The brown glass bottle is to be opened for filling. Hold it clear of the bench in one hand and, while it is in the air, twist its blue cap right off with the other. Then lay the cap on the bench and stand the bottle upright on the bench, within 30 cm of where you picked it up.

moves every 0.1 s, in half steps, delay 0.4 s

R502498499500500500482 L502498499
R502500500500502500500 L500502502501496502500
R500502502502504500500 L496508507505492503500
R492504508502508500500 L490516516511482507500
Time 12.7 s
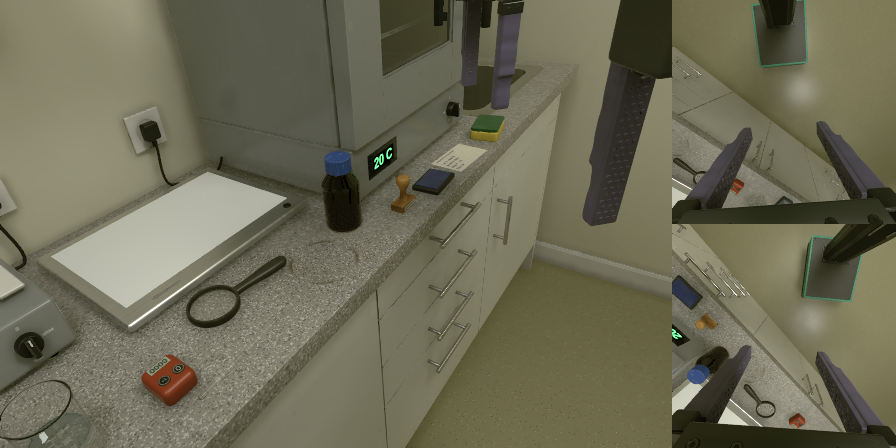C534 R540550387500600500514500401080e610501411 L539545300500600500514500401080e564494232

R486506513502514500500 L481524526516472510500
R479510519501520502500 L472534538522464512500
R473514526503526505500 L466540545528456511500
R467518533503532503500 L465542549532454510500
R462520536503534503500 L465542549535454509500
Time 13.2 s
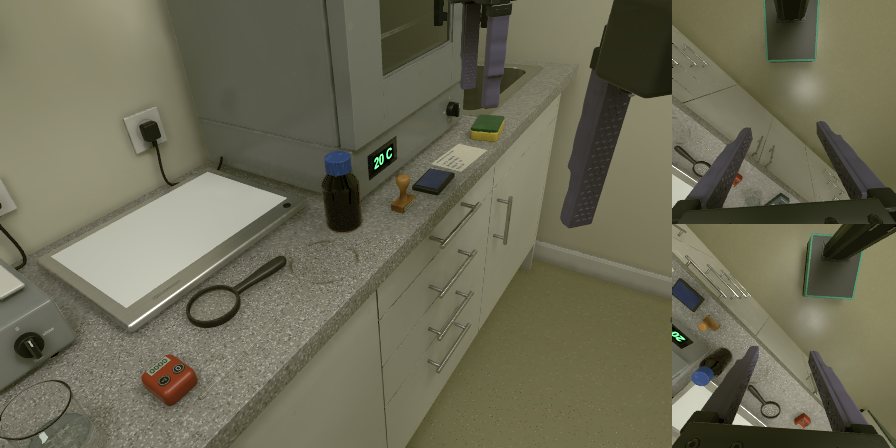C534 R538551389500600501507501400062e608500411 L536549304495600507527508404080e563495232

R459520537503536505500 L463542548537454508500
R459520537504538507500 L463542548540454506500e492516498
R459520537504538507500 L465540547541456502500
R459520539502536507500 L467538547541458500500
R459520539502536507500 L465540549542458498500
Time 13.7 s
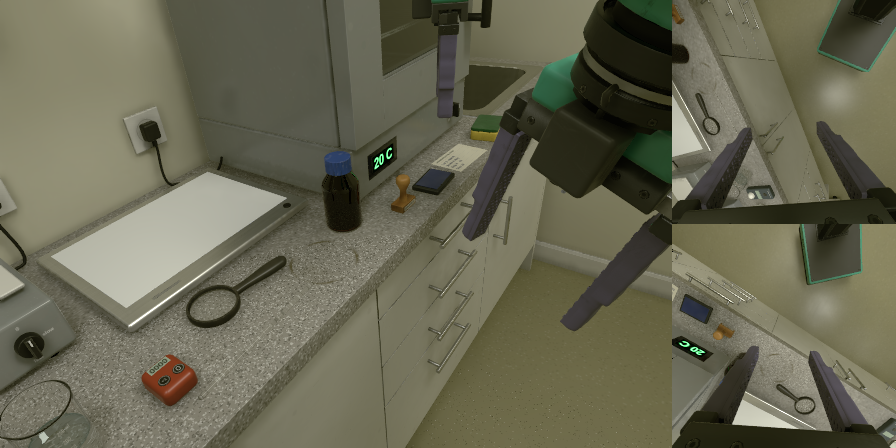C534 R528557399498600503477503403062e602500412 L526560318479593530562537430080e561501231

R459520539504538507500 L465540549544460497500
R459522539505538505500 L465540549547462495500
R459522539503536505500 L465538547547464494500
R459522539502536507500 L465538547548468492500
R458524541502536507500e463526501 L465538547550470490500
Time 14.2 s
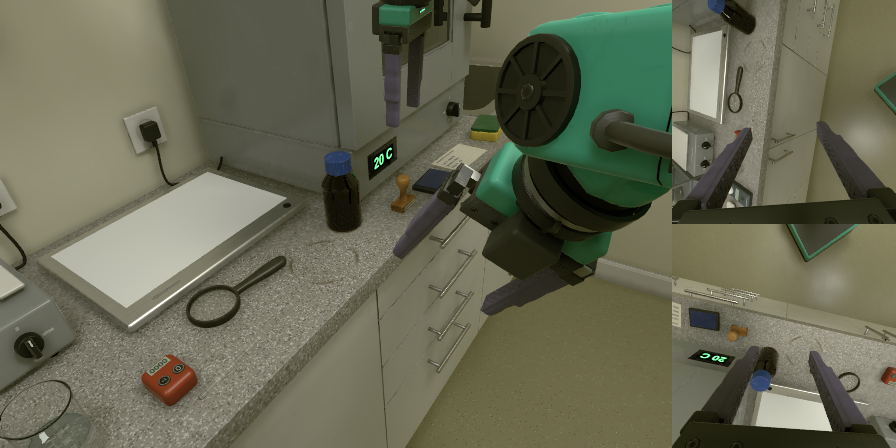C534 R516563410495600507444503417062e594503414 L516572332463577552582554478080e557506234

R458528541504536507500 L467536547551472488500
R458528543505538505500 L466536545551474486500
R460528541503534505500 L464536544553476485500
R464528536505530505500 L466534545553478485500
R470522529505526505500 L469532540549480486500e541636533
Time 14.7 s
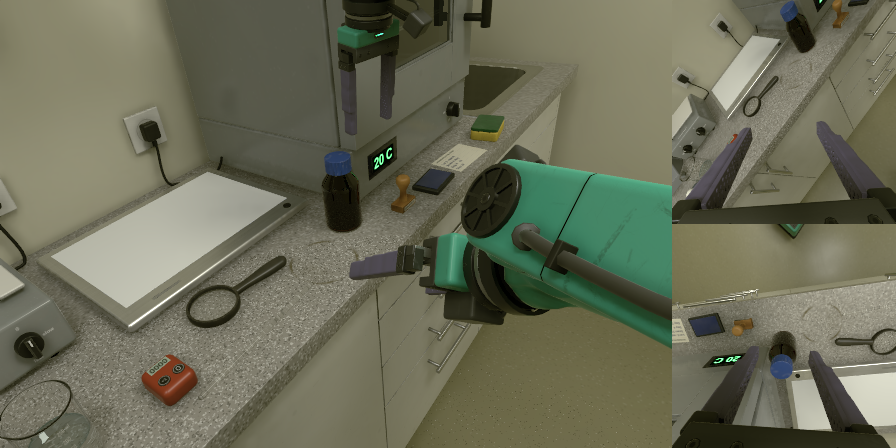C534 R505570421494599510421502439062e585509415 L507582344453557568586545523080e552518238

R477516525503522505500 L473532532545484487500e545614541
R485512517501514504500 L480526522534490490500e533574540
R492506508501508502500 L488516513522494493500
R495502503 L494506507513496497500
hold
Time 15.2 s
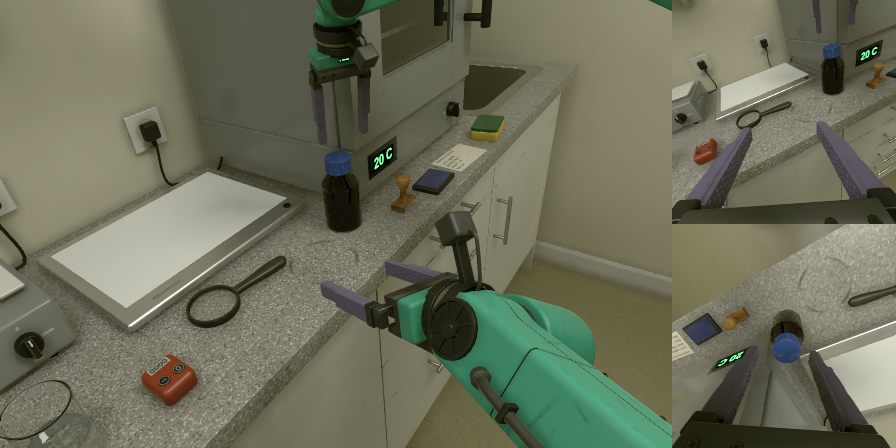C534 R495578432495599516406501467062e571508409 L497593358445528579583509555080e558559246

R503496497
hold
hold
hold
hold
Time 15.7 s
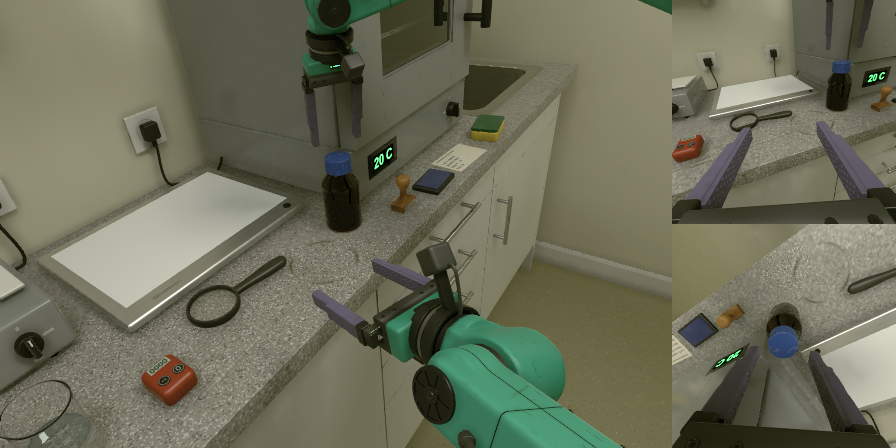C534 R493580434495599517404500470062e568508408 L494595360443521580581500558080e561564250

R507496496 L505498497
hold
L505496497
R505496497500502500500
hold
R502498499
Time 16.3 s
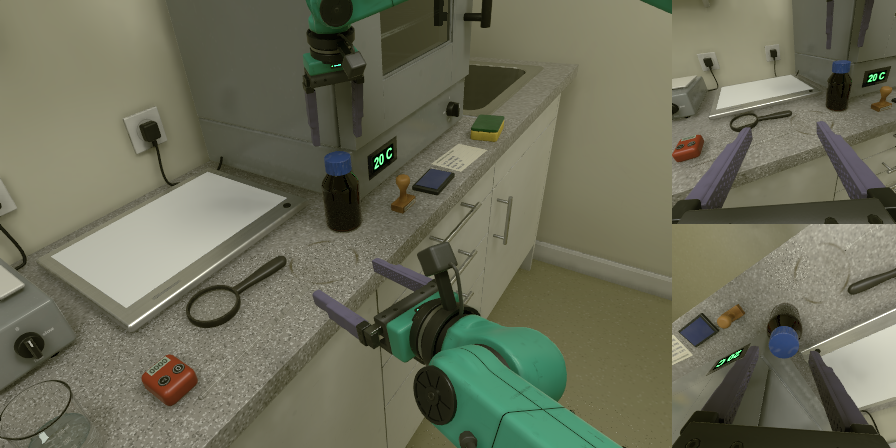C534 R493579434495598517405500470062e569508408 L495595360443521579581500558080e561565249

R502504500
R503512503
R500526506
R499540510
R498542510
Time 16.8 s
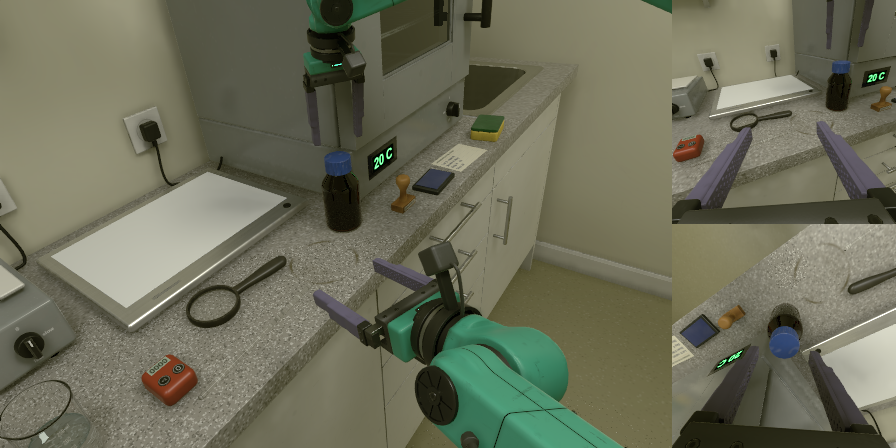C534 R493580434495599516404500471062e568508408 L495595360443521579581500558080e561565249

R498540508
R501530504
R504520501
R504508499
R504500499
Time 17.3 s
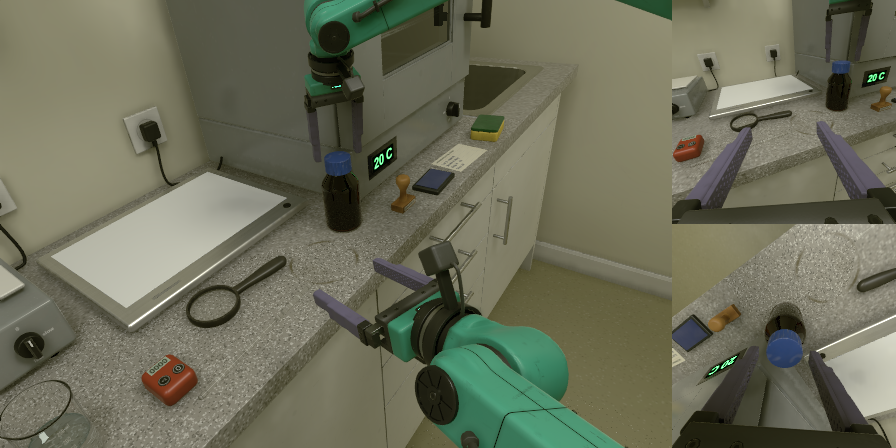C534 R492590437496599516404501471062e565511407 L495595360443521579581500558080e561565249

hold
R502498499500500500460
R503498497500500500460
R503496497502500500460
R505496497502500500490
R505496497500500502490
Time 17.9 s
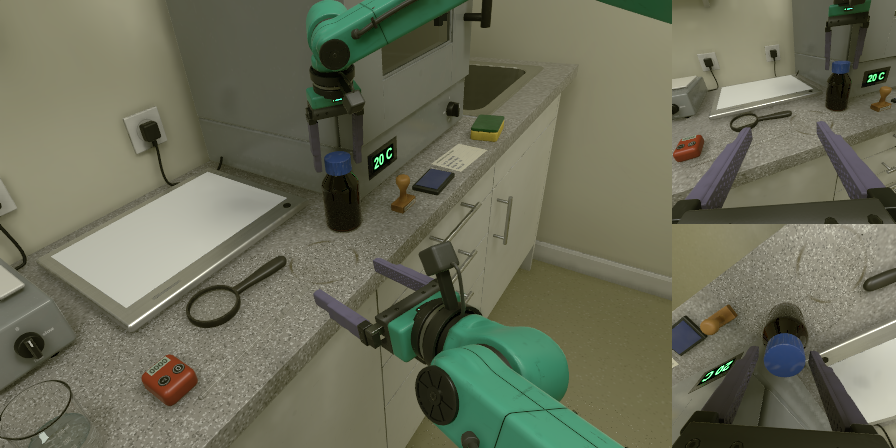C534 R492593437495599516404500471062e564512407 L495595360443521579581500558080e561565249

R504496499500500502490
R502496499500500500500
hold
hold
hold
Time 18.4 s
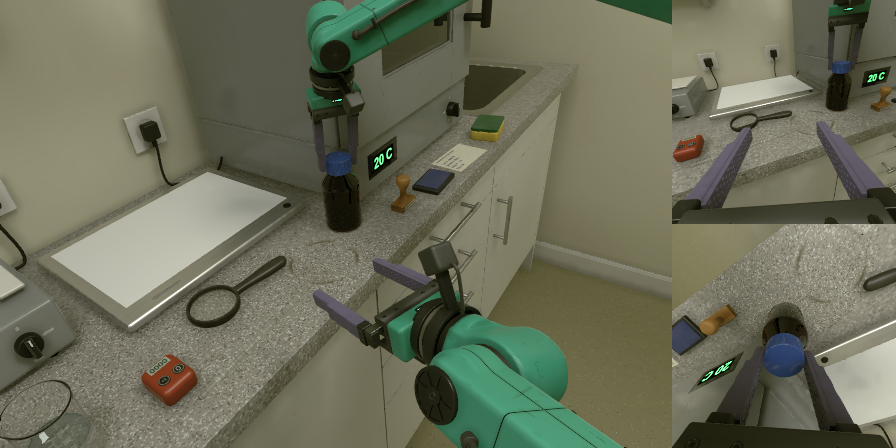C534 R492594437495598517404500471046e564512407 L495595360443521579581500558080e561565249

R505496497
hold
hold
hold
hold
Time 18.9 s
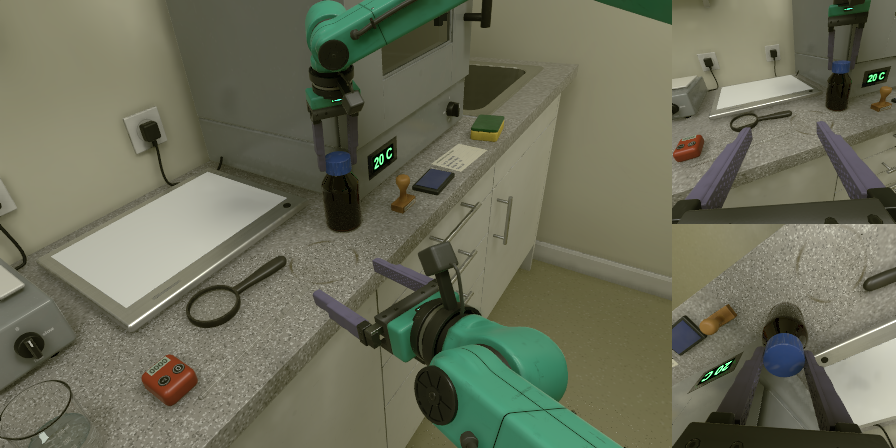C534 R492594437495599517404500471046e564512407 L495595360443521579581500558080e561565249

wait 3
R503486497
R503472495500504500500
R503452486500510500500
R505440474500516500500
R503448447500520500500
R502466422500524500500
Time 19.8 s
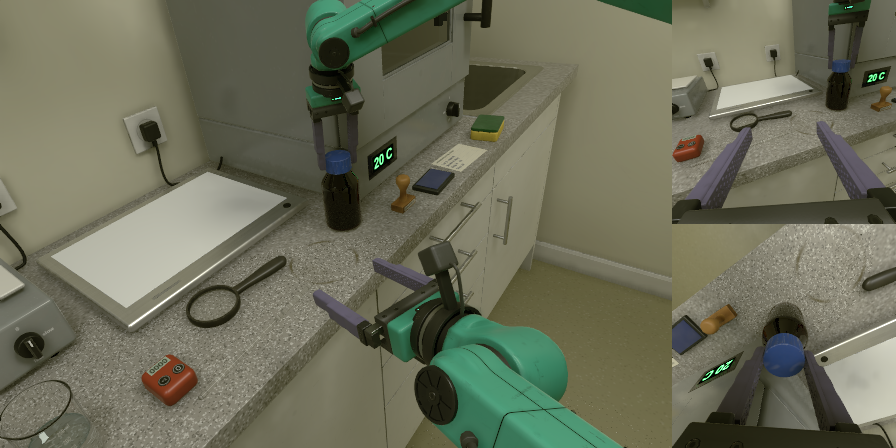C534 R492591437495599516404500472046e564511407 L495595360443521579581500558080e561565249

R499482409500528500500 L503498497
R496490402498528500500
R497494400498526500500
R498494402500526502500
R500494403500526502500
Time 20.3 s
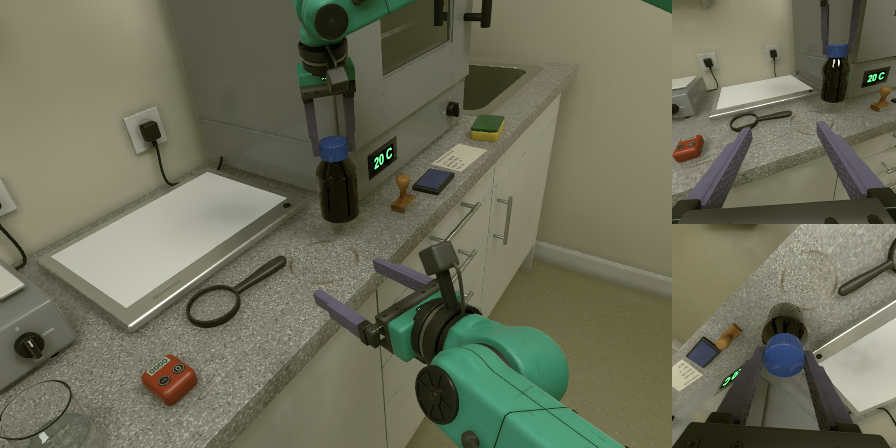C534 R491581422499598517400500493046e564505404 L495595360443521579581500558080e561565249

R500492403500526500500
R498494402500526500500
R496494404500526500500e467496460
R498494413500524500500e471504468
R499494425500522500500e475512475
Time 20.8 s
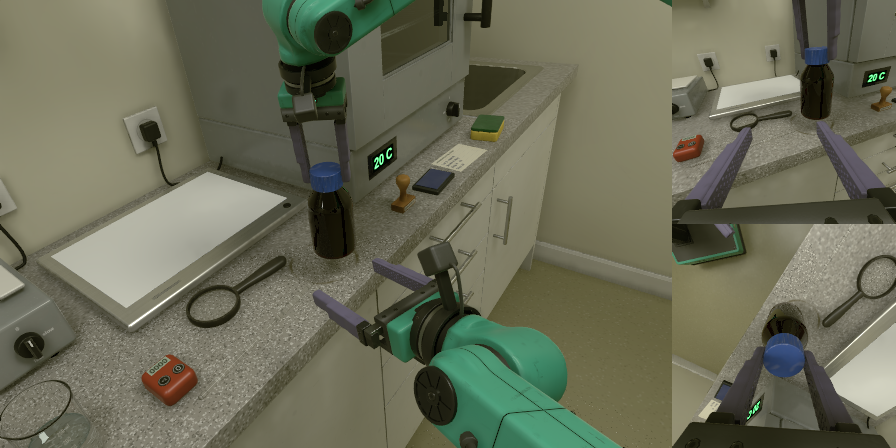C534 R489580395503598517402500518046e558499396 L495595360443521579581500558080e561565249

R501494447500516502500
R502494468500508502500
hold
R503496495
hold
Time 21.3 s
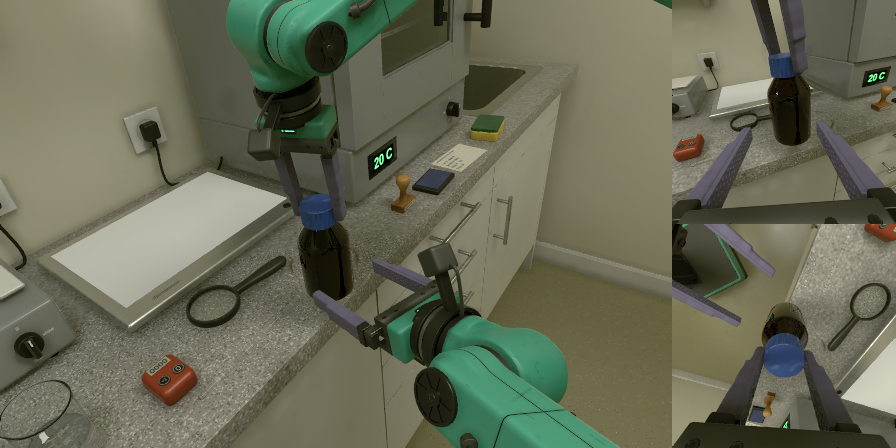C534 R487580373507598517408500538046e551499388 L495595360443521579581500558080e561565249

R502496499500500500500
hold
hold
L499500504
L492504514
L482512528
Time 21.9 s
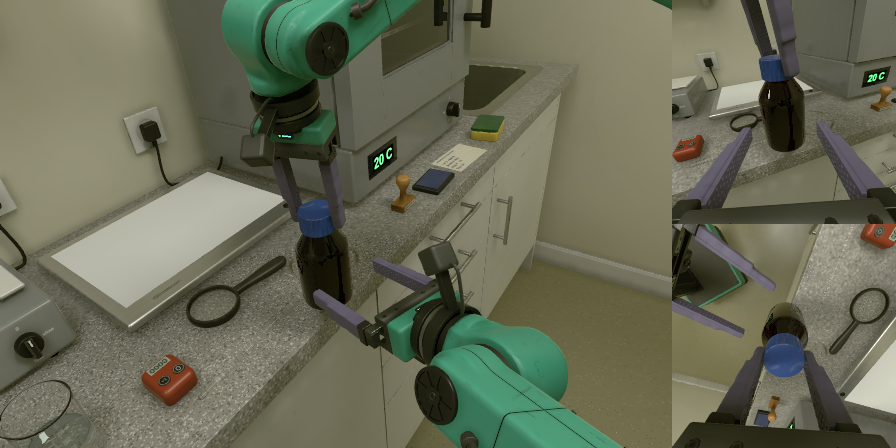C534 R487580372507598516408500539046e551499387 L495595360443521579581500558080e561565249

L473516541
L470514544
L471508542
L478502529
L488498515
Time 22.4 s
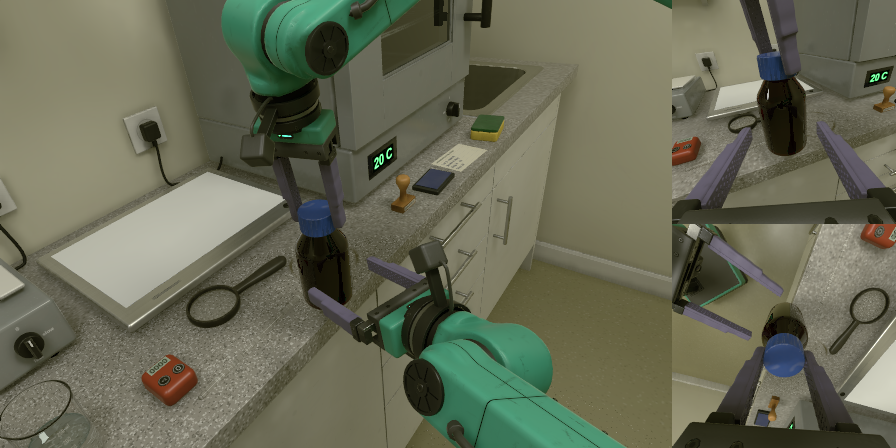C534 R487580372507598516408500539046e551499387 L492597364443521580581500558080e560563255

L497496505
hold
hold
L505498497500498500460
L505498497500500500460
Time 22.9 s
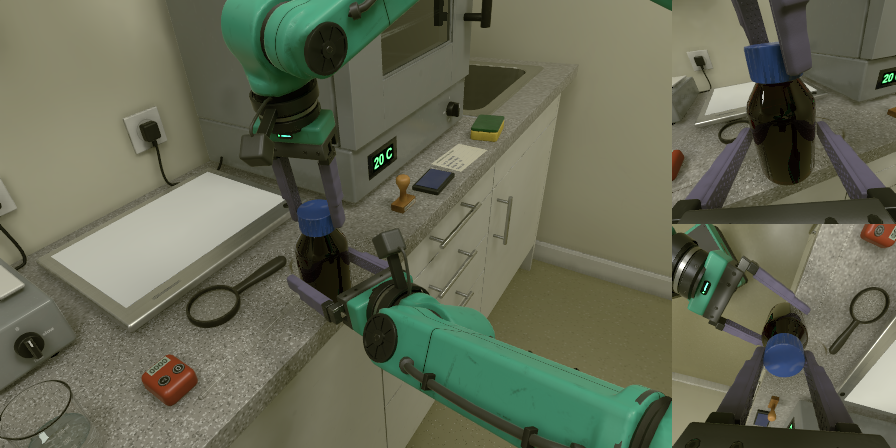C534 R487580372507598516408500539046e551498387 L485600374443521580582500558080e557555272

R504496499 L505498497500500500460
L505498497500500500490
L505496495502500500490
L505496495502500500490
hold
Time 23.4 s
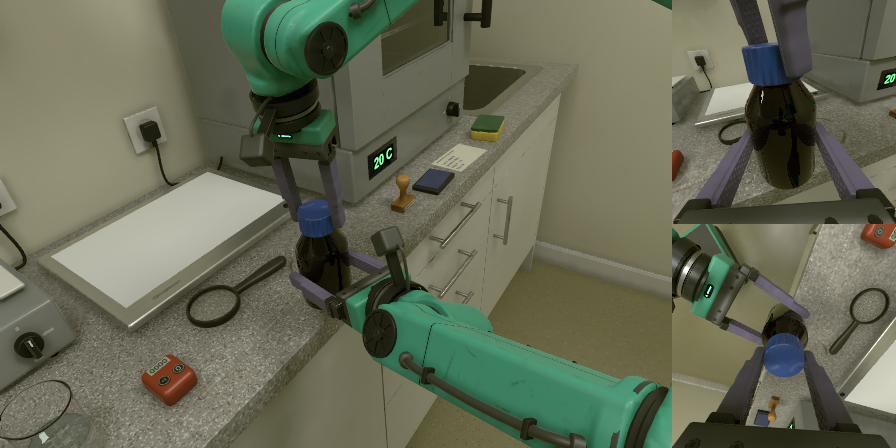C534 R487580372507598516408500540046e551498387 L484600374443521579581500558069e557555273

hold
L505498497500500500500
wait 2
R502496499500480500500
R502494499500456500500
R504494499500428500500
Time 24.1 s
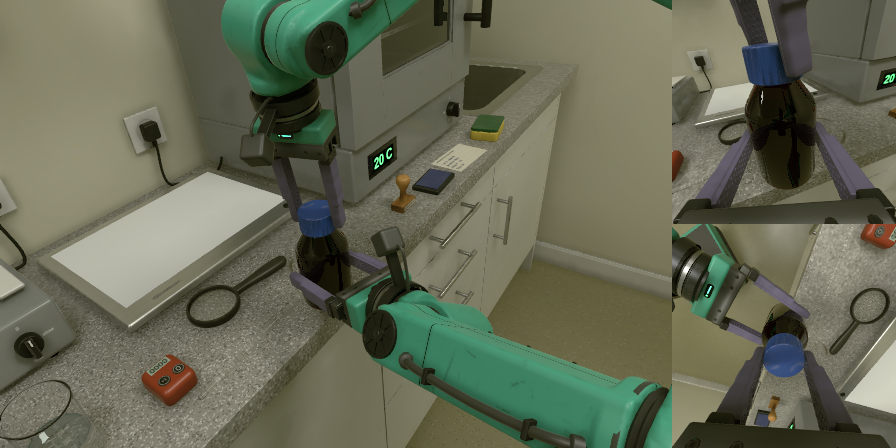C534 R487580372507598516408500539046e551499387 L485600374443521579581500558069e557555273

R504494499500406500500
R504496499500398500500
R502494499500400500500
R502494499500402500500
R503496497500400500500
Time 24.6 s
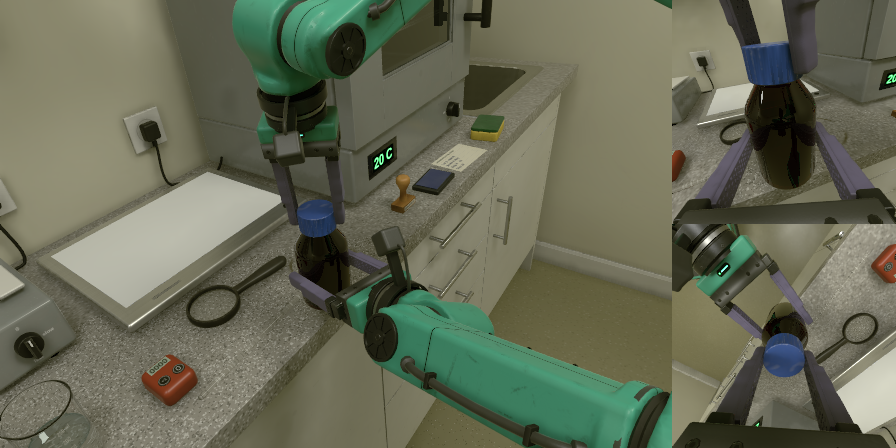C534 R487580372498598517400500492046e554499391 L485600374442521579581501559069e557556273

R503496497500400500500
R503496497500402498500
R503496497500402500500
R505494497500402500500
R505494497500402500500
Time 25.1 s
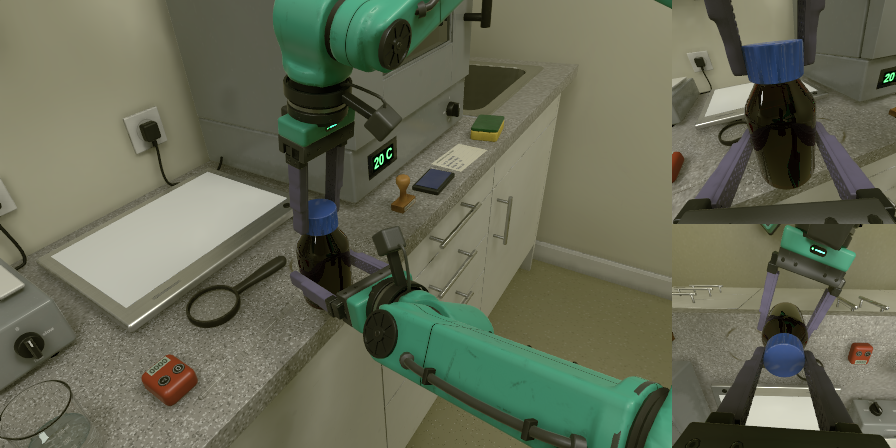C534 R486579372486598510441500419046e559501398 L485600374443521579581502558069e557555273

R505496497500408500513
R505498497500442500500
hold
hold
R505496497500504500500
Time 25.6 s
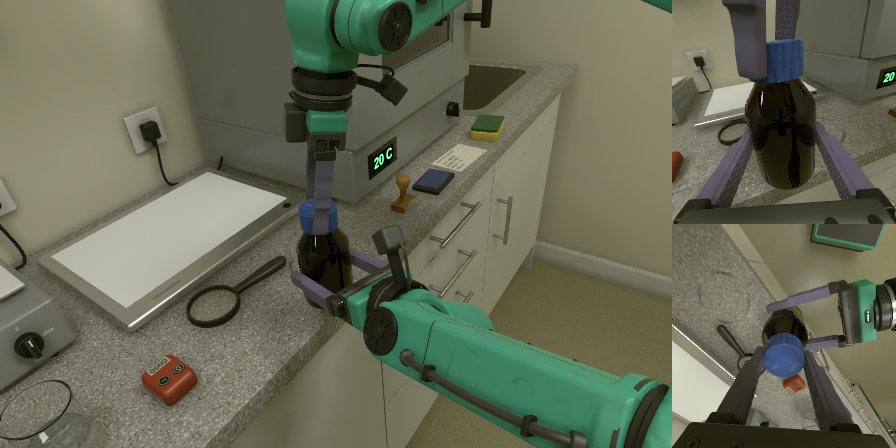C534 R486579371483598495529500404046e564506404 L485600375443522579581501558069e557555273

R505496497499520498500 L504494499
R504498499495540495500
R502500499492566492500e488498491
R502498499492590490500
R504498499493600488500
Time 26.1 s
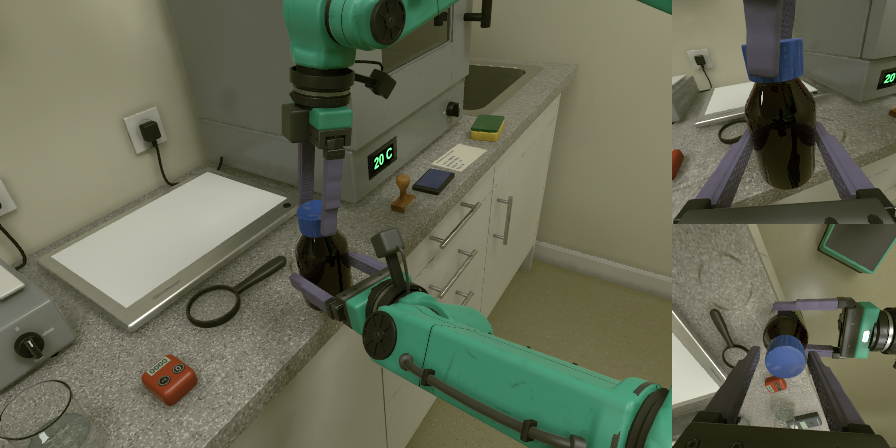C534 R486579371484598492542499409059e564507405 L485600374443521579581500558069e557555273

R505498497491600487500
R505496497492600490500
R504496499494602490500
R504498499496602491500 L505496497
R505498497496602491500
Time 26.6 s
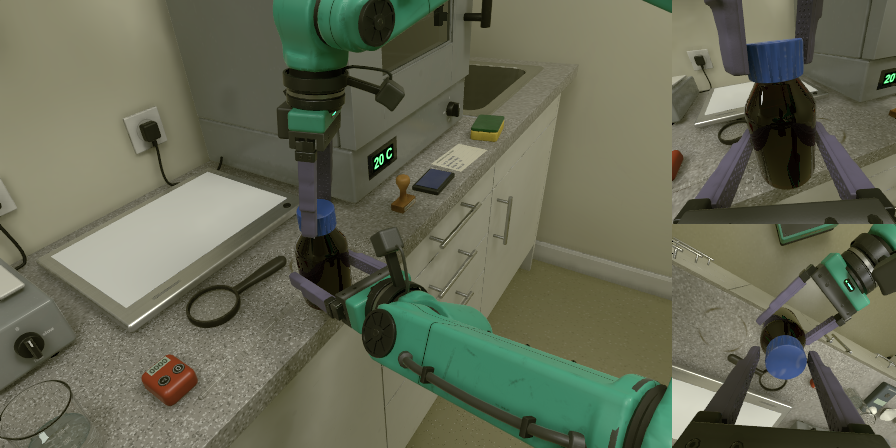C534 R487580371489599495468492405059e562505402 L484600374443521579581500558069e557555273

R505498497498602493500
R504498499500602494500
R504498499500602494500
R505498497500596494500
R503496497501578494500
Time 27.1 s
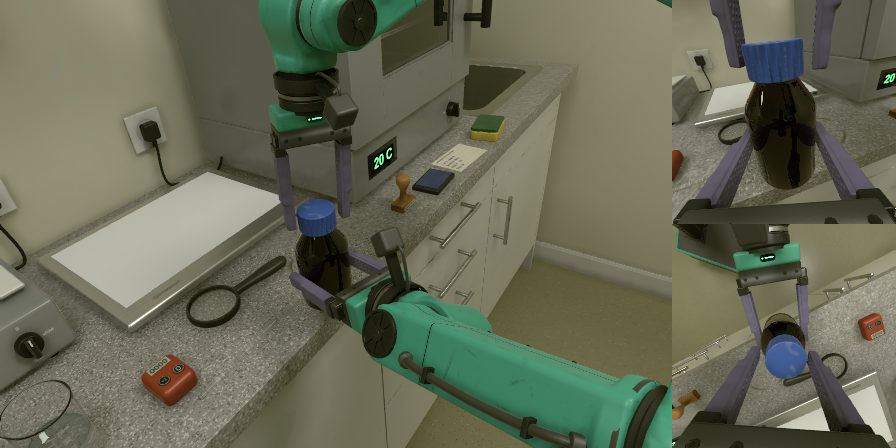C534 R487580371495600498402495483059e558500396 L484600374443521579581500558069e557555273

R504498499501554496460
R504498499500528500460
R502496499500508500460
R504496499502500500460
R503498497502494500490
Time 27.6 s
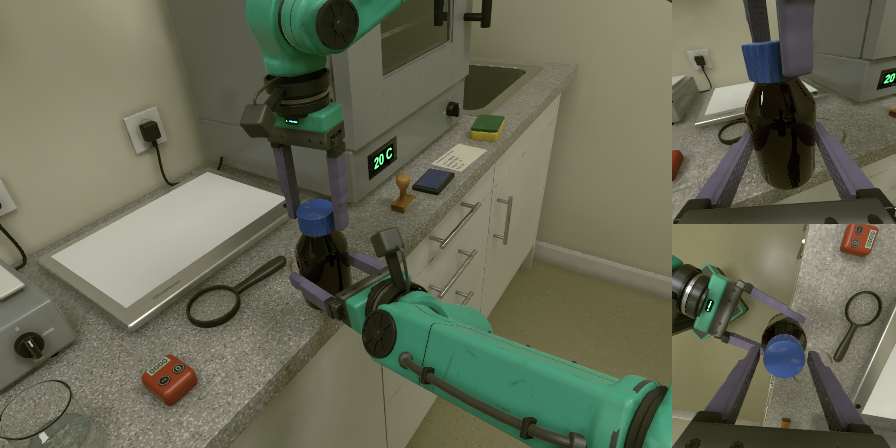C534 R487579371500600500416500555059e556497392 L484600374443521579581500558069e557555273

R503498497500474500490
R503498497500448500490
R504498499500418500500
R504498499500396500500
R505496497500386500500
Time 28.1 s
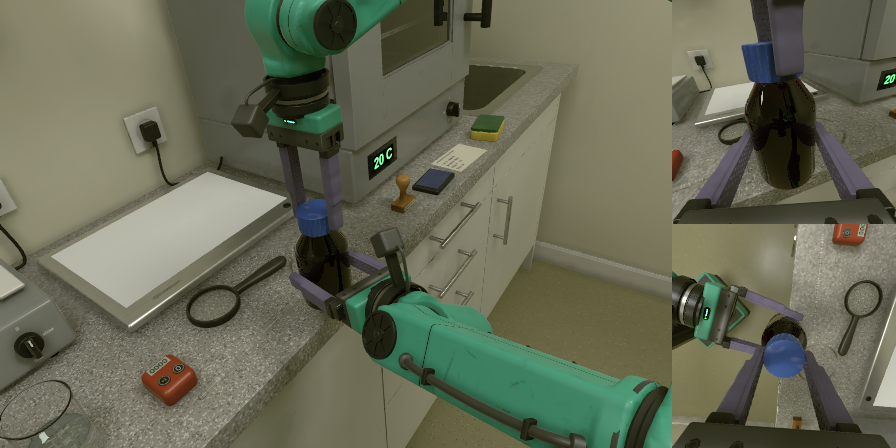C534 R487580371500600500416500554046e555497391 L484600374443521579581500558069e557555273

R505498497500384500500
R505498497500382500500
R505498497500382500500
R507498498500384498500
R507498498500384498500
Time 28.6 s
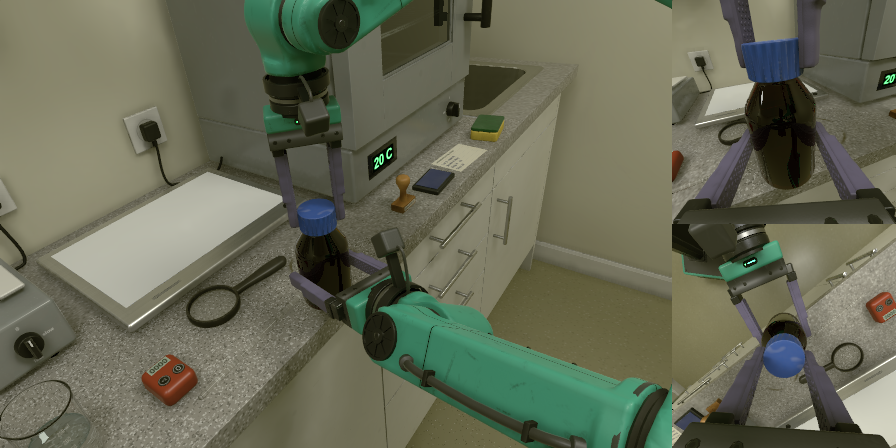C534 R487579371500600500404500473046e556500394 L485600374443521580581500558069e557555273

R507498498500382498500
R506498500500382498500
R506498500500384498500
R506498500500384500500
R506496500500384500500
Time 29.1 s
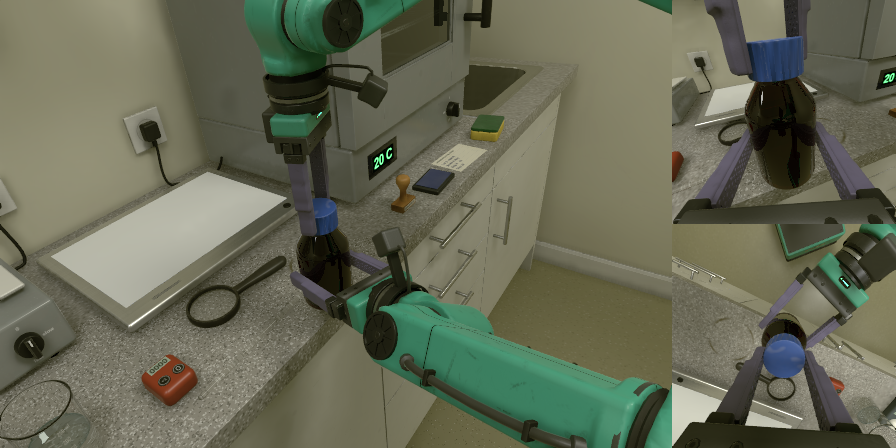C534 R487579371499600500493500400046e556504397 L485600374443521580581501558069e557555273

R506496500500384500500
R504498499500382500500e495498495
R504498501500382500500e496490491
R504496501500384500500
R504496501502384500500
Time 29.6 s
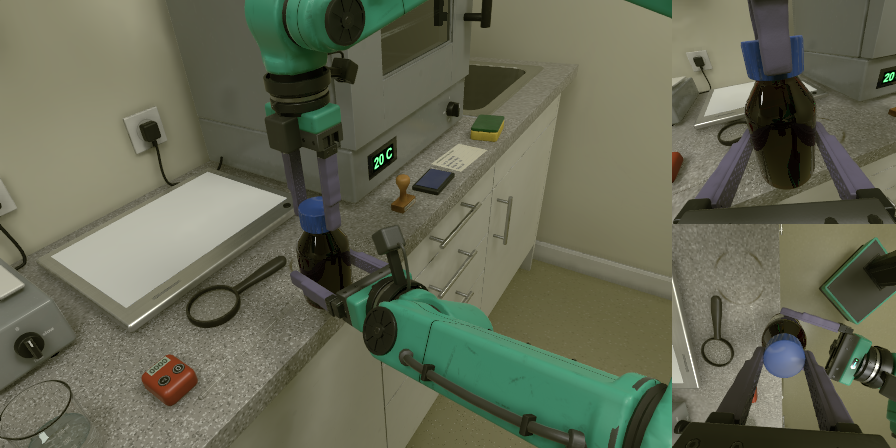C534 R487579371499600500580500440046e556506398 L485600375443522579582501558069e557555273

R504496501501384502500e497498497
R504498501500384502500
R502496500502382500500
R502496500502382500500e495500495
R502494500500384502500e498492493
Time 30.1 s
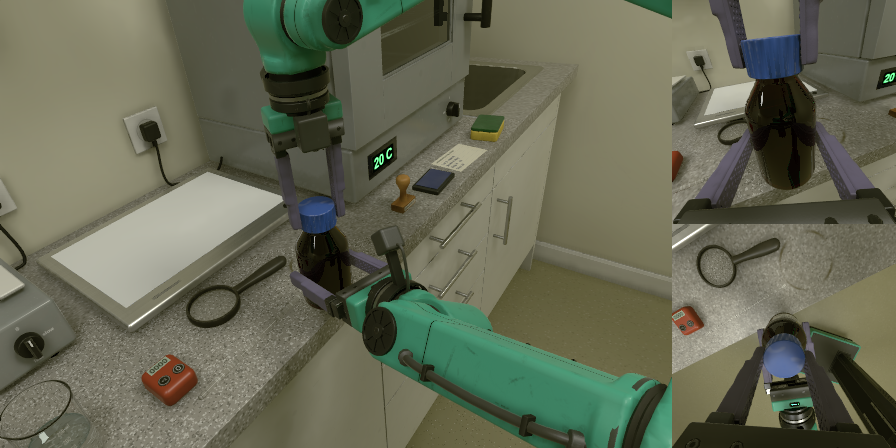C534 R487579371500600499583500556046e556506398 L485600375443521579581501558069e557555273

R502492500500392502500
R502488499502432500500
R502486499
R503490497500496500500
R505494497
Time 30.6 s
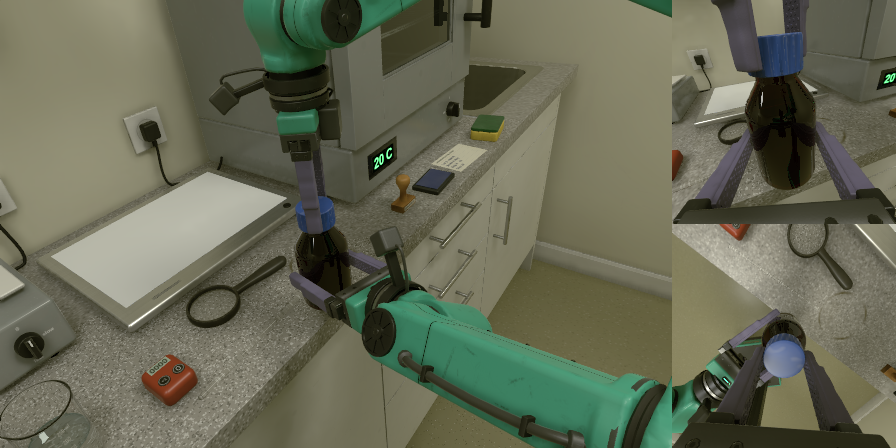C534 R487578371500600499489501599046e556505398 L484600374443522579581500558069e557555273

hold
hold
hold
hold
R502498499
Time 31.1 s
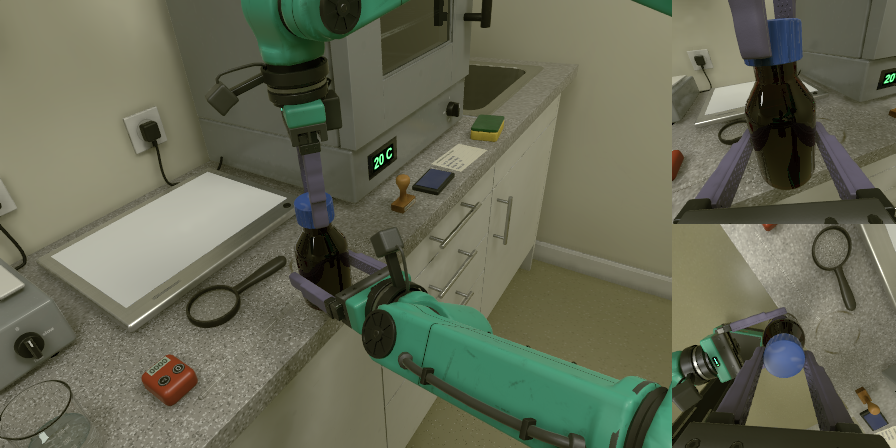C534 R487577371501600500478500598046e556505398 L484600374443521579581500558069e557555273

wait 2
R503486497500502500500
R506474501500504500500
R511468521500506502500
R517470548500510500500
R523490578500514500500
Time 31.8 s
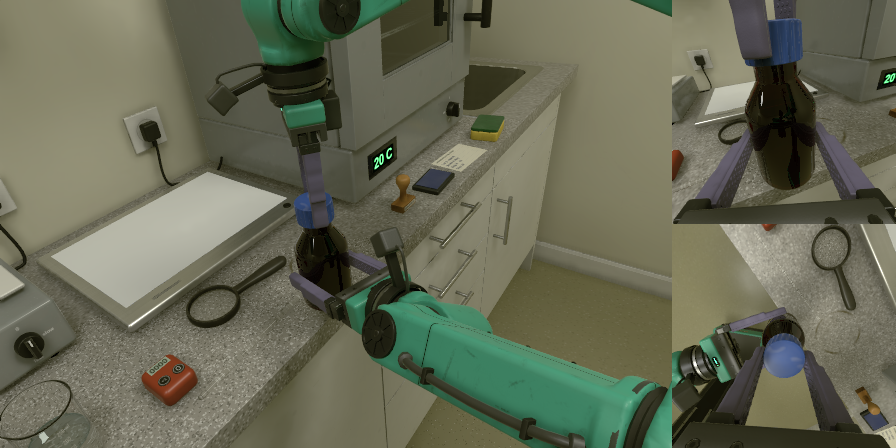C534 R487576371501600500479500598046e556505397 L484600374443521579581500558069e557555273

R528512600502514500500
R531534605502514500500
R529552596502514499500
R521576570502514499500
R514596543502512500500
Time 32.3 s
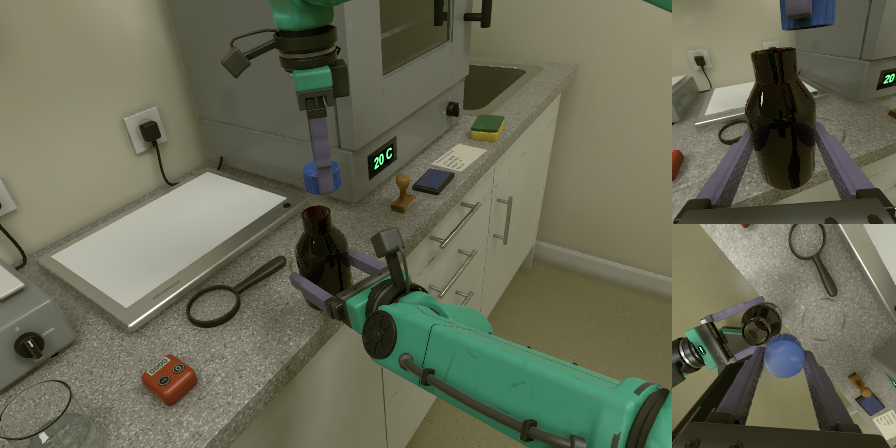C534 R491572388500600499489501599046e564508405 L485600374443521579581500558069e557555273

R507608520502508500500
R505612505501506502500
R504608499501506502500e462504478
R503598497500506502500e452502469
R501574496e460504471
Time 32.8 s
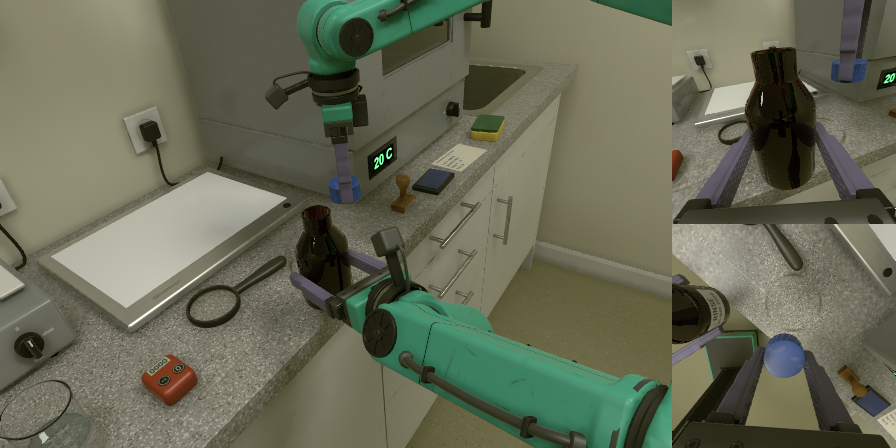C534 R496595405501600500500500600046e568516410 L484600374443521579581500558069e557555273

R503552497
R503534497
R503522497500502502517e481506485
R502510499
hold
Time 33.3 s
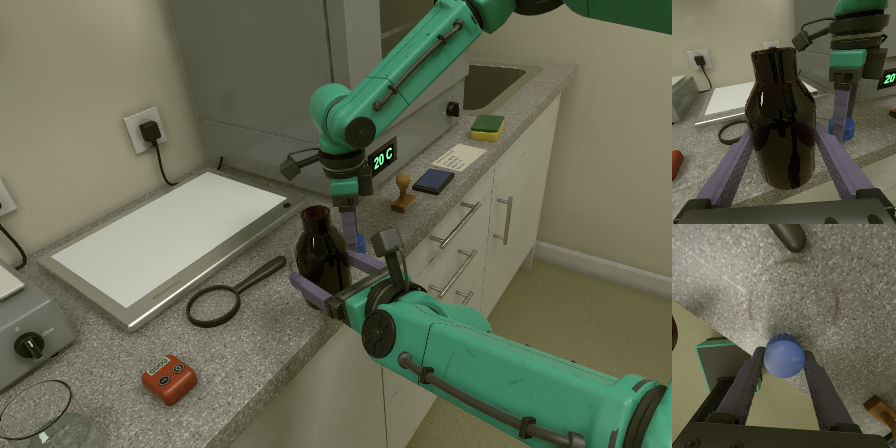C534 R496620405501600500504500600046e559518404 L484600374443521579581500558069e557555273

hold
hold
hold
hold
hold
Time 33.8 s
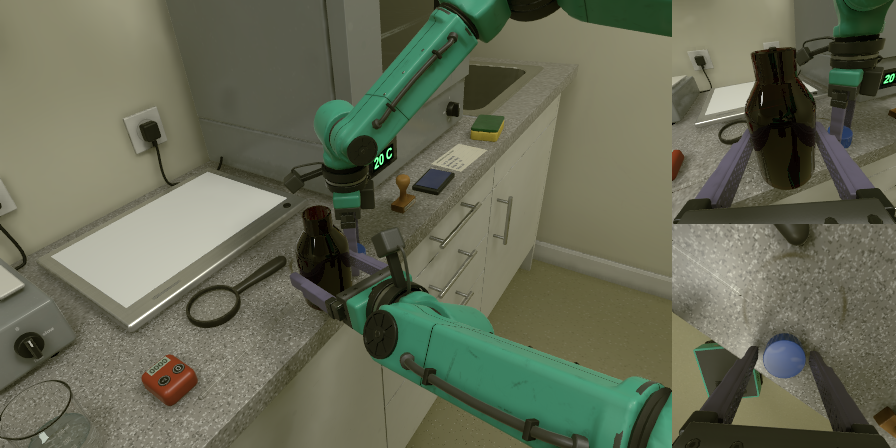C534 R496623405500600500505500600063e556519403 L485600374443521579581500558069e557555273

hold
R503486497
R503472497500504500500
R505448497500508500500
R504426499502510500500
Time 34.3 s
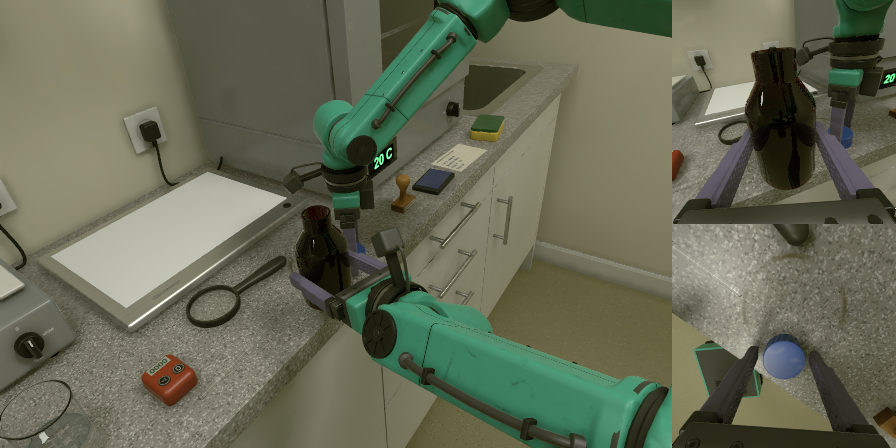C534 R496623405500600500505500600063e556519403 L485600374443521579581500558069e557555273

R505406497502514500500
R505394497500516498500
R504392499500516498500
R505392497500516498500
R503392488500518498500e512466495
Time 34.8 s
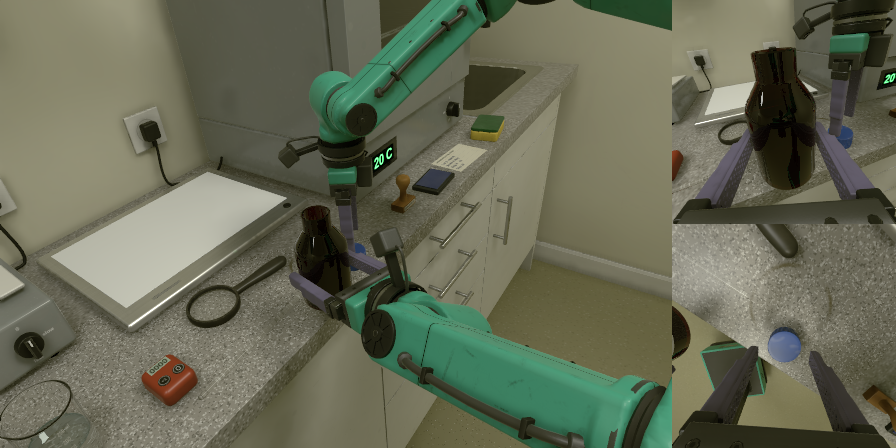C534 R496607405499600500513500599063e563513406 L484600374443521579581500558069e557555273

R498396475500522500500e502460486
R492414450500530500500
R486438426500534498500
R480464408500536498500
R478486399500536500500
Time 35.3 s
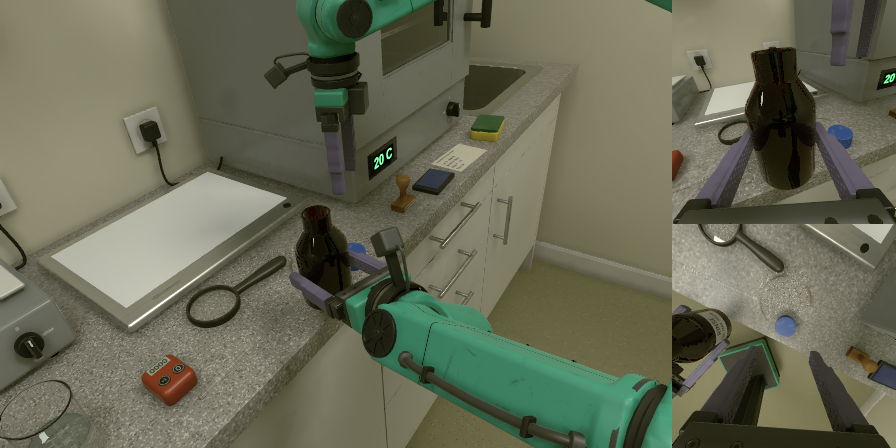C534 R495578403499600500530500595063e569505407 L485600374443521579581500558069e557555273

R478502399498534500500
R482514411498532500500
R490532444500520502500e469510476
R498544475500508502500e479522495
R501540494
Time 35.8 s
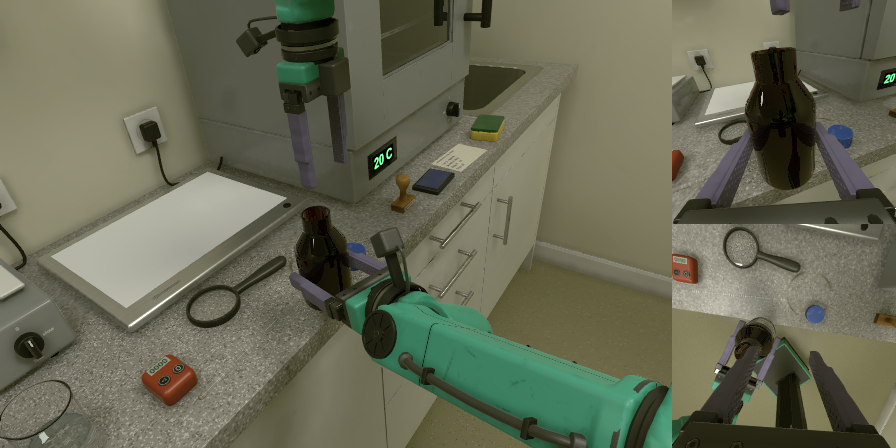C534 R490570382500600501557500582063e563497399 L484600374443521579581500558069e557555273

R502528499
R504514499
hold
hold
R503496497500500500460
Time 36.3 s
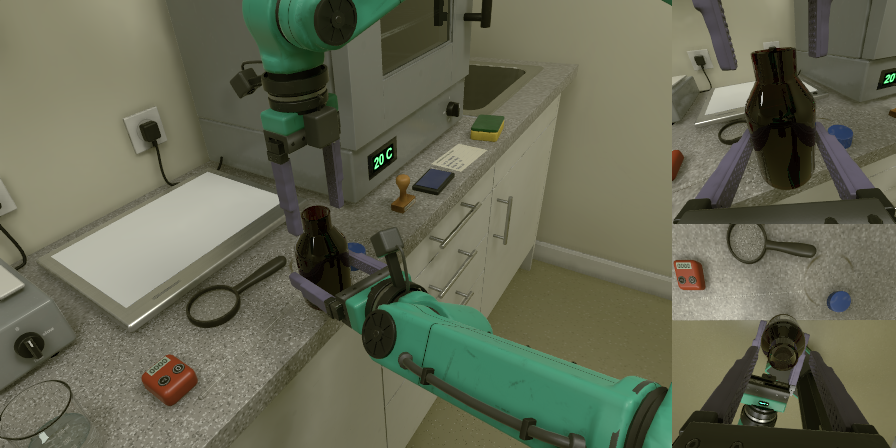C534 R487579371500600500567500574063e556498393 L485600374443521579581500558069e557555273

R502498499500502500460
R504498499500500500460
R504498499500500500461
hold
hold
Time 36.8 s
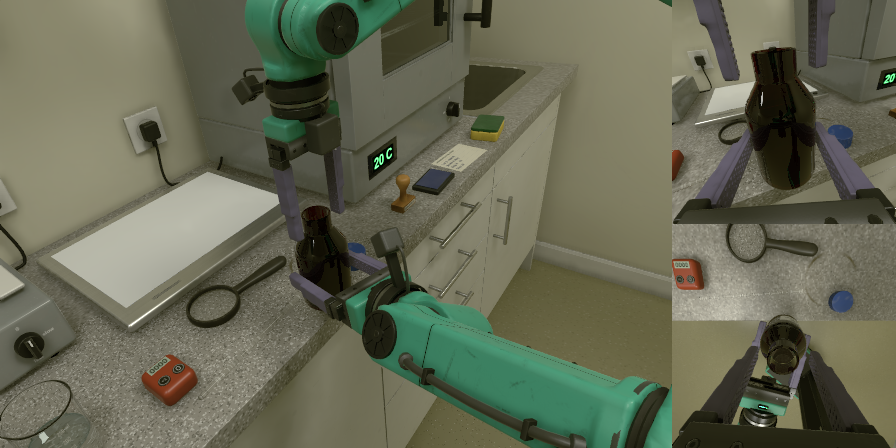C534 R487581371500600500568500573039e555499393 L485600374443521579581500558069e557555273

hold
hold
L503496497500500500511
hold
L505496497
hold
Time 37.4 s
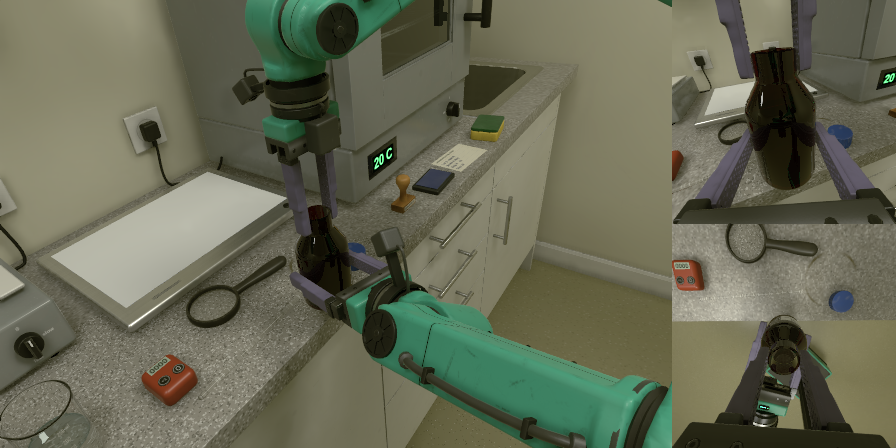C534 R487581371500600500568500573037e555499393 L485600374443521579581500558069e557555273

L508498494
L514496487
R504496501 L523492473
R508496510 L536488456
R512496526 L546480444502500500500
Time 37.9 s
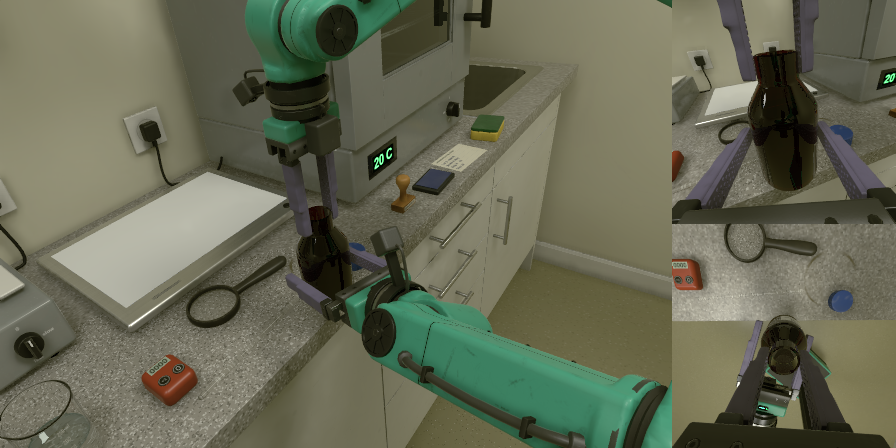C534 R487581371501600500568500573037e555499393 L485600374443521579581500558080e557555272

R517496546 L551470437
R519498561 L549464438
R522500568 L544460449e531520436
R521500570 L534466463e524512455
R521500570 L521478476e513504472
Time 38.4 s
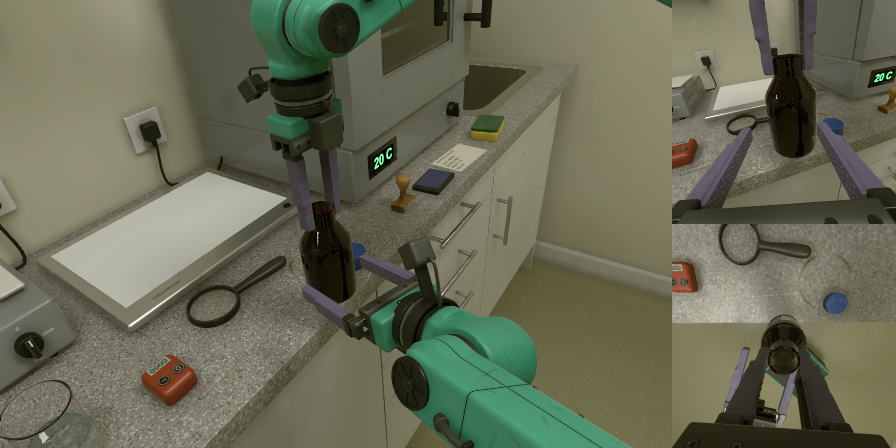C534 R488581376501600500568500573037e557499395 L492596363443521579581500559080e559563257

R520500567 L512486487
R522500568
R522498568
R522498568
R522502568
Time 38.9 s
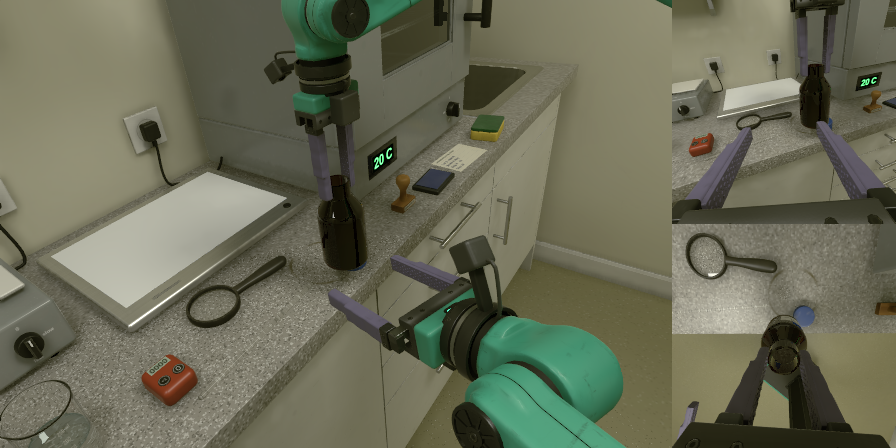C534 R494582397500600499568500573037e566504405 L500588352443521579581500558080e567569240

R521508563 L503498497
R519516556
R518528550
R515532539
R511532523
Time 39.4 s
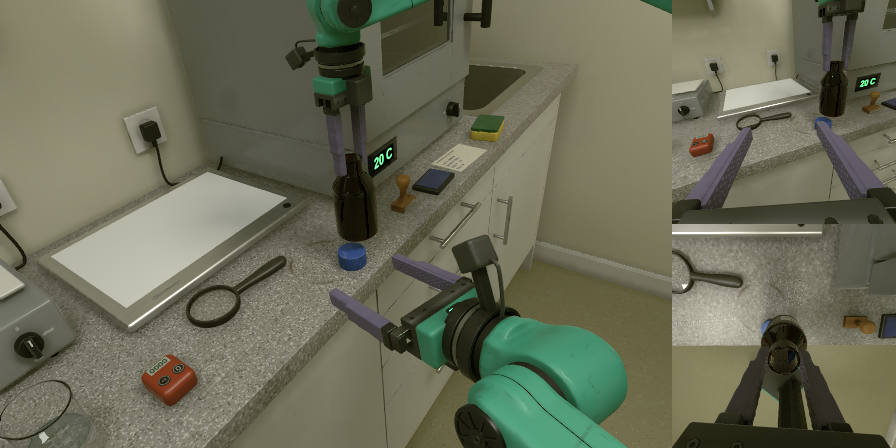C534 R499583414500600499568500573037e572509410 L501588352443521579581500558080e567569240

R508528510
R506520501
R505510497500500502526
hold
R505500497500500500500
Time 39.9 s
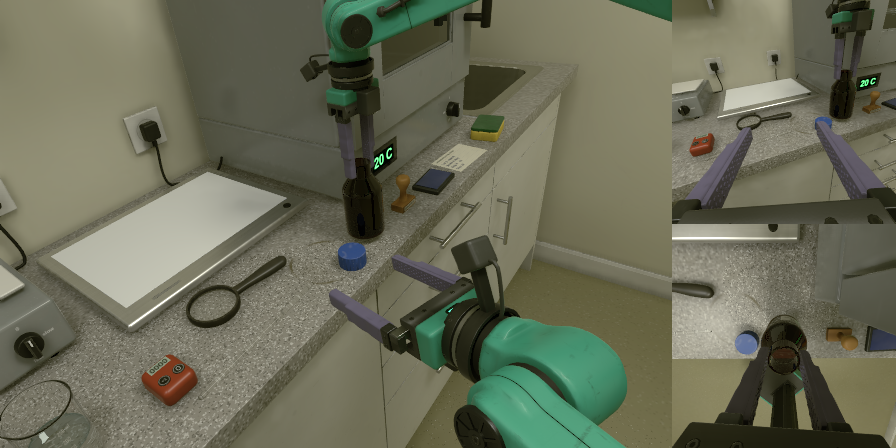C534 R502593426501600500568500573037e573515412 L500588352443521579581500558080e567569240

hold
hold
hold
hold
hold
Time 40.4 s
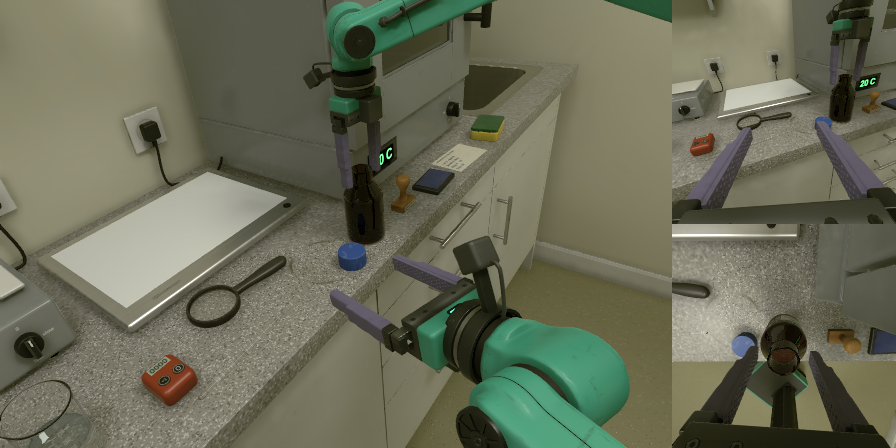C534 R502595426500600500568500573063e573515413 L500588352443521579581500558080e567569240

hold
R502490499
R502478499
R505458497e504486499
R510444494
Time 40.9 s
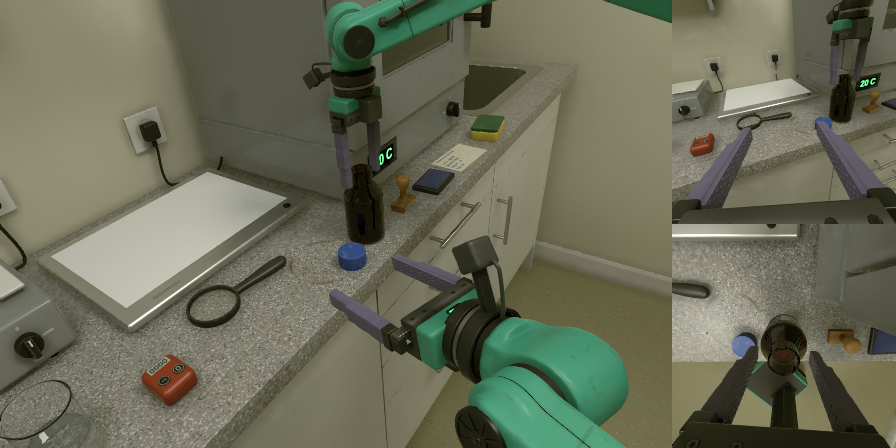C534 R502595426500600500568500573063e573515413 L500588352443521579581500558080e567569240

R527436484
R544436472e549572527
R546446464e532624519 Le500502502
R544460466e512614501
R538478481e511558497
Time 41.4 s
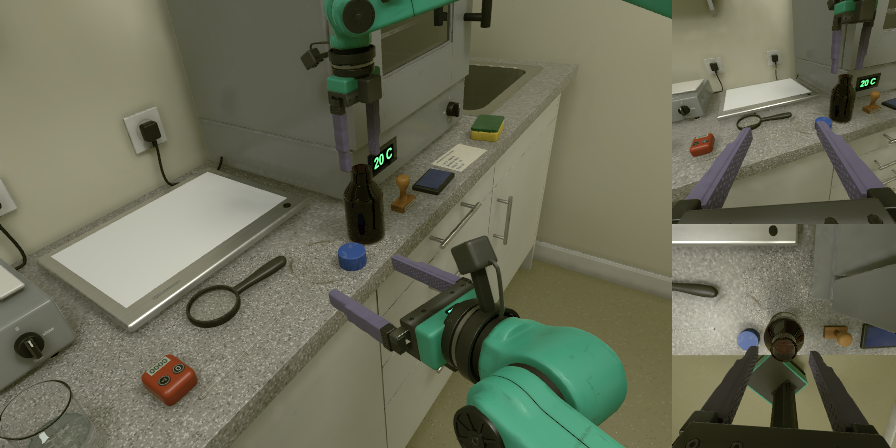C534 R504583424500600500568500573063e578515414 L500588352443521580581500558080e567568240

R522484487e504514499
R514492493e502500500
hold
hold
hold
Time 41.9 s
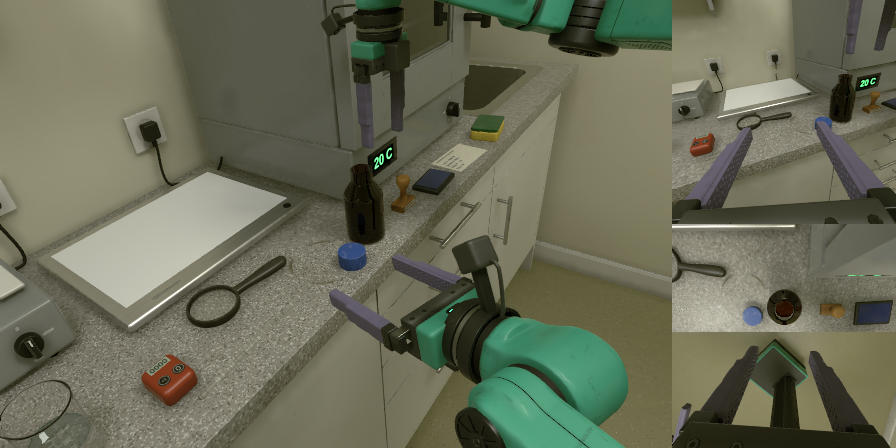C534 R512574418499600500568501573063e583537416 L500588352443521579581500558080e567569240

hold
hold
hold
hold
hold
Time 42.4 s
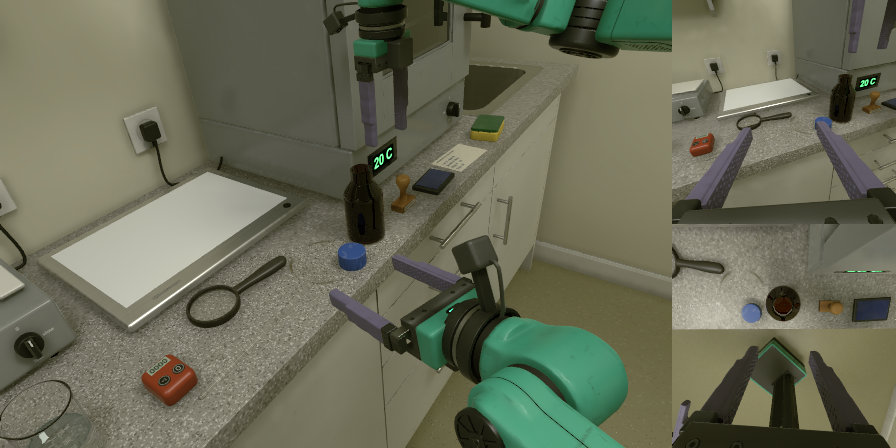C534 R513574418500600500568500573063e584538416 L500588352443521579581500558080e567569240

hold
hold
hold
hold
hold
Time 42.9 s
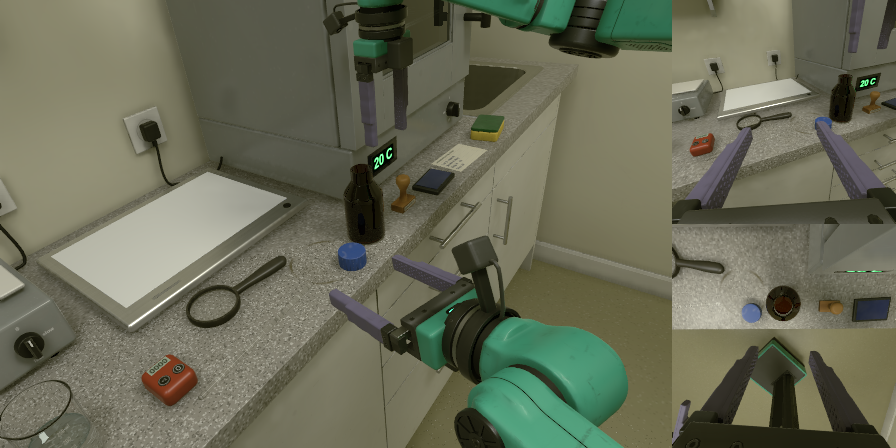C534 R513574418500600500568500573063e584538416 L500588352443521579581500558080e567569240

done
